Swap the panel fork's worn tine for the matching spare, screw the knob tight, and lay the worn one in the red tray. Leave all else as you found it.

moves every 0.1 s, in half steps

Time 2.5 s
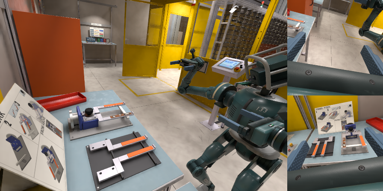C524 R556542471418507444443497582110e598604538 L586560359458508590590495542110e649619319

hold
R500496500 L500496500
R500486500e500486500 L500486500e500486500
R500474500e498474499 L500474500e500472500
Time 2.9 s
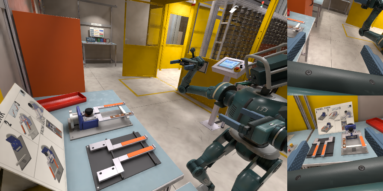C524 R556540471418507444443497582110e598603538 L586558359458508590590495542110e649618319

R500460500e500460500 L500460500e500460500
R500452500e503448505 L500452500e498454499
R500446500e505442507 L500446500e496448499
R500452500e502452501 L500452500e498454499
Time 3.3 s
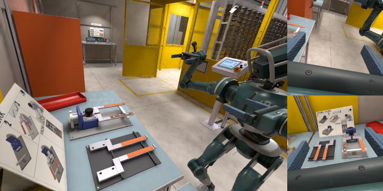C524 R556530471418507444443497582110e599592539 L586548359458508590590495542110e648608319

R500456500e498458499 L500458500e500458500
R500458500e498460499 L500460500e500460500
R500460500e500462500 L500460500e500460500
R500462500e500462500 L500460500e500460500
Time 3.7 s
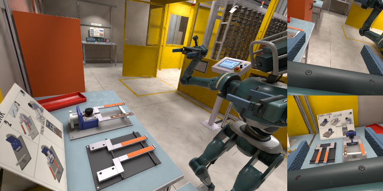C524 R556521471418507444443497582110e599583539 L586539359458508590590495542110e648600319

R500460500e500460500 L500460500e500460500
R500460500e500460500 L500460500e500460500
R500460500e498462499 L500462500e502462501
R500460500e498460499 L500460500e502460501
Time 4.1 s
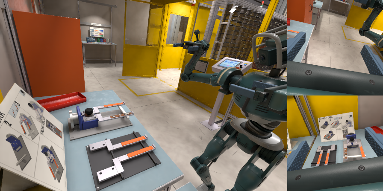C524 R556513471418507444443497582110e599575539 L586531359458508590590495542110e648591319

R500456500e500456500 L500456500e500456500
R500460500e498462499 L500460500e502458501
R500470500e496474492 L500470500e504466501
R500486500e496488492 L500486500e504482501
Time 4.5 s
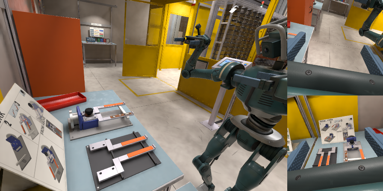C524 R556505471418507444443497582110e598568538 L586524359458508590590495542110e649583319

L500496500
hold
R500498500
hold
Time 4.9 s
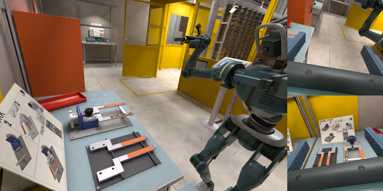C524 R556505471418507444443497582110e598567538 L586524360458508590590495542110e649582319

hold
B501499500
B503497501
B506493501
B509490502
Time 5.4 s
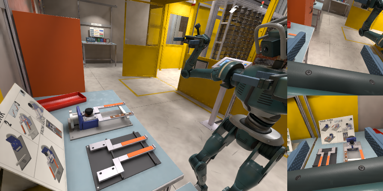C524 R555505471418507443443497582110e596567539 L585524360458508590590495543110e648582320

B513486502
B516483503
B519480504
B521478505
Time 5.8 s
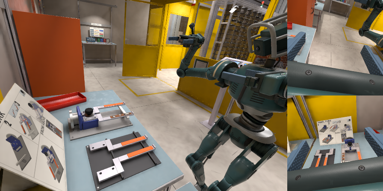C524 R545505474418507443442497582110e587567542 L576524363457508590590495543110e640582323

B524475505
B526472505
B528469506
B530467506
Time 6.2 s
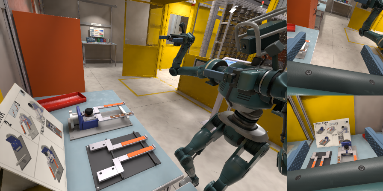C524 R530505478419507442441497581110e571567546 L563524368456508589589495545110e628582329

B533465506
B535464507
B535463507
B536461508
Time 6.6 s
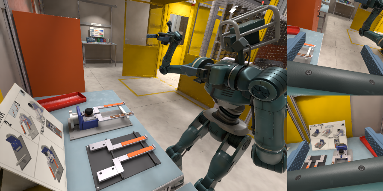C524 R510505483420507440440497580110e550567552 L545524373454508588588495546110e610582336

B537460508
B538460508
B538460507
B537460507
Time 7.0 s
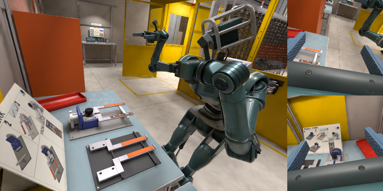C524 R488505489422507438438497578110e526567559 L525524380452508587587495548110e591582343

B537460507
B537460508
B536461508
B535463507
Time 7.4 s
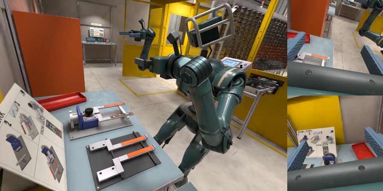C524 R466505494423507436436497577110e502567564 L506524385450508586586495550110e573582351

B534464507
B532466506
B530468506
B529470506
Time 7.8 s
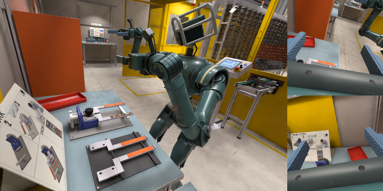C524 R446505498424507435435497576110e481567569 L488524390448508585585495552110e556582357

B526472506
B524474505
B521478504
B518481503
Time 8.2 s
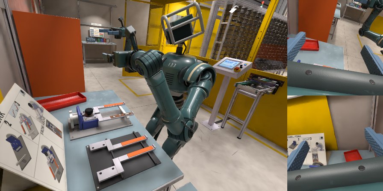C524 R432505500425507434434497575110e466567572 L475524393447508585585495553110e543582361

B515484503
B512487503
B509490502
B506494501
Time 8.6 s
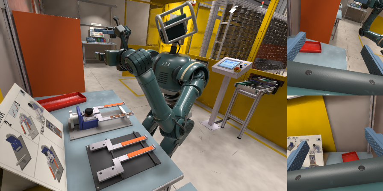C524 R424505501426507433433497574110e457567573 L468524395447508584584495554110e537582363

B503497500
hold
hold
hold
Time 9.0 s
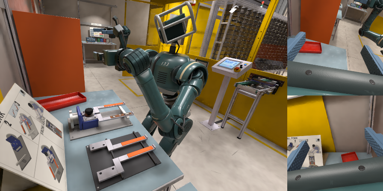C524 R423505501426507433433497574110e456567573 L467524395447508584584495554110e536582363

hold
L489516507491500495460
L480532515480500489460
L471546520472500483460
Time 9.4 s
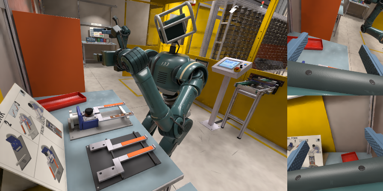C524 R423505501426507433433497574110e456567573 L465527396447515583584496554097e535581362

L469550524469500481460
L466554524467502481466
L467554522467502481500
L467554522467500481500
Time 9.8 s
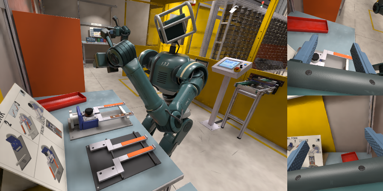C524 R423505501426507433433497574110e456567573 L458538401452541578584496554061e531574362

L470552522467500481500
L470552522467500481500
L468552521468500482500
L468552521468500482500
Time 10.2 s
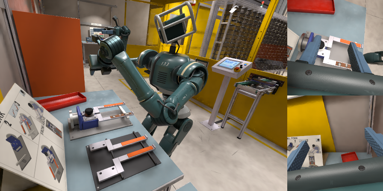C524 R423505501426507433433497574110e456567573 L452549405460564565584497555054e526568364

L468552521467500481500
L469550519467500481500e468460518
L469550519468500479500e468458521
L471550518468500482500e464458525
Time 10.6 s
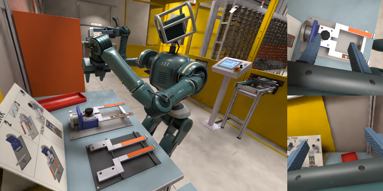C524 R423505501426507433433497574110e456567573 L445560409471583548583498555054e519560368

L469550519468500482500e469456526
L471548518467500481500e464456535
L469548519467500481500e457462548
L471548520467500481500e460460553
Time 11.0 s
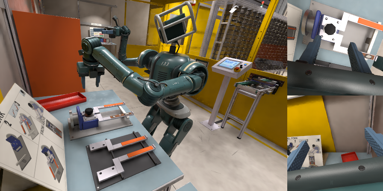C524 R423505501426507433433497574110e456567573 L439570413484595527583498555054e511552375

L471548518468500482500e460460557
L472552516468502482500e461474566
L473558514471502485500
L481556511480500489500
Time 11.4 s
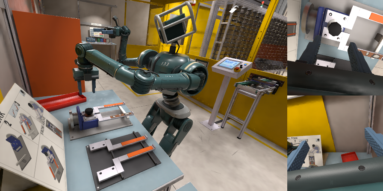C524 R423505501426507433433497574110e456567573 L433581416498600505584499555054e502546388

L491552505491500495500
L498532503496500499500
L500512500
L500500500
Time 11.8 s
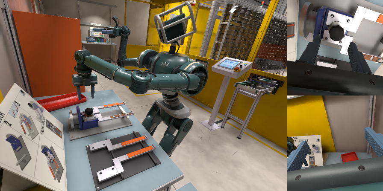C524 R423505501426507433433497574110e456567573 L432588417500600500584500555054e500549391

L500500500
L500506500
L506532499
L511562496
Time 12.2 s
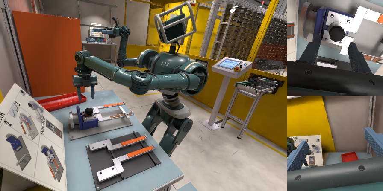C524 R423505502426507433433497574110e456567573 L432591417500600500584500555054e501550391

L512578494
L509576495
L507564498502500501500
L503552500
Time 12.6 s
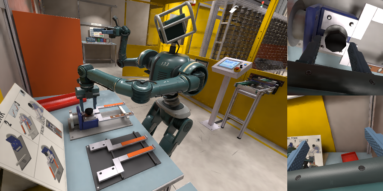C524 R423505501426507433433497574110e456567573 L434606416500600500584500555054e503559387

L500530500
hold
L500500500
hold
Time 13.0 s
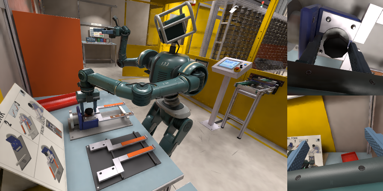C524 R423505501426507433433497574110e456567573 L434610416500600500584500555054e504561387

L500500500500500500460
L500500500500500500460
L500500500500500500460
L498500499500500500490
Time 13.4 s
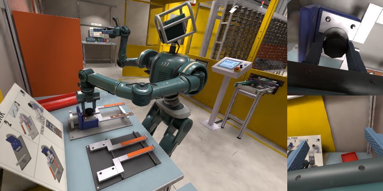C524 R423505502426507433433497574110e456567573 L434610416500600500584500555043e504561387

L498500499500492500490
L498500499500458500490
L498500499501418498500
L498500499501398498500
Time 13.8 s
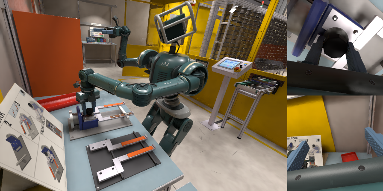C524 R423505502426507433433497574110e456567573 L434610416499600500557500582043e504561387

L498500499501394498500e499510504
L498500499501392498500
L497500498501392498500
L497500498503392500500
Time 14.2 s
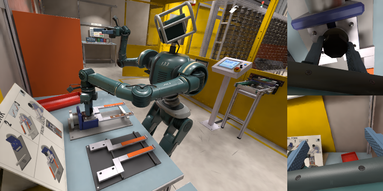C524 R423505502426507433433497574110e456567573 L434610416500600499485501599043e503563388

L497500498503394500500
L497498498503392500500
L497498498503392500500e502516504
L498498496502392501500
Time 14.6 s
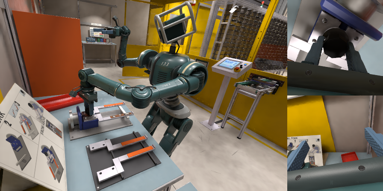C524 R423505502426507433433497574110e456567573 L434610416501600500421501561043e503565389

L498498496502394501500
L498498496502394501500
L498498496500392500500
L498498496500392500500
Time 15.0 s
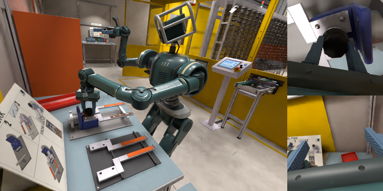C524 R423505502426507433433497574110e456567574 L434610416500600500401500490043e503567390

L499498494500392500500
L499498494500392500500
L499498494498398499500
L499498494498434499500
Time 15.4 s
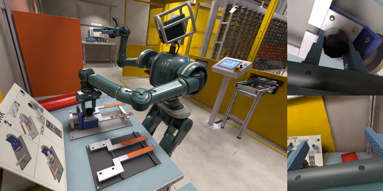C524 R423505502426507433433497574110e456567574 L434610416500600500431500427043e503569390

hold
hold
hold
L501498496500498500514
L501498496500498500510
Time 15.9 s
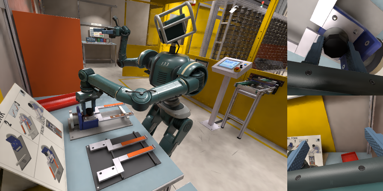C524 R423505502426507433433497574110e456567574 L434610416500600500435499424046e504569391

hold
L500500500
L500500500498524499500
L500500500500568500500e499498502
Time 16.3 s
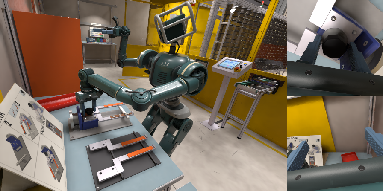C524 R423505501426507433433497574110e456567573 L434610416500600499431500428053e503569390

L500500500500602500500
L500502500500614500500
L500500500499616502500
L500500500499614502500
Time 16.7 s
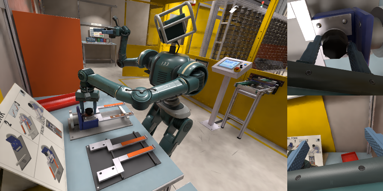C524 R423505501426507433433497574110e456567573 L434610416500600500400500496053e503567390

L500498500499614502500
L500500500500614500500
L499500502502616501500
L500500500502614501500
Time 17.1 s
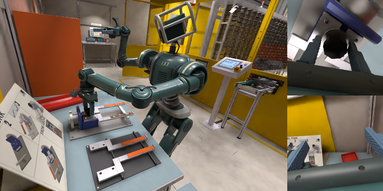C524 R423505501426507433433497574110e456567573 L434610416500600500430500571053e503564388

L500500500499616502500
L500500500499614502500
L500500500499614502500
L500500500500614500500
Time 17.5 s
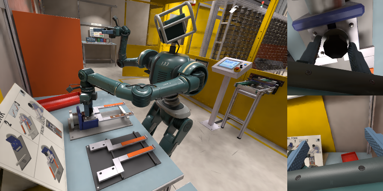C524 R423505501426507433433497574110e456567573 L434610416500600500505500600053e504562387

L500500500500616500500e500498500
L500500500502614501500
L500500500502614501500
L500498500499612502500
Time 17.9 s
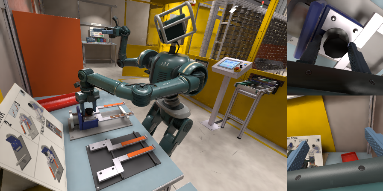C524 R423505501426507433433497574110e456567573 L434610416500600501577499564053e503561387

L500500500499614502500
L500500500500614500500
L500500500500614500500
L499500502500614503500
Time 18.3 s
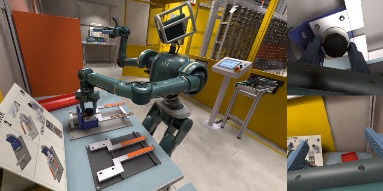C524 R423505501426507433433497574110e456567573 L434610416501600500599499487053e503559387

L500500500500616503500
L501500498499614502500
L500500500500614500500
L500500500500614500500
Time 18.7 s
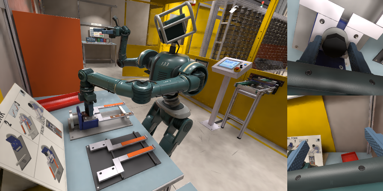C524 R423505501426507433433497574110e456567573 L434610416500600500557500418053e503558387

L500500500500590500500
L500500500499546502500
hold
hold
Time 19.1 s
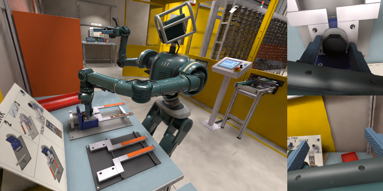C524 R423505501426507433433497574110e456567573 L434610416500600500519500402053e503557387

L500500500500500500460
L500500500500500500460
L500500500500500500460
L501500498498500499460
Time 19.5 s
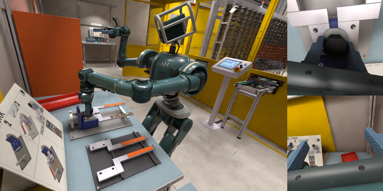C524 R423505502426507433433497574110e456567573 L434610416500600500519500402043e503557387

L501500498498492499490
L501500498501454498490
L501500498501410498490
L501498498500388497500e499510504
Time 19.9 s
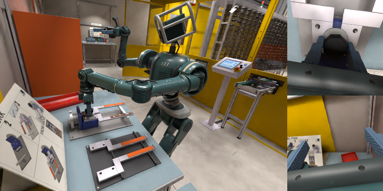C524 R423505502426507433433497574110e456567573 L434610416500600500549500413043e503557387

L501498498501384498500
L501498498501384498500
L501498498500386497500
L500498500500384497500
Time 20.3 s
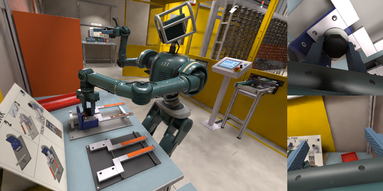C524 R423505502426507433433497574110e456567573 L434610416500600501597500477043e503559387

L498498499500384497500
L498498499500384497500
L498498499500386497500
L498498499502384497500
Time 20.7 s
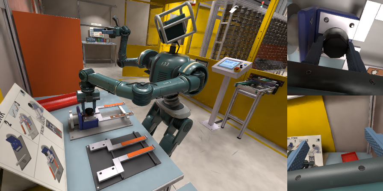C524 R423505502426507433433497574110e456567573 L434610416499600500582501557043e504560387

L498498499502384497500e501512506
L498498499502384497500
L498498499504384498500
L498498499504384498500
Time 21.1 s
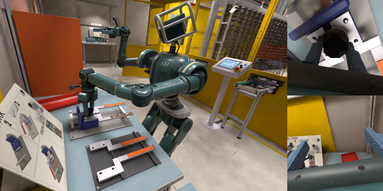C524 R423505502426507433433497574110e456567573 L434610416499600499514502599043e504562388

L497498498504384498500
L497498498504384501500
L497498498504384501500
L497498498503384502500
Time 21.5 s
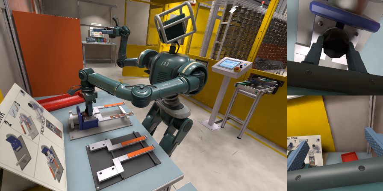C524 R423505502426507433433497574110e456567573 L434610416501600499436501577043e503564389

L498498496503384502500e502518501
L498498496502384501500
L498498496502386501500
L498498496500386503500
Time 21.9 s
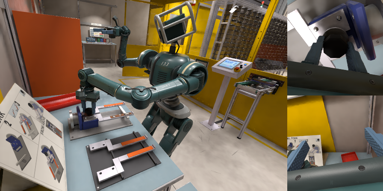C524 R423505502426507433433497574110e456567573 L434610416501600500400501504043e503567390

L498498496499384502500
L498498496499382502500
L499498494500392500500
L499498494500430500500
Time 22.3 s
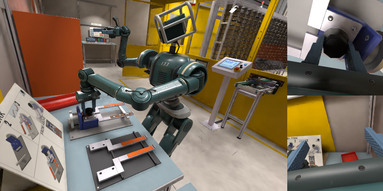C524 R423505502426507433433497574110e456567573 L434610416500600500428500430043e503569391

hold
hold
hold
L499498494498500499514
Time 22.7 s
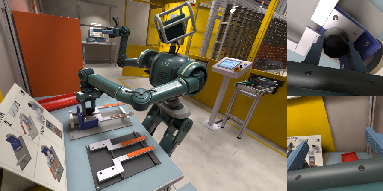C524 R423505502426507433433497574110e456567573 L434610416500600500437500422043e503569391

L499498494498500499510
L500500500
hold
L500500503500526500500
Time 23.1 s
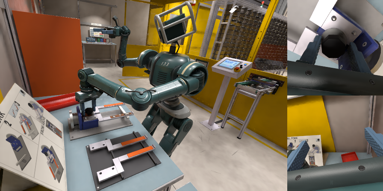C524 R423505501426507433433497574110e456567573 L434610416500600499438500422053e503569391

L500500500500568500500
L500500500500602503500
L500500500500614503500
L500500500499614502500
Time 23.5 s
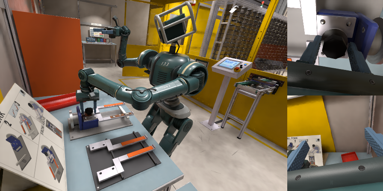C524 R423505501426507433433497574110e456567573 L434610416499600500404499474053e504567389

L500500500500614500500e498494499
L500500500500616500500
L499500502499616502500
L500498500499614502500
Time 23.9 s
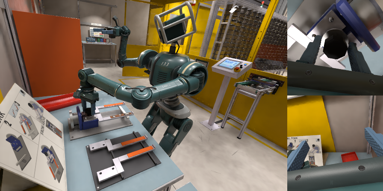C524 R423505501426507433433497574110e456567573 L434610416500600500415500553053e503565389

L500500500500614500500
L500500500500614500500
L500500500500614503500
L500500500500614503500
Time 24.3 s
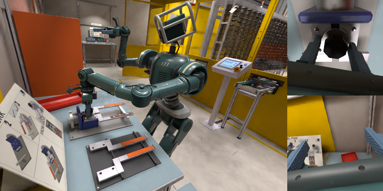C524 R423505501426507433433497574110e456567573 L434610416500600500482500598053e503563388

L500500500500614500500
L500500500500614500500
L500500500499614502500
L501500498499614502500
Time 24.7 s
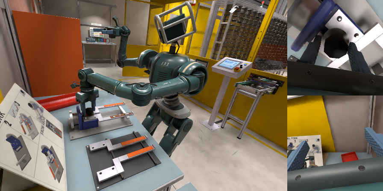C524 R423505502426507433433497574110e456567573 L434610416500600500560500580053e503561387

L500500500500614500500
L500500500500614500500
L499500502502614501500
L500498500502614501500
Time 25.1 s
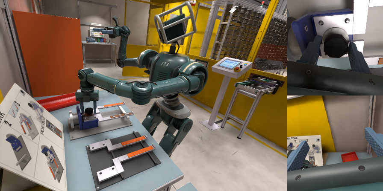C524 R423505501426507433433497574110e456567573 L434610416500600500599500510053e503559387

L500500500499616502500
L500500500499616502500
L502500501500614500500e498502503
L500500500500614500500
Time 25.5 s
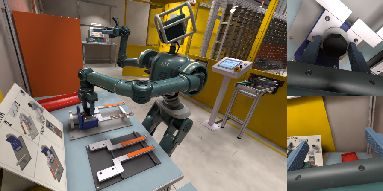C524 R423505501426507433433497574110e456567573 L434610416500600500575500434053e503558387

L500500500499614502500
L500500500499614502500
L500500500500614500500
L500500500500590500500
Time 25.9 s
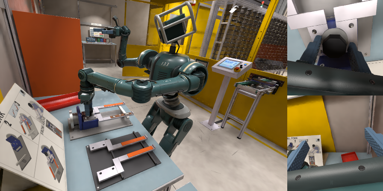C524 R423505501426507433433497574110e456567573 L434610416501600500502500400053e503557387

L500500500500546500500
L500500500
hold
hold
L500500500500500500460
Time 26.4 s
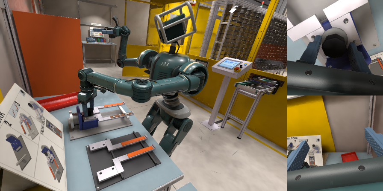C524 R423505501426507433433497574110e456567573 L434610416501600500481500402053e503557387

L500500500500500500460
L500500500500500500460
hold
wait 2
L500500497500500500460
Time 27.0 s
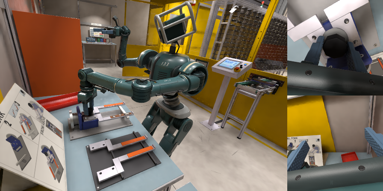C524 R423505502426507433433497574110e456567573 L434610416501600500481500402043e503557387

L500500497500500500490
L500500497500474500490
L500500497500430500490
L500500497500398500500
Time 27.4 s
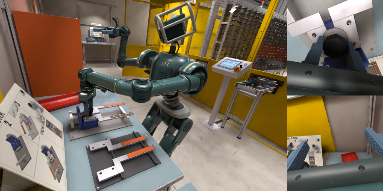C524 R423505502426507433433497574110e456567573 L434610416501600500503500400042e503557387

L500500497500386500500
L500500497500384500500
L500500497501384498500
L500500497501384498500
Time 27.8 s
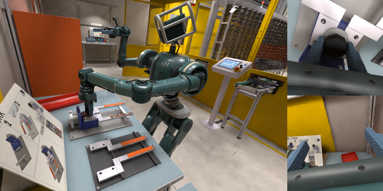C524 R423505502426507433433497574110e456567573 L434610416500600500575500434042e503558387

L500500497501384498500e503512500
L500500497500386500500
L500500497500386497500
L500500497500384497500
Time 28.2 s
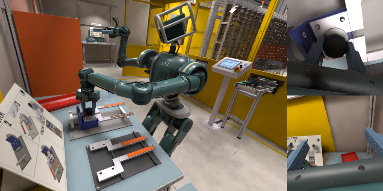C524 R423505502426507433433497574110e456567573 L434610416500600500599500511042e504559387

L500500497500384497500
L500500497501384498500
L500500497501386498500
L498498499502384497500
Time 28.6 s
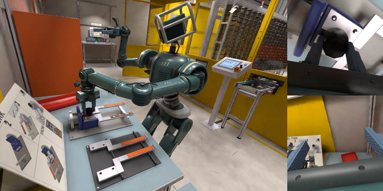C524 R423505502426507433433497574110e456567573 L434610416499600500559501581042e504560387

L498498499502384497500e499514507
L498498499504386498500
L500498497503386500500
L500498497503384500500
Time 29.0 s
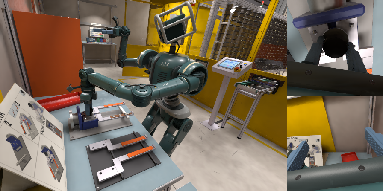C524 R423505502426507433433497574110e456567573 L434610416500600499481501598042e503563388

L498498496503384500500
L498498496504384501500
L498498496504386501500
L498498496502386501500
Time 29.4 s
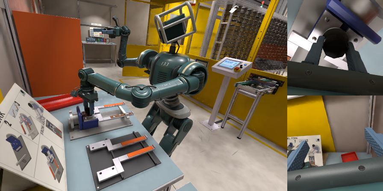C524 R423505502426507433433497574110e456567573 L434610416501600500415501552042e503564389

L498498496502386501500
L498498496499384502500e502514504
L498498496499384502500
L498498496500384500500
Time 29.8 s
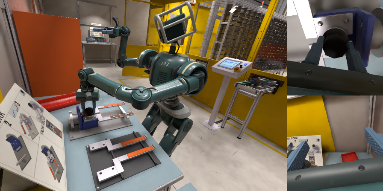C524 R423505502426507433433497574110e456567573 L434609416500600500404500472042e503567390

L498498496500386500500
L498498496500408500500
L498498496500454500500
L498498496500486500500
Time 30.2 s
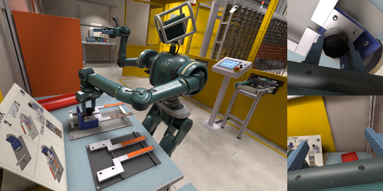C524 R423505502426507433433497574110e456567573 L434609416500600500437500422042e503569391

hold
hold
L498498496500500500515
L498498496500500500510
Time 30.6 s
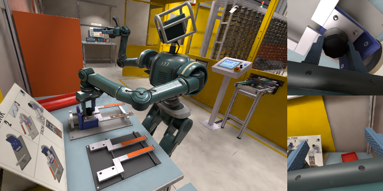C524 R423505502426507433433497574110e456567573 L434609416500600500438500421047e503569391

hold
L502500501
L502500501500526500500
L500502500500570500500
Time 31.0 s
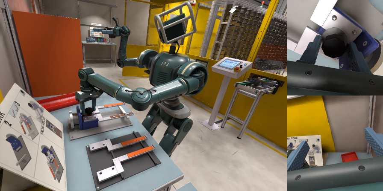C524 R423505501426507433433497574110e456567573 L434609416500600500433500425052e503568390

L500500500499602502500
L500500500499612502500
L500500500500614500500
L500500500500616500500e498494499
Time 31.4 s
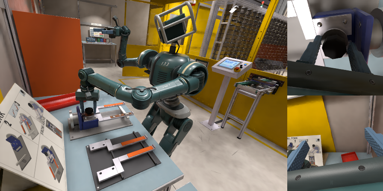C524 R423505501426507433433497574110e456567573 L434609416500600500400500493052e503566389

L499498502499614502500
L502500501499614502500
L500500500499614502500
L500500500500614500500
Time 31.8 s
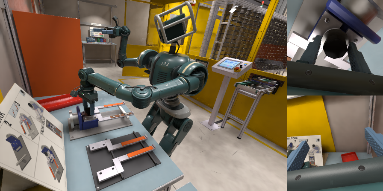C524 R423505501426507433433497574110e456567573 L434609416500600500427500569052e503564388

L500500500500616500500
L500500500502614501500
L500500500502614501500
L500500500499614502500
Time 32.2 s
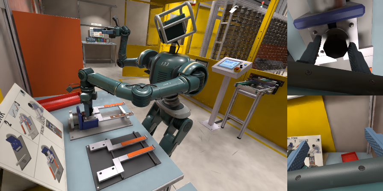C524 R423505501426507433433497574110e456567573 L434609416500600501502499600052e503562387

L500500500499614502500
L500500500500614500500
L500500500500616500500
L500500500502616501500
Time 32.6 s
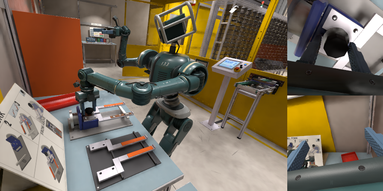C524 R423505501426507433433497574110e456567573 L434609416500600500575500566052e503560387

L500500500500614503500
L500500500499614502500
L500498500499614502500
L500500500500614500500e498500503
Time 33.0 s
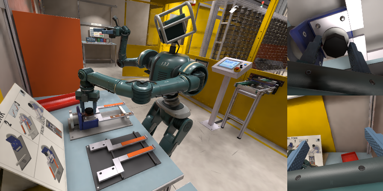C524 R423505501426507433433497574110e456567573 L434609416500600500599500490052e503558387

L500500500500616500500
L502502501500614500500
L500500500499614502500
L500500500499614502500
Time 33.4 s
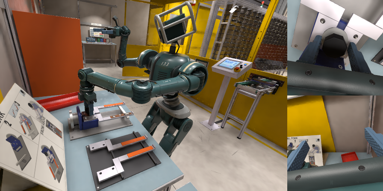C524 R423505501426507433433497574110e456567573 L434609416500600500559500419052e503558387

L500498500500614500500
L500500500500614500500
L500500500500590500500
L500500500500546500500
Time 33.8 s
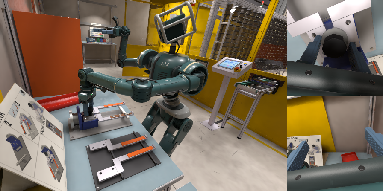C524 R423505501426507433433497574110e456567573 L434609416501600500487500401052e503556387

L500500500500512500500
hold
hold
L500500500500500500460
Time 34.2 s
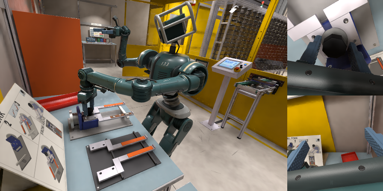C524 R423505501426507433433497574110e456567573 L434609416500600500481500402052e503556387

L500500500500500500460
L500500500500500500460
L500500497500500500490
L500500497500500500490
L500500497500500500490
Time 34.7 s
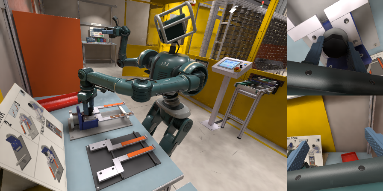C524 R423505502426507433433497574110e456567573 L434609416501600500481500402043e503556387

L500500497500474500500
L500500497500430500500
L500500497500398500500
L500500497500386500500
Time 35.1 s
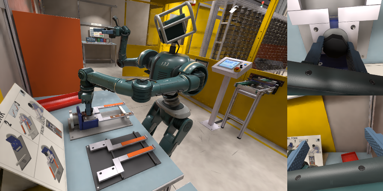C524 R423505502426507433433497574110e456567573 L434609416500600500532500405043e503557387

L500500497501384498500e499510502
L500500497501384498500
L500500497501384498500
L500500497500384500500
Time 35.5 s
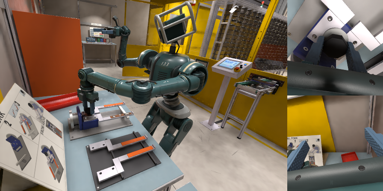C524 R423505502426507433433497574110e456567573 L434609416500600501591500459043e503558387

L500500497498384499500
L500500497500384497500
L500500497501384498500
L500500497500384497500
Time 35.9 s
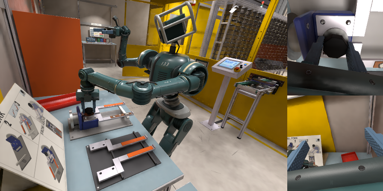C524 R423505502426507433433497574110e456567573 L434609416499600500591501540043e504559387

L500500497500384497500e498510506
L500500497502386497500
L500500497502384497500
L500500497502384497500
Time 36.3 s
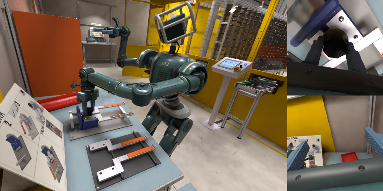C524 R423505502426507433433497574110e456567573 L434609416499600499532501595043e504561387

L500500497502384497500
L500500497504384498500
L500500497504384498500e499512504
L500500497503386500500
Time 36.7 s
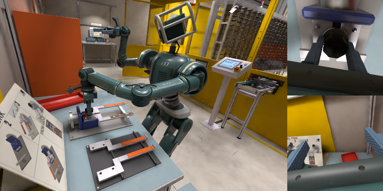C524 R423505502426507433433497574110e456567573 L434609416500600499452501588043e503562388

L500498497504384501500
L500498497503384502500
L500498497502384501500
L500498497502384501500
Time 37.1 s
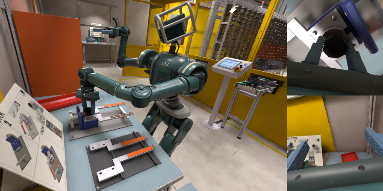C524 R423505502426507433433497574110e456567573 L434609416501600499403501524043e503564389

L498498496502386501500e502518504
L498498496502386501500
L498498496502384501500
L498498496500384500500
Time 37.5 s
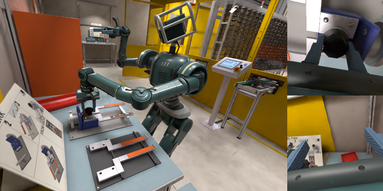C524 R423505502426507433433497574110e456567573 L434609416500600500417500445043e503567390

L498498496500408500500
L498498496500452500500
hold
hold
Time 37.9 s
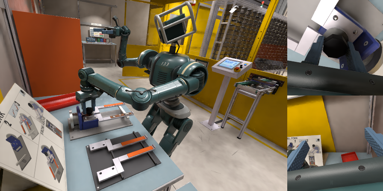C524 R423505502426507433433497574110e456567573 L434609416500600500437500422043e503568390

L498498496500500500514
L498498496500500500510
hold
hold
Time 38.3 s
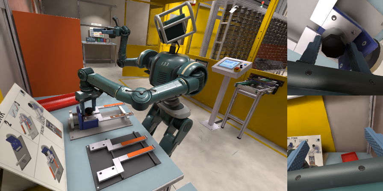C524 R423505501426507433433497574110e456567573 L434609416500600500438500422053e503568390

L502500501500508500500
L502500501500544500500
L500500500499584502500
L500500500499604502500
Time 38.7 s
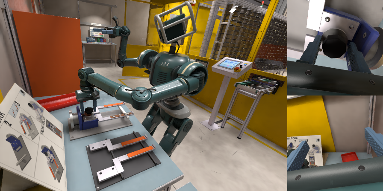C524 R423505501426507433433497574110e456567573 L434609416500600500412500453053e503567390

L500500500499608502500
L500500500500608500500
L500500500500608500500
L499500502499608502500
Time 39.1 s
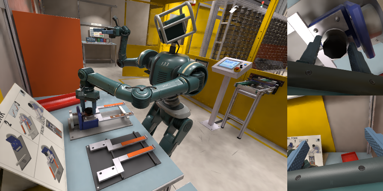C524 R423505501426507433433497574110e456567573 L434609416500600500404500528053e503565389

L499500502499610502500
L500500500499610502500
L500500500500608500500
L500500500500608500500
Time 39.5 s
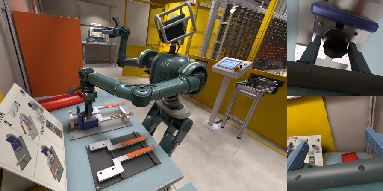C524 R423505501426507433433497574110e456567573 L434609416500600500453500588053e503562388

L500500500500608500500e501496498
L501500498502610501500
L500500500502610501500
L500500500499608502500
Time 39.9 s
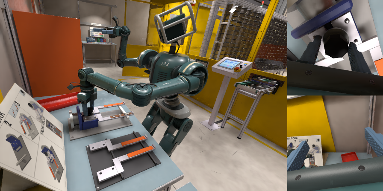C524 R423505501426507433433497574110e456567573 L434609416500600501529499596053e503561387

L499500502499610502500
L500500500499610502500
L500500500500610500500
L500500500500608500500
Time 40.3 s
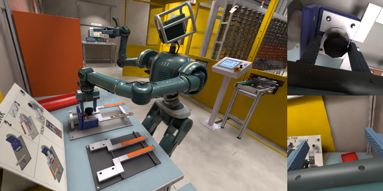C524 R423505501426507433433497574110e456567573 L434609416500600500589500546053e503559387

L500500500500608500500
L500500500502608501500
L500500500502608501500
L500500500499608502500
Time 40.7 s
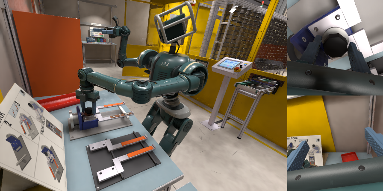C524 R423505501426507433433497574110e456567573 L434609416500600501595500470053e503558387

L500500500499610502500
L500500500500610500500
L500500500500608500500
L500500500499608502500
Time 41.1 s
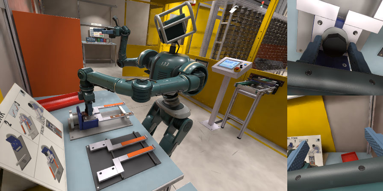C524 R423505501426507433433497574110e456567573 L434609416500600500546500411053e503556387

L500500500499602502500e500504500
L500500500500564500500
L502500501501524498500
L500500500500504500500
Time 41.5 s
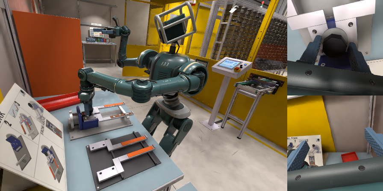C524 R423505501426507433433497574110e456567573 L434609416501600500509500400053e503557387

hold
L500500500500500500460
L500500500500500500460
L500500500500500500460
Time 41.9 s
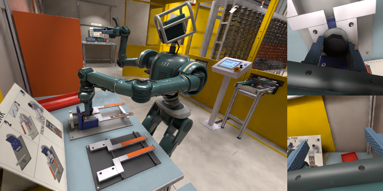C524 R423505502426507433433497574110e456567573 L434609416500600500508500400043e503557387

L500500497500498500490
L500500497500492500490
L500498497500456500490
L500498497500416500500
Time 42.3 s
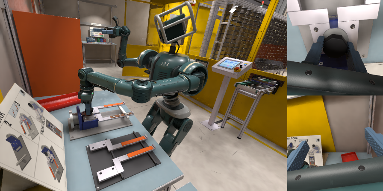C524 R423505502426507433433497574110e456567573 L434609416500600500529500404042e503557387

L500498497500394500500
L500498497500390497500
L500498497501390498500
L500498497501388498500
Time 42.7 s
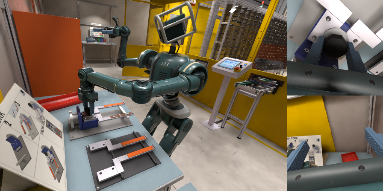C524 R423505502426507433433497574110e456567573 L434609416500600501588500452042e503558387

L500498497500388497500
L500498497500388497500
L500496497500390497500
L500496497500388497500
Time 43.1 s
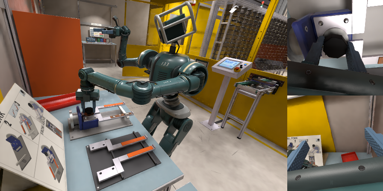C524 R423505501426507433433497574110e456567573 L434609416499600500596501529042e504559386

L500496497500388497500e498510506
L500496497501390496500
L498496499502388497500
L498496499502390497500
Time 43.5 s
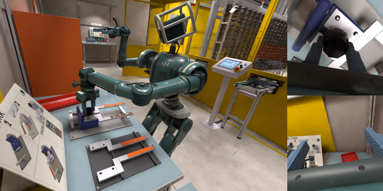C524 R423505502426507433433497574110e456567573 L434609416499600499547501588042e504561387

L498496499504388498500
L498496499504388498500
L498496499503390500500
L498494499503388500500
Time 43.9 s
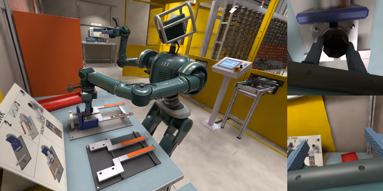C524 R423505502426507433433497574110e456567573 L434609416500600499471501596042e503561388

L498494496504390501500
L498494496504390501500
L498494496503388502500e503514500
L498494496502390501500
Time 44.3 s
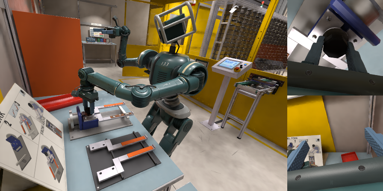C524 R423505502426507433433497574110e456567573 L434609416501600499411501546042e503563389

L498494496502390501500
L498494496502388501500
L498494496500390500500
L498492496499388502500
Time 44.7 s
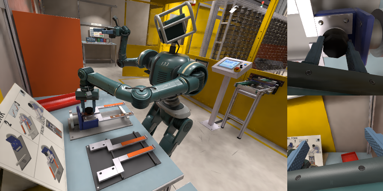C524 R423505501426507433433497574110e456567573 L434608416500600500405501470042e503565389

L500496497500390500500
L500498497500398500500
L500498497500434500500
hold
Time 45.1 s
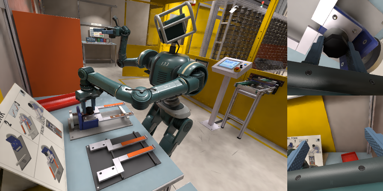C524 R423505501426507433433497574110e456567573 L434608416500600500437500422042e503567390

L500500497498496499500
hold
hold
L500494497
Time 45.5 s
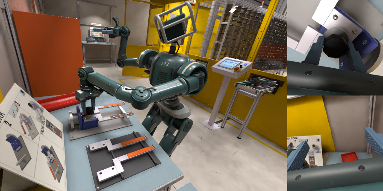C524 R423505502426507433433497574110e456567573 L434608416500600500438500422042e503567390

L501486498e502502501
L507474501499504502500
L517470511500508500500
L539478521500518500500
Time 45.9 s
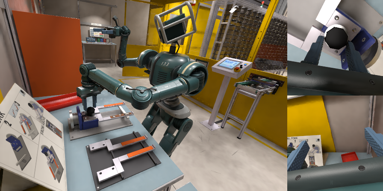C524 R423505501426507433433497574110e456567573 L437603417500600499435499424044e503566389

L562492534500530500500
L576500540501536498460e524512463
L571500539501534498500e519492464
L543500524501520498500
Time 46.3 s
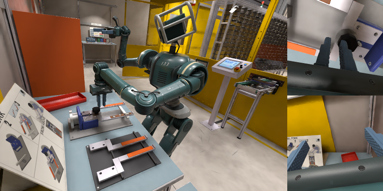C524 R423505501426507433433497574110e456567573 L451602425499600499419499441014e508568382

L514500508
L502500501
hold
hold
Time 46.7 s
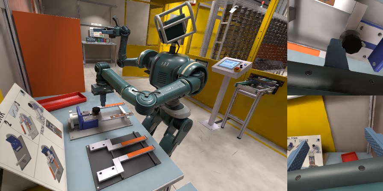C524 R423505501426507433433497574110e456567573 L451602425500600500419500442000e509568381

L494500498500504500540
L491500495500506500540e497484498
L489500494500508500540e499480494
L489498494500506500540e497480498
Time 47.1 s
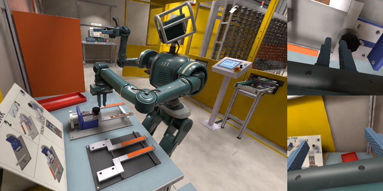C524 R423505501426507433433497574110e456567573 L449602424500600500416500446021e508565381

L488498496500508500537
L488500496500508500500
L489500494500508500500
L489500494500506500500
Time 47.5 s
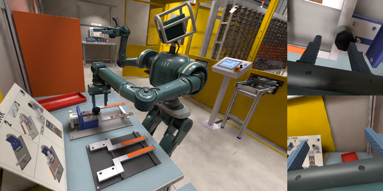C524 R423505501426507433433497574110e456567573 L447602423500600500413500450054e507564381

L489500494500508500500
L488500496499508502500
L489500494499508502500
L491500495500506500500
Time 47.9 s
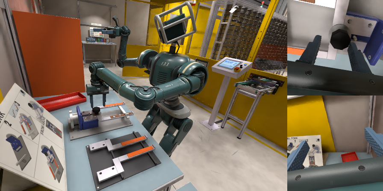C524 R423505501426507433433497574110e456567573 L445602422500600500411500455054e507563382

L489500494500506500500
L488500496500508500500
L490508497500506500500
L494520498500504500500
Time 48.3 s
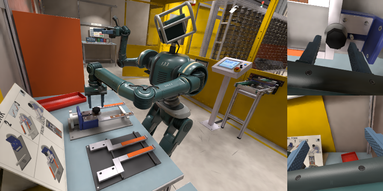C524 R423505501426507433433497574110e456567573 L443603421500600500409500459054e506562383

L497536498
L498542499
L498530499
L500512500
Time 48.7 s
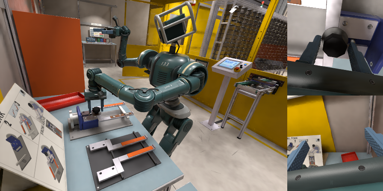C524 R423505501426507433433497574110e456567573 L442610421500600500409500459054e507565383

hold
L500500500502500501460
L500500500502500501460
L500500500500500500460
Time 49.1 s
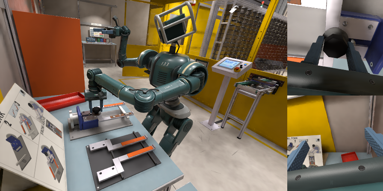C524 R423505501426507433433497574110e456567573 L443610421499600500409500459043e507566383

L500498500500500500460
L500498500500502500490
L500500500500500500490
L500500500500500500490
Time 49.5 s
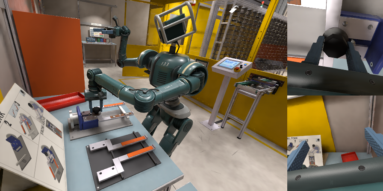C524 R423505501426507433433497574110e456567573 L443610421500600500409500460042e507566383

hold
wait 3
L500496500
L500494500
L500492500
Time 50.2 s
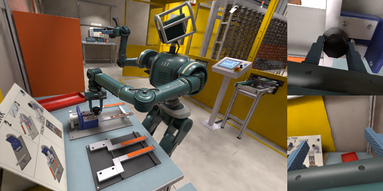C524 R423505501426507433433497574110e456567573 L442610421499600500408500460042e507565383

L500492500
L500492500
L500492500
L500492500
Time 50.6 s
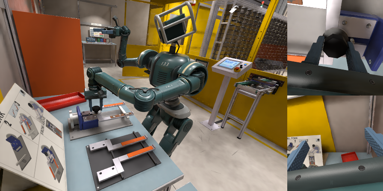C524 R423505501426507433433497574110e456567573 L443608421500600500408500460042e507565383

L500492500
L500488500
L503484502
L514478508500508500500
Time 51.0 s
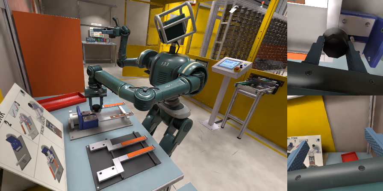C524 R423505501426507433433497574110e456567573 L443605421499600500408500460042e507564383

L530476516500516500500
L551482525500526500500
L568494534498534499500e517488472
L573508537498538499500e514490476
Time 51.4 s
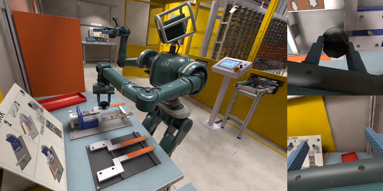C524 R423505501426507433433497574110e456567573 L454603427499600499402499480042e509562379

L565522534501540498500
L544554522501538498500
L523580510501538498500
L506584505500532500500
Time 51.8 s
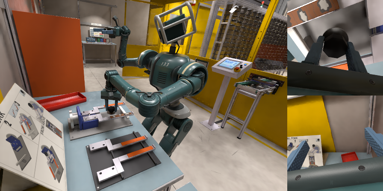C524 R423505501426507433433497574110e456567574 L462615432500600500400500508042e512567376

L502572501500524500500
L500552500500514500500
L500532500
L500516500
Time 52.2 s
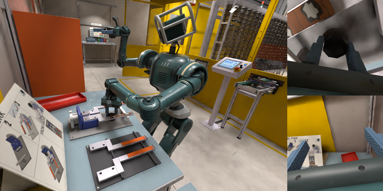C524 R423505501426507433433497574110e456567574 L462625432500600500401500517042e513572377

hold
hold
L500502500500500500515
L500502500500500500512
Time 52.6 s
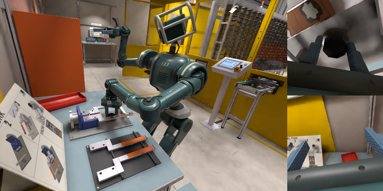C524 R423505501426507433433497574110e456567574 L462625432500600500401500517052e513572377

hold
hold
R500510487504502495460 L500482500500506500500
R500530464510504487460 L500452500500516500500
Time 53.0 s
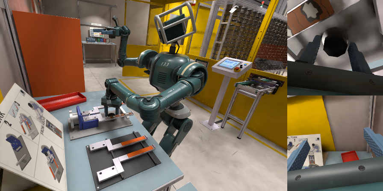C524 R423507500425510434434497575102e457566574 L462623432500600500402500520054e513572377

R500542452511506483460 L500438497499520502492
R501540457510506485460e527434537 L502446494499518502500
R500534464508504486460e504454511 L503458492499516502500
R502530468507504488466e470486474 L502462491499514502500
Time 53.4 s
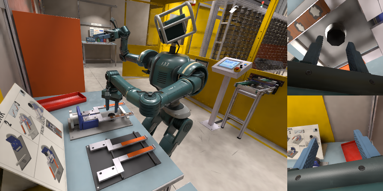C524 R423514491425523438436498577066e460554580 L463612431499600500405499532046e513566375

R503530464507504488500 L500464490497514500500
R504544450511504483500 L509468469495520503500
R507560434515506478500e432494412 L517474440490526510500
R514570422517508478500 L524484415484530513500
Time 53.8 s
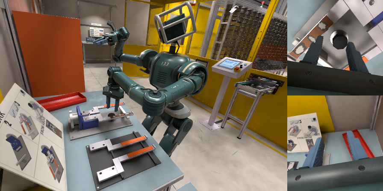C524 R424525479426538444439500580045e448554566 L465606422494600494412497547046e516561370

R518572420517510478500 L526492406483530515500
R519574421515508478500e455488408 L526498406483528515500
R521574422513506477500e469472430 L526498406483528515500
R526574426513506480500e479462443 L526496406483530515500
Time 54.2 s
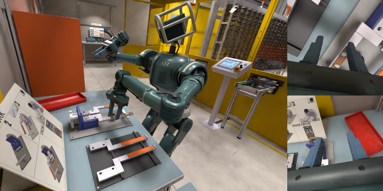C524 R429541463431555453444500583045e438551546 L471605402481597485424495565046e531558358

R529574426512504482500e485458439 L528496404482530516500
R530574427512504482500e485468432 L526496406482528516500
R534574428509504482500e487478426 L526496406483528515500
R536574429508502483500e491486424 L524512412484526513500
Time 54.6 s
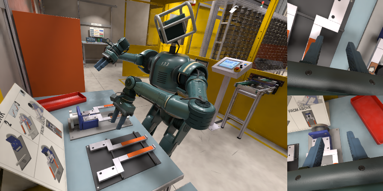C524 R436557447437567461447500585045e435544532 L477604382467592478440497580046e552557349

R539574429508502486500e494486424 L522532421484524513500
R540574430508502486500e498500416 L516546444490518510500
R540574430508502486500e500512416 L508552471493510505500
R540572430506502487500e505524417 L502536491
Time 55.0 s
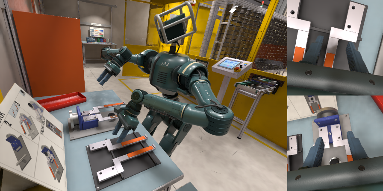C524 R444572432443575467449499586045e435544515 L480614372460588476449500586046e567559347

R542572431506502487500 L500518500
R543570430506500487500 L500502500
R543572430507500488500
R539574434507502488500
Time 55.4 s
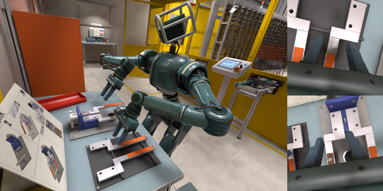C524 R453587418450582472450499586045e439550497 L480615372460588476449500586046e567560347

R534576441506502489500
R526570457502500491500
R516560477
R505538491
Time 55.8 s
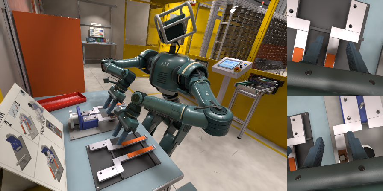C524 R458601410454585474450500587045e443558488 L480615372460588476449500586046e567560347

R501516498500500500500
hold
hold
R499526507500500500496 L502528501500502500496
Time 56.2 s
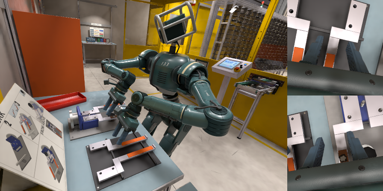C524 R458602410454585474450500587045e444559487 L480615372459588476449500586046e567560347

R498552512500502500500 L503554502500504500500
R501560511 L506562502
R502546507 L504550501502502501500
R505528504 L503530502
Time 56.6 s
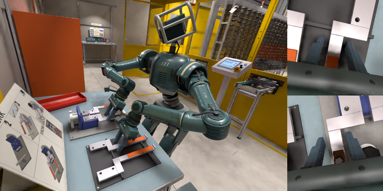C524 R458613412454585474451500587041e444564489 L481627373459588477451500587042e567564348

hold
R500500500
R500498500500500500460 L500500500500500500460
R500498500500500500460 L500500500500500500460
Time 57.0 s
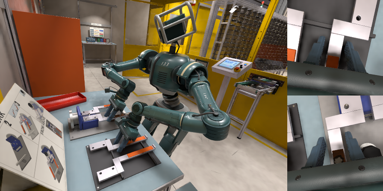C524 R459614412453585474451500587034e444565489 L481627373459588477451500587035e568565348

R500500500500500500461 L500500500500500500460
hold
hold
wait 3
R500484500
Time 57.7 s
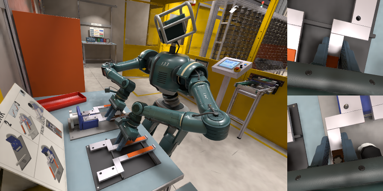C524 R459614412453585474451500587024e444565489 L481627373459588477451500587024e567565348

R500464500
R498440499
R495428503 L500494500
R478422515500498500500 L503468500
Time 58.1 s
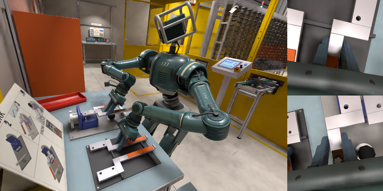C524 R458603412454585474451500587024e443560489 L481627373459588477451500587024e568565348

R457430532500496500500 L502436501
R433458549500494500500 L498410509e497464495
R417488559502492501500 L494400521e482460496
R411506564502490501500 L481412543498500499500e454470500
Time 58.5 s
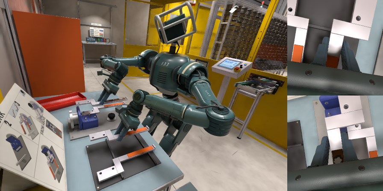C524 R445594421455585472447500585024e437555503 L481610375459588477451499587024e567559347

R411508564500490500500 L468432566e423476507
R411508564501490498500 L458458584
R411508564501490498500 L452482592
R411508564502492501500 L451496597
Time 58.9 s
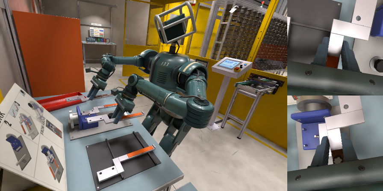C524 R426596434458585469441500581024e435556525 L472601391459588477451500587024e548556350

R411506564502492501500 L451504594
R411506564500490500500 L453518588502500501500
R411506564500490500500e515496568 L456534575
R411508564500490500500e515494558 L470544545
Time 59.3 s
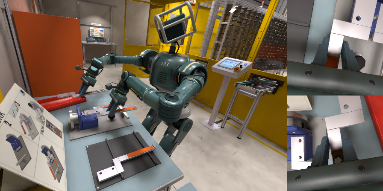C524 R407598448460585466435500576024e437557541 L462605409459588477451500587024e528559360

R411506564500490500500 L483546518
R410508561502490501500 L496530502
R410510559502492501500
R405520549502492501500 L500500500
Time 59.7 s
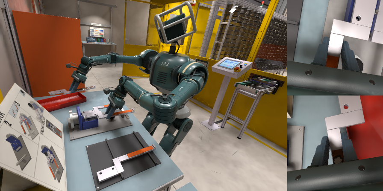C524 R387600460462585463430500571024e439557549 L460611411459588477451500587024e526563362

R404534534500492500500
R411548506500492500500
R420558485
R442554474
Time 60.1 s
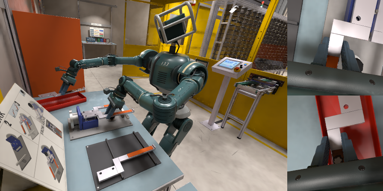C524 R368609463465585461426501568024e438561541 L460611411459588477451500587024e526563362

R463540473
R484520482
R496506492
hold
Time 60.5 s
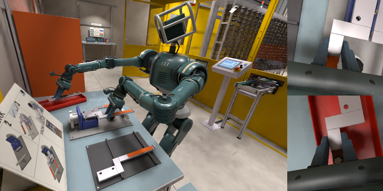C524 R363615460464585461427500568024e437563533 L460611411459588477451500587024e526563362

R501498498500498500500
hold
hold
hold
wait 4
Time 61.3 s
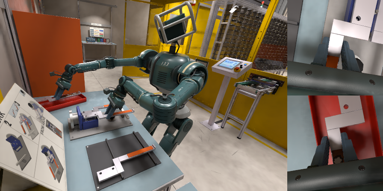C524 R363615460465585461426500567024e437563533 L460611411459588477451500587024e526563362

L500506500500498500500
L497514500
R500498500 L497518500
L499516502
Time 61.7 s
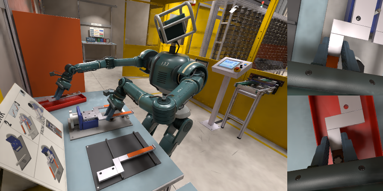C524 R363615460465585461426500567024e436563533 L459614411459588477451500587024e526564363

L503516500
L501516498
hold
hold
hold
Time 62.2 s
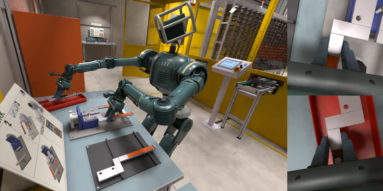C524 R363615460465585461426500567024e436563533 L459616411459588477450500587024e526565363

L500506500501500498530
hold
hold
hold
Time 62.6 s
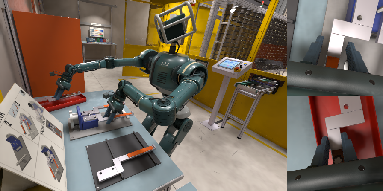C524 R363615460465585461426500567024e436563533 L459617411459589477450499587050e526566363

hold
hold
L502482501
L505450504500498500500e493470499
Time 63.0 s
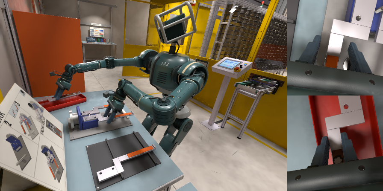C524 R363615460465585461426500567024e436563533 L459614411459588477450499587054e526565363

L505442509504490495500e483464505
L505466519510478490500e475482516
L506492525516470487500e473504524
L504500527516466487500
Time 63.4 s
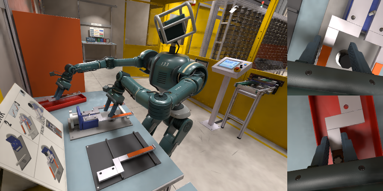C524 R363615460465585461426500567024e436564533 L460608415469593479437496577054e522561365

L505502529516466487500
L505502529516468487500
L505500529516468487500
L505500529516466487500
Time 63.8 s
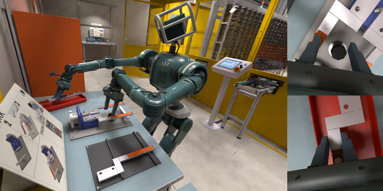C524 R363615460465585461426500567024e436563533 L461608421482597484419495559054e517564370

L502500530517466488500
L502502530517468488500e485496516
L505502529516468487500e486484512
L505498529516468487500e487494513
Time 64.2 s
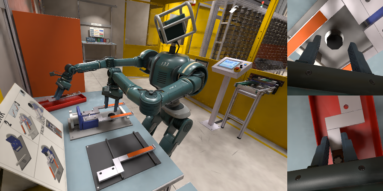C524 R363615460465585461426500567024e436563533 L462608428494600493407497537054e513564374

L503498525514472488500
L501500521512478492500
L502500514508486493500
hold
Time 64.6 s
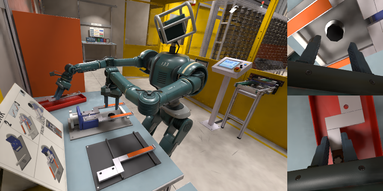C524 R363615460465585461426500567024e436564533 L462608432501600500403501524054e511565376

hold
hold
L500524500
L498548499
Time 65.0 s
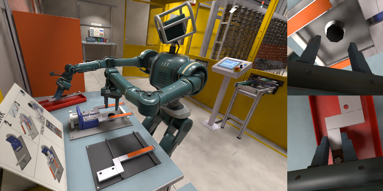C524 R363615460465585461426500567024e436563533 L462612432501600500403501524054e512566377

L500560497
L501556498
L500552500
L500542500
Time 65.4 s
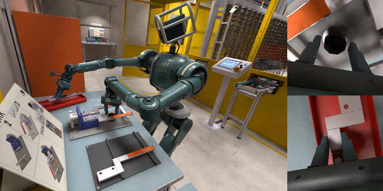C524 R363615460465585461426500567024e436564533 L462623431501600500403501524054e513572377

L500524500
hold
L500500500
L500500500502500501460
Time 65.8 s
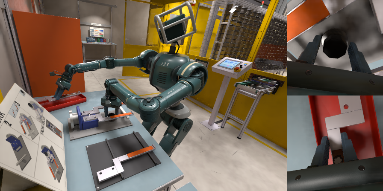C524 R363615460465585461426500567024e436564533 L462625431500600500403500524054e513573377

L500500500502500501460
L500500500500500500460
L500500500500500500460
L500500500500500500490
L500500500500500500490
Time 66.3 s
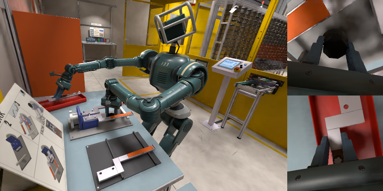C524 R363615460465585461426500567024e436564533 L462625431500600501403500524043e514573377

L500500500500500500490
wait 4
L500476500500488500500
L500450500500474500500
L500430500500466500500
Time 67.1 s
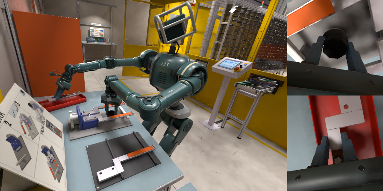C524 R363615460465585461426500567024e436564533 L462619431500600501401500512043e513571377

L500424500498464499500
L497424498498462499500
L489432494500460500500e490458500
L473454486500460500500e489452501
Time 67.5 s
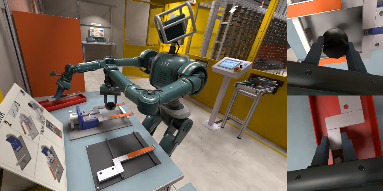C524 R363615460465585461426500567024e436563533 L460604430500600500401500484043e511564376

L456476478500460500500e491468505
L442492470500460500500e486482514
L438498466500460500500
L436500465500460500500
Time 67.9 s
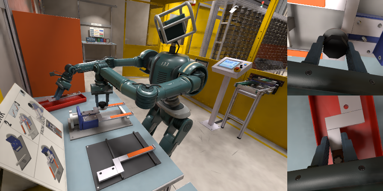C524 R363615460465585461426500567024e436563533 L449602424501600500410501456043e508559379

L435498466502462501500
L436500467500462503500
L442504470499466502500
L458516479499476502500
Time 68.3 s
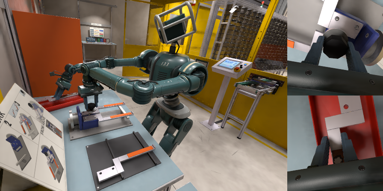C524 R363615460465585461426500567024e436563533 L436603417500600500425500434043e504557385

L476528489500486500500
L492524494500494500500
hold
L500500500
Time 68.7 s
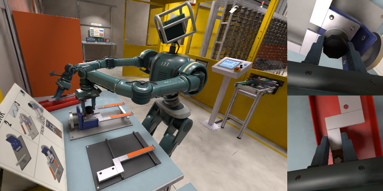C524 R363615460465585461426500567024e436563533 L434607416500600500427500431043e503559387

hold
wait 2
L503500500
L503504500
L501508498
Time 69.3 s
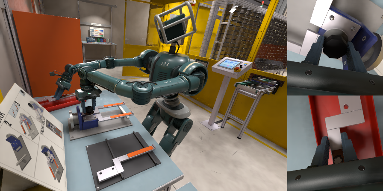C524 R363615460465585461426500567024e436563533 L434607416500600500427500431043e503559387

L500510500
L500508500
L501508498
hold
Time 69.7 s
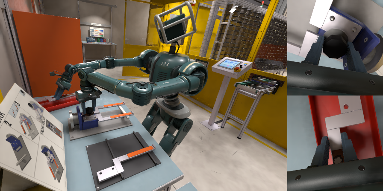C524 R363615460465585461426500567024e436563533 L434609416500600500427500432043e504560387

hold
L501502498499544502500
L501502498499590502500
L501502498499612502500
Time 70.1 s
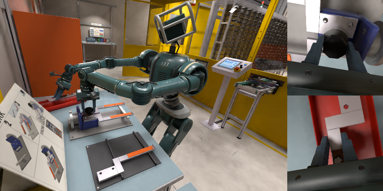C524 R363615460465585461426500567024e436563533 L434609416500600501406500465043e504559386

L501502498499612502500
L501502498499614502500
L501502498499614504500
L503500500499614504500
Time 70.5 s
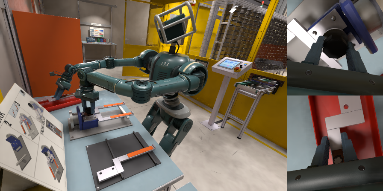C524 R363615460465585461426500567024e436563533 L434609416501600500410501544043e503558387

L503500500500614503500
L504500498500614503500
L504500498502614501500
L504500498502614501500
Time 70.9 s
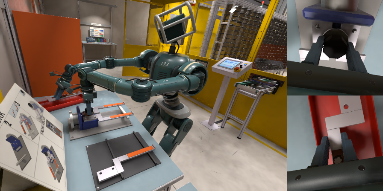C524 R363615460465585461426500567024e436563533 L434609416500600499470501595043e503556387

L504500498502614501500
L505500497502616501500
L505500497501614498500
L505500497501614498500
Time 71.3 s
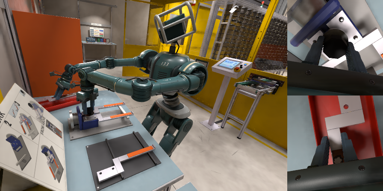C524 R363615460465585461426500567024e436563533 L434609416500600500549501587043e503556386

L504500495500612500500
L504500495500614500500
L505500494498614499500
R501498498 L505500494498612499500
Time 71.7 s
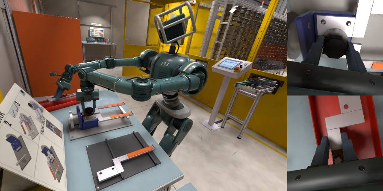C524 R363615460465585461426500567024e436563533 L434609416500600500597500524043e503555386

L502500494497614500500
L502500494499614502500
L502500494499614502500
L502500494499612502500
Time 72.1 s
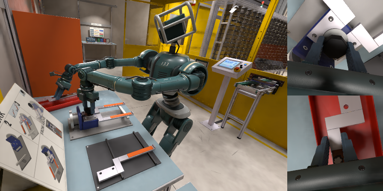C524 R363615460465585461426500567024e436563533 L434609416501600500584499446043e503554386

L502500494500612503500
L501500496500614503500
L499500494500614503500
L501500496500614503500
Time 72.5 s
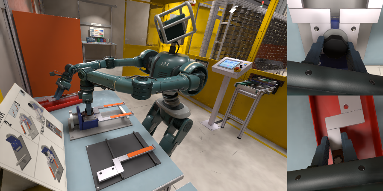C524 R363615460465585461426500567024e436563533 L435609416501600499519499402043e503554387

L501500496500606503500
L501500496502568501500
L500500497502528501500
hold
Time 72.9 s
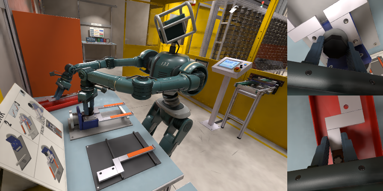C524 R363615460465585461426500567024e436563533 L434609416500600499478499402043e503553386

hold
L500500497500500500514
L500500497500500500510
hold
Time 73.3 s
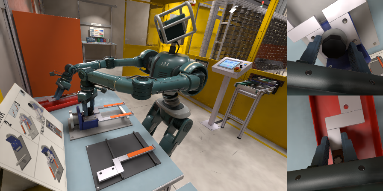C524 R363615459465585461426500567024e436563533 L434609416500600499479499402053e503553386

hold
L502500501503492500500
L500500500503454500500
L500500500500412500500
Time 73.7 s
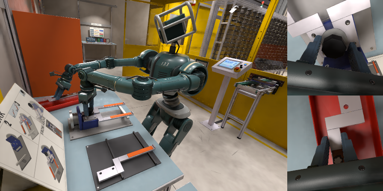C524 R363615459465585461426500567024e436563533 L434609416500600500500500400053e504554386

L500500500498390499500
L500500500501386498500
L500500500501384498500
L500500500500384500500
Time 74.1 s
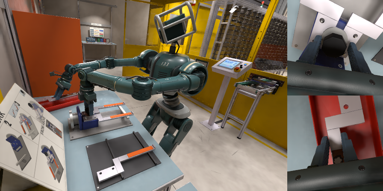C524 R363615460465585461426500567024e436563533 L434609416500600500574500433053e503554386

L502500501500386500500
L500500500501386498500e499508502
L500500500501384498500
L500500500501384498500
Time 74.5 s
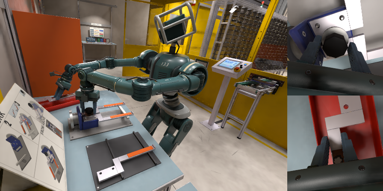C524 R363615459465585461426500567024e436564533 L434609416500600500600500509053e503555386

L500498500500386500500
L500500500498386499500
L500500500498386499500
L499500502501384498500
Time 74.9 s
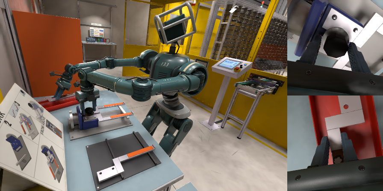C524 R363615460465585461426500567024e436564533 L434609416500600500560500580053e503555386

L500500500500384500500
L500500500500386500500
L502498501500386500500e500510500
L500498500501384498500
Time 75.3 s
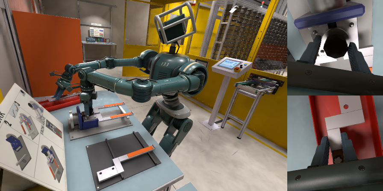C524 R363615460465585461426500567024e436564533 L434609416500600500482500598053e503556386

L500500500501384498500
L499502502500386500500
L500500500500386500500
L500500500500384500500
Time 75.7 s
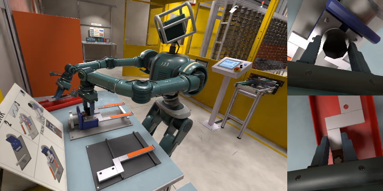C524 R363615460465585461426500567024e436564533 L434609416500600500415500552053e503557386

L500500500501384498500
L500500500501394498500
L500498500501432498500
L500500500500474500500
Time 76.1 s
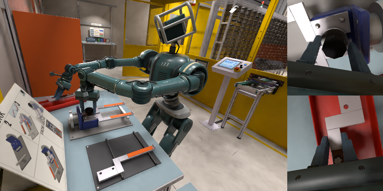C524 R363615460465585461426500567024e436564533 L434609416500600501400500494053e503558386

hold
hold
L500500500498500499460
L500500500500500500460
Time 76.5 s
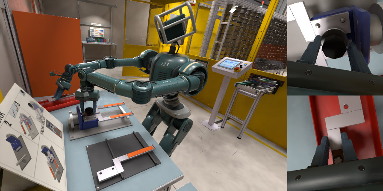C524 R363615459465585461426500567024e436564533 L434609416500600500400500493047e503558387

L502498501500500500460
L500498500500500500460
L500498500500508500490
L500498500500548500490
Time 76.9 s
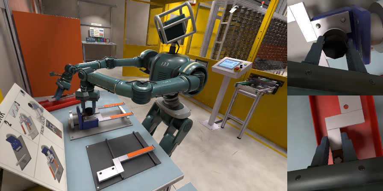C524 R363615460465585461426500567024e436564533 L434609416500600500400500499043e503558387

L500498500500588500490
L500498500499610502500
L500498500499616502500
L500500500500618503500
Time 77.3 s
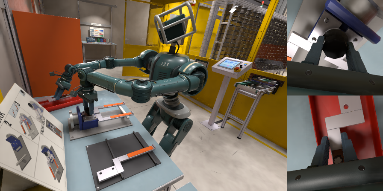C524 R363615460465585461426500567024e436564533 L434609416501600500429500570043e503557387

L500500500500616503500
L501500498502614501500
L501500498502614501500
L501500498502616501500
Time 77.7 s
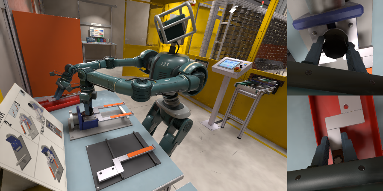C524 R363615460465585461426500567024e436564533 L434609416500600500503500600043e503556387

L501500498502616501500
L501500498502616501500
L502500497502616501500
L501500496500616500500
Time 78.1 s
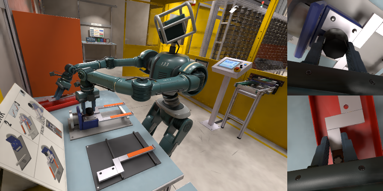C524 R363615460465585461426500567024e436564533 L434609416500600500577500564043e503555387

L501500496500614500500
L501500496499614502500
L501500496499616502500
L499500494499614502500
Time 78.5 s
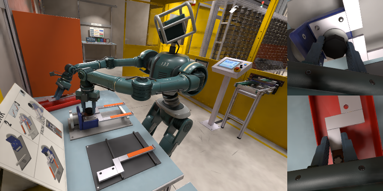C524 R363615460465585461426500567024e436564533 L434609416501600500599499486043e503555387

L499500494499614502500
L498500496500616503500
L498500496500616503500
L498500496500614503500
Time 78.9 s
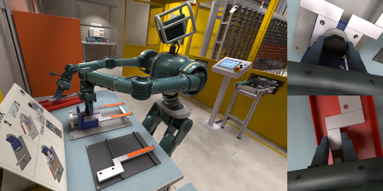C524 R363615460465585461426500567024e436564533 L434609416501600500556499417043e503554387

L498500496500614503500
L498500496502616504500
L497500498502608504500
L497500498503570502500
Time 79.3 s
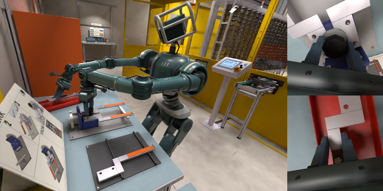C524 R363615460465585461426500567024e436564533 L434609416500600499481499402043e503553386

hold
L497500498502504501500
hold
L497500498502500501514
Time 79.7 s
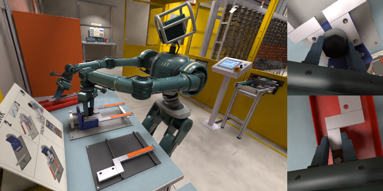C524 R363615460465585461426500567024e436564533 L434609416500600499476499403043e503553386

L497500498502498501510
hold
hold
L502500501500492500500
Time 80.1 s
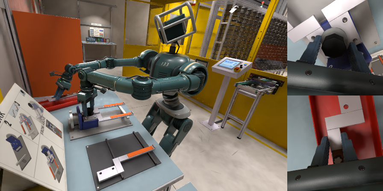C524 R363615460465585461426500567024e436564533 L434609416500600500477500403053e503553386

L502500501500458500500
L500500500501420498500
L500500500501398498500
L500500500500394500500
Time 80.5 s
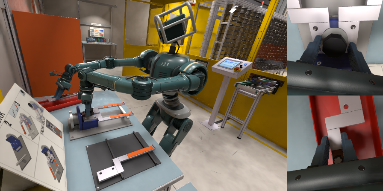C524 R363615460465585461426500567024e436564533 L434609416500600500534500406053e503554386

L500500500500394500500
L500500500500394500500
L500500500501394498500
L502500501501392498500
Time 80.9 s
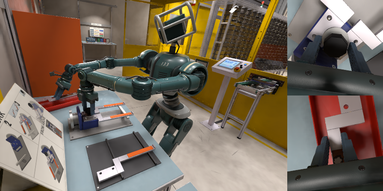C524 R363615460465585461426500567024e436564533 L434609416500600500590500456053e503554386

L502500501500392500500e500510500
L500500500500394500500
L500500500501394498500
L500498500501394498500
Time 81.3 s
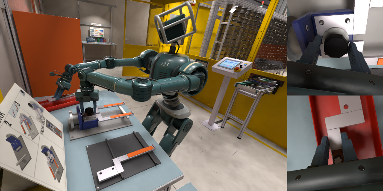C524 R363615460465585461426500567024e436563533 L434609416500600500595500532053e503555387

L502498501500394500500
L500500500500394500500
L500500500500394500500
L500500500501394498500
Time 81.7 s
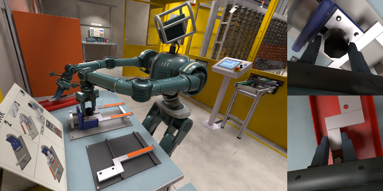C524 R363615460465585461426500567024e436563533 L434609416500600500546500589053e503556386

L500500500501394498500
L501500498500394497500
L500500500498392499500
L500500500500394500500
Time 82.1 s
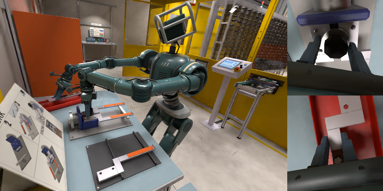C524 R363615460465585461426500567024e436563533 L434609416500600500471500596053e503556387

L500500500500394500500
L501500498501394498500
L502500501501394498500
L500500500500394500500
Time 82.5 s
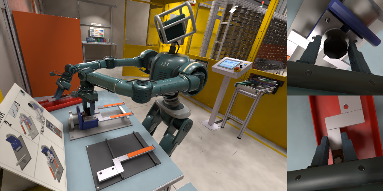C524 R363615460465585461426500567024e436563533 L434609416500600500413500549053e503557386

L500500500498392499500
L500500500501400498500e496510505
L500500500501436498500
L500500500500476500500
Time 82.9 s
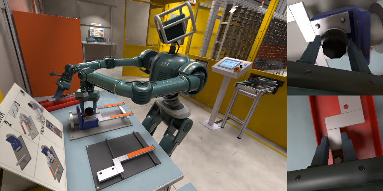C524 R363615460465585461426500567024e436563533 L434609416500600500400500493053e503558387

hold
hold
L500498500500502500460
L500498500500500500460
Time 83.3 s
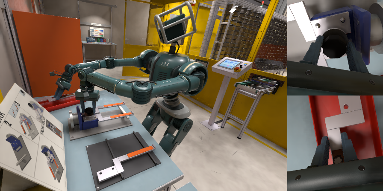C524 R363615460465585461426500567024e436563533 L434609416500600500400500493044e503558387

L500500500500500500460
L500500500500500500490
L500500500500508500490
L500500500500546500490
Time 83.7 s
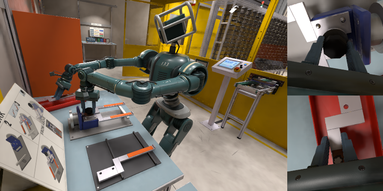C524 R363615460465585461426500567024e436563533 L434609416500600500400500498043e503558387

L500500500499588502500
L500500500500612503500
L500500500500616503500
L500500500500614503500
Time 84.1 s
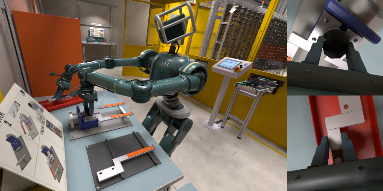C524 R363615460465585461426500567024e436563533 L434609416501600500428501570043e503557387

L500500500500616503500
L501500498500614503500
L501500498502616501500
L501500498502616501500
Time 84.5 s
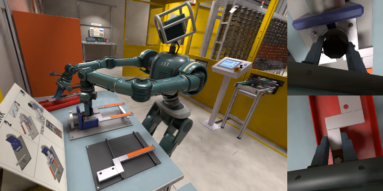C524 R363615460465585461426500567024e436563533 L434609416500600499504501600043e503556387

L501500498502616501500
L502500497502616501500
L502500497500616500500
L501500496500616500500
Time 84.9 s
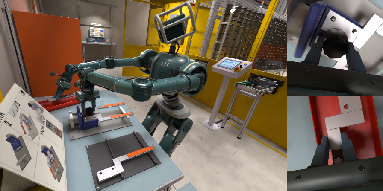C524 R363615460465585461426500567024e436563533 L434609416500600500577500564043e503555387

L501500496500616500500
L501500496500614500500
L501500496499616502500
L499500494499616502500
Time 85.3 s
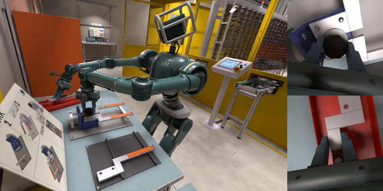C524 R363615460465585461426500567024e436563533 L434609416500600500599500486043e503555387

L499500494499616502500
L498500496500614503500
L498500496500614503500
L498500496500616503500
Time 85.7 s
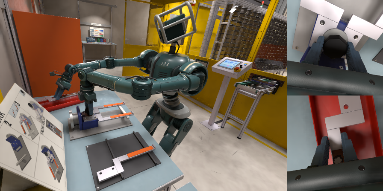C524 R363615460465585461426500567024e436563533 L434610416501600500556499417043e503554387

L498500496500616503500
L497500498502616504500
L497500498502608504500
L497500498502568504500
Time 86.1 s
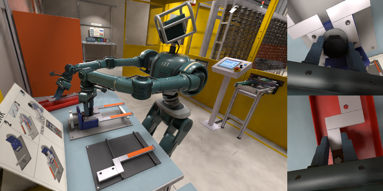C524 R363615460465585461426500567024e436563533 L435610416500600499481499402043e503554387

L497500498502526501500
hold
hold
L497500498502500501514
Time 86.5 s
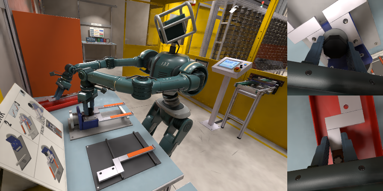C524 R363615460465585461426500567024e436563533 L434610416500600499476499403043e503553386

L497500498502500501510
hold
hold
L502500501500492500500
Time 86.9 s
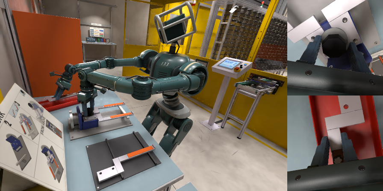C524 R363615460465585461426500567024e436563533 L434610416500600500477500403053e503554386

L500500500500456500500
L500500500500418500500
L500500500501398498500
L502500501501394498500
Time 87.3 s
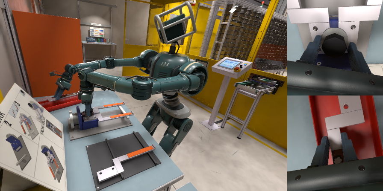C524 R363615460465585461426500567024e436563533 L434610416500600500534500406053e503554386

L500500500500392500500
L500500500500394500500
L500500500501394498500
L500500500501394498500
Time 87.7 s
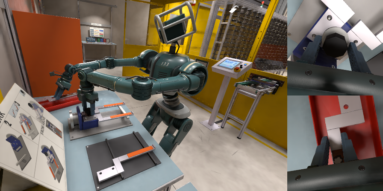C524 R363615460465585461426500567024e436563533 L434610416500600500590500457053e503554386

L502500501500394500500e500512500
L502500501500394500500
L500500500500394500500
L498498499500394500500
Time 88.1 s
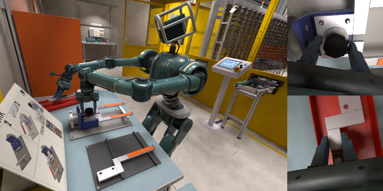C524 R363615460465585461426500567024e436563533 L434610416500600500595500532053e503556386

L500500500501392498500
L500500500501394498500
L500500500500394500500
L502500501500394500500
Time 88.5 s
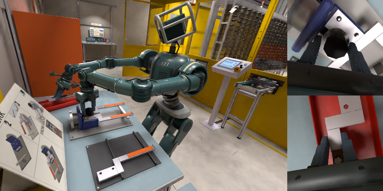C524 R363615460465585461426500567024e436563533 L434610416500600500546500589053e503556387

L503500500501394498500
L501500498501394498500
L500500500500394497500
L500500500498394499500
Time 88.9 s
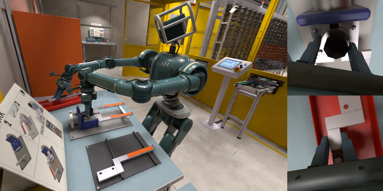C524 R363615460465585461426500567024e436563533 L434610416501600500471500596053e503557386

L499500502500392500500
L500500500500394500500
L500498500501394498500
L500498500501394498500
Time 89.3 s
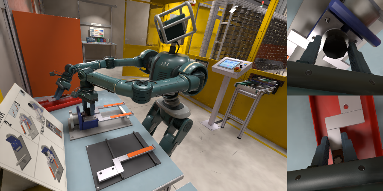C524 R363615460465585461426500567024e436563533 L434610416500600501412500548053e503558387

L500500500500394500500
L500500500500400500500
L500500500500436500500
hold
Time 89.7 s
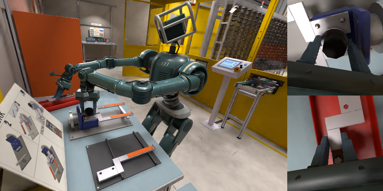C524 R363615460465585461426500567024e436563533 L434610416499600500400499493053e503558386

L500500500500496500500
hold
hold
L502500501500500500460
L502500501500500500460
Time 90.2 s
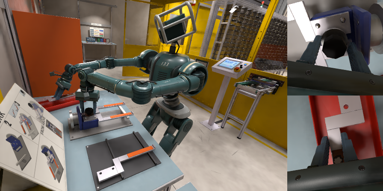C524 R363615460465585461426500567024e436563533 L434610416499600500400499492049e503558386

L501500498500500500460
L498500499500500500490
L498500499500508500490
L498500499500548500490
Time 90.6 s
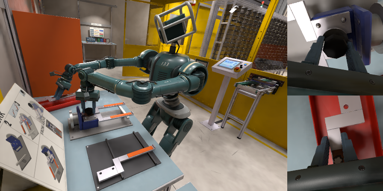C524 R363615460465585461426500567024e436563533 L434610416500600500400500494043e503558386

L498500499500588500500
L498500499500610500500
L498500499499616502500
L498500499499618502500
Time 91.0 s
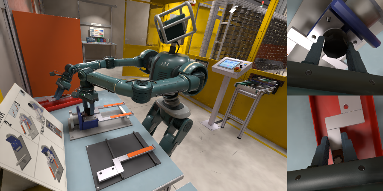C524 R363615460465585461426500567024e436563533 L434610416500600500421500561043e503557387

L500500497499616502500
L500500497500616503500
L501500498500616503500
L500500497500614503500
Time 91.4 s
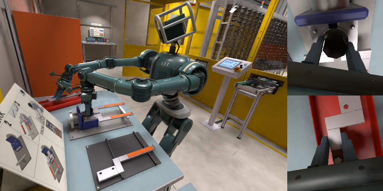C524 R363615460465585461426500567024e436563533 L434610416501600500493500600043e503556387

L500500497500616503500
L500500497502616501500
L500500497500616500500
L500500497499614502500
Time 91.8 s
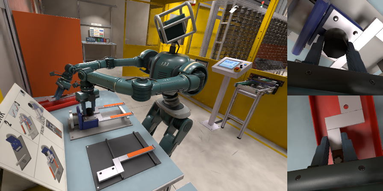C524 R363615460465585461426500567024e436563533 L434610416500600500569500572043e503555387

L500500497499616502500
L500500497499616502500
L500500497500616503500
L500502497500614503500
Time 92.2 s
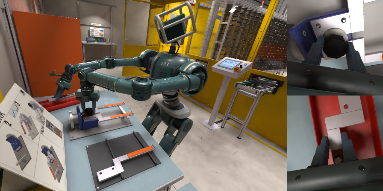C524 R363615460465585461426500567024e436563533 L434610416501600500600499497043e503555387

L500502497500616503500
L498502496499616504500
L498502496499616504500
L498502496502614504500
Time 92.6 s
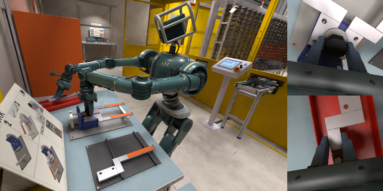C524 R363615460465585461426500567024e436563533 L434610416501600499564499424043e503554387

L498502496502614504500
L498502496502616504500
L497502498503608502500
L498502499502568501500
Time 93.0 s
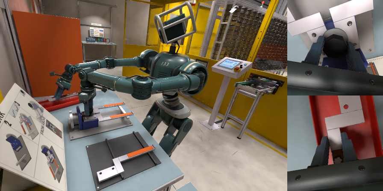C524 R363615460465585461426500567024e436563533 L434610416500600499488499401043e503553387

L498500499502526501500
hold
hold
L498500499503500500514
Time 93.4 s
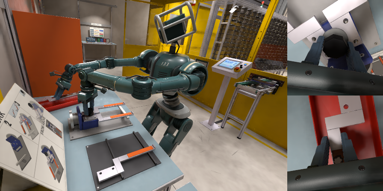C524 R363615460465585461426500567024e436563533 L434610416500600499477499403043e503553386

L498500499503500500510
hold
L500500500502498501500
L500500500502492501500
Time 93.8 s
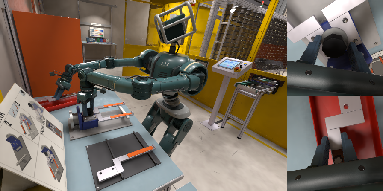C524 R363615460465585461426500567024e436563533 L434610416500600500477500403053e503554386

L500500500500454500500
L500500500500414500500
L502500501500392500500
L502500501501388498500
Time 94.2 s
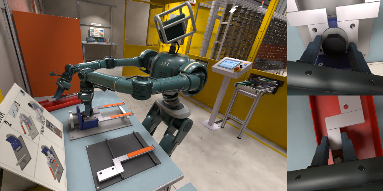C524 R363615460465585461426500567024e436563533 L434610416499600500528500404053e503554386

L500500500501388498500
L500500500501388498500
L500500500500388500500e499512502
L500500500500388500500
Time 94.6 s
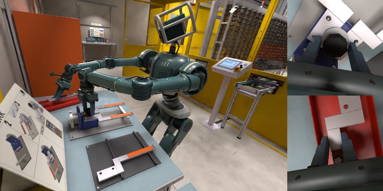C524 R363615460465585461426500567024e436563533 L434610416500600500589500454053e503555386

L502500501501388498500
L500500500501388498500
L500500500501388498500
L500500500500388500500
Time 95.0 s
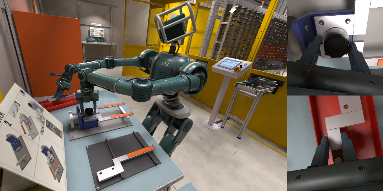C524 R363615460465585461426500567024e436563533 L434610416500600500595500533053e503556387

L500500500498386499500
L500500500498388499500
L502500501501388498500
L503500500500388500500
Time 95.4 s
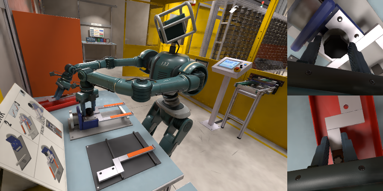C524 R363615460465585461426500567024e436563533 L434610416500600500541500591053e503556387

L501500498500388500500
L500500500500388500500
L500500500501388498500
L500500500501388498500
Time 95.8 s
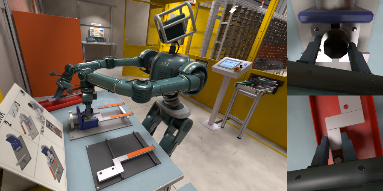C524 R363615460465585461426500567024e436563533 L434610416500600500462500593053e503557386

L500498500501388498500
L500498500500388500500
L500500500498388499500
L500502500500386497500
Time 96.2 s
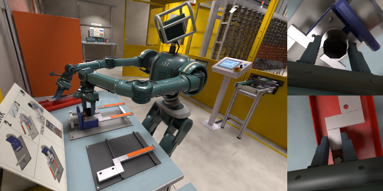C524 R363615460465585461426500567024e436563533 L434610416500600500407500536053e503558387

L500500500501388498500
L500500500500390500500
L500500500500388500500
L502500501500394500500
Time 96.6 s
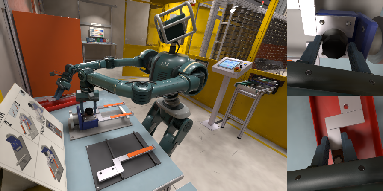C524 R363615460465585461426500567024e436563533 L434610416500600500410500457053e503559387

L500500500501432498500
hold
hold
hold
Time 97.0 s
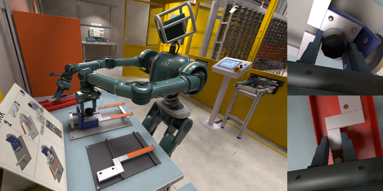C524 R363615460465585461426500567024e436563533 L434610416500600500426500432053e503559387

L502498501500500500460
L502498501500500500460
L500500500499500502460
L498500499499500502490
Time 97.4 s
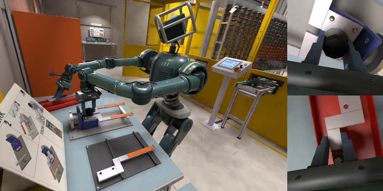C524 R363615460465585461426500567024e437563533 L434610416500600501426501432043e503559387

L498500499499524502490
L498500499499568502490
L498500499499600502500
L498500499500610503500
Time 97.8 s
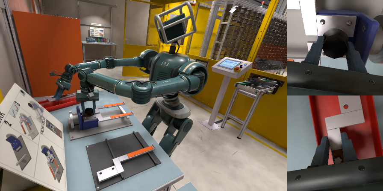C524 R363615460465585461426500567024e436563533 L434610416501600500403501477043e503558387

L498500499500610503500
L498500499499612504500
L498500499499612504500
L498500499501612506500
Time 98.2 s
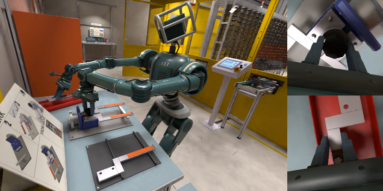C524 R363615460465585461426500567024e436563533 L434610416502600500416502555043e503557387

L498500499502612504500
L498500499502612504500
L500500497502612504500
L500500497503612502500
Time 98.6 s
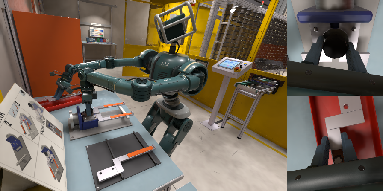C524 R363615460465585461426500567024e437563533 L434610416501600499482502598043e503556387

L500500497503612502500
L500500497504612501500
L500500497504612501500
L500500497503612500500
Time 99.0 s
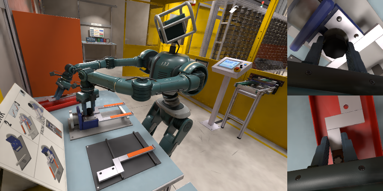C524 R363615460465585461426500567024e437563533 L434610416500600499559501581043e503555387

L500500497503612500500
L500500497503612500500
L500500497501612498500
L500500497500612500500
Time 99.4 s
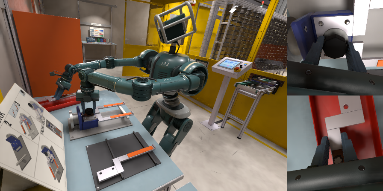C524 R363615460465585461426500567024e436563533 L434610416500600500599500513043e503555386

L500500497500612500500
L500500497500610500500
L500500497499610502500
L500500497499612502500
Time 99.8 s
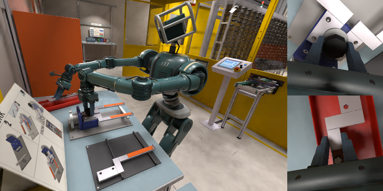C524 R363615460465585461426500567024e436563533 L434610416500600500578500437043e503554386

L500500497499612502500
L500500497499614502500
L500500500499592502500
L503500500500552500500
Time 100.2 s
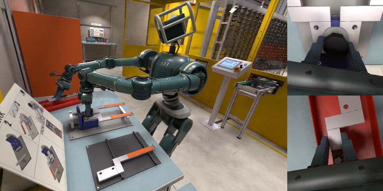C524 R363615460465585461426500567024e436563533 L434610416499600500524500403043e503554386

hold
hold
hold
L504502498500504500515
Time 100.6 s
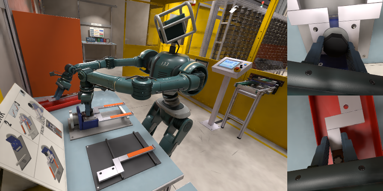C524 R363615460465585461426500567024e436563533 L434610416500600500520500402043e503554386

L504502498500504500514
L503500500500504500500
hold
R498512503 L499484502
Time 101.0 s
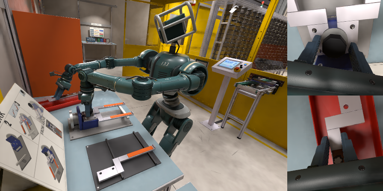C524 R363615460465585461426500567024e436563533 L434610416500600500518500402057e503554386

R492534507 L500456500
R491550508 L506430499500500503500
R496548505 L515414494498500509500
R500536500 L530416488496500518500
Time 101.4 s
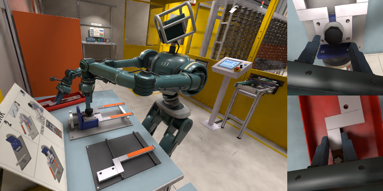C524 R362625461465585461426500567024e437567532 L436595415495600499518500402057e505547383

R502528501 L546432480497500526500e550478427
R502518501 L556448478498500532500
L560454476495500535500
L557456479495500535500
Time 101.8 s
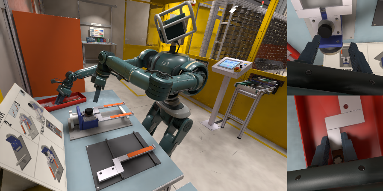C524 R362628461464585461426500568024e437569531 L448584411472596495518501402057e518543368

L555458480497500533500
L549462480498500529500
L538470484498500522500
L525482491497500513500
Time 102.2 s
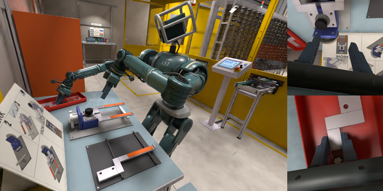C524 R362628461464585461426500568024e437569531 L457576407454588493518502402057e532542358

L510492497
L503498500500500500500
hold
hold
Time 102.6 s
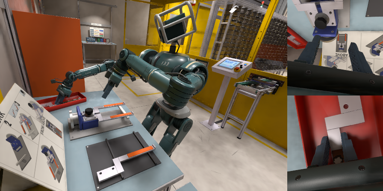C524 R362628461464585461426500568024e437569531 L458576407453588493518502402057e533542357

R500502500500500500516
hold
hold
hold
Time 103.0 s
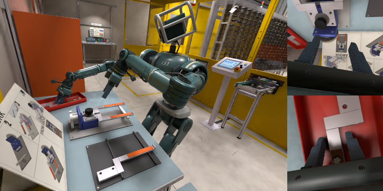C524 R362628461464585461426500568040e438569531 L458576407453588493518502402057e533542357

hold
hold
R502486501
R505458504
R510426513502500501500 L500500500
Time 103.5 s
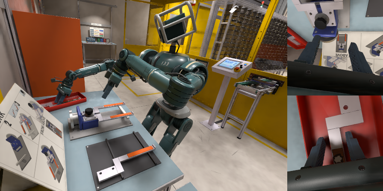C524 R363624461464585461426500567040e437567533 L458576407453588493518502402057e533542357

R520410523
R531412535
R544422550
R554434561
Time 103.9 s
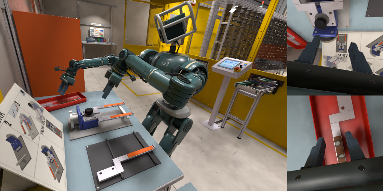C524 R369606468464585461426499567040e439560545 L458576407453588493518502402057e533542357

R557442563
R552452554
R540462542
R527476527
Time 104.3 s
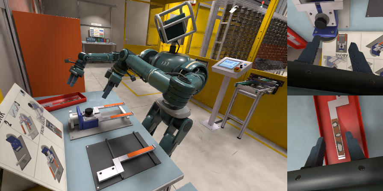C524 R379596480463584461426499567040e445555560 L458576407453588493518502402057e533542357

R513490513
hold
hold
hold
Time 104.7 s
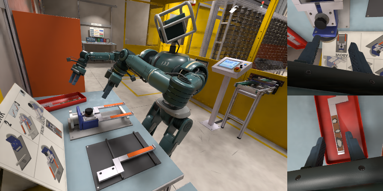C524 R381594481464585461426500567040e446555562 L458576407453588493518502402057e533542357

hold
hold
R499502502
hold
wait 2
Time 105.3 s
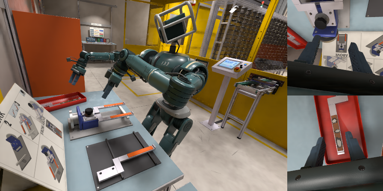C524 R380594481464585461426500567040e446555562 L458576407453588493518502402057e533542357

hold
hold
hold
hold
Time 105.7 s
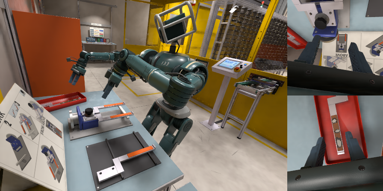C524 R380594481464585461426500567040e446555562 L458576407453588493518502402057e533542357

hold
hold
hold
hold
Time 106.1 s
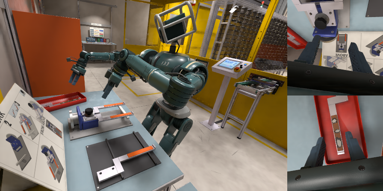C524 R380594481464585461426500567040e446555562 L458576407453588493518502402057e533542357

done
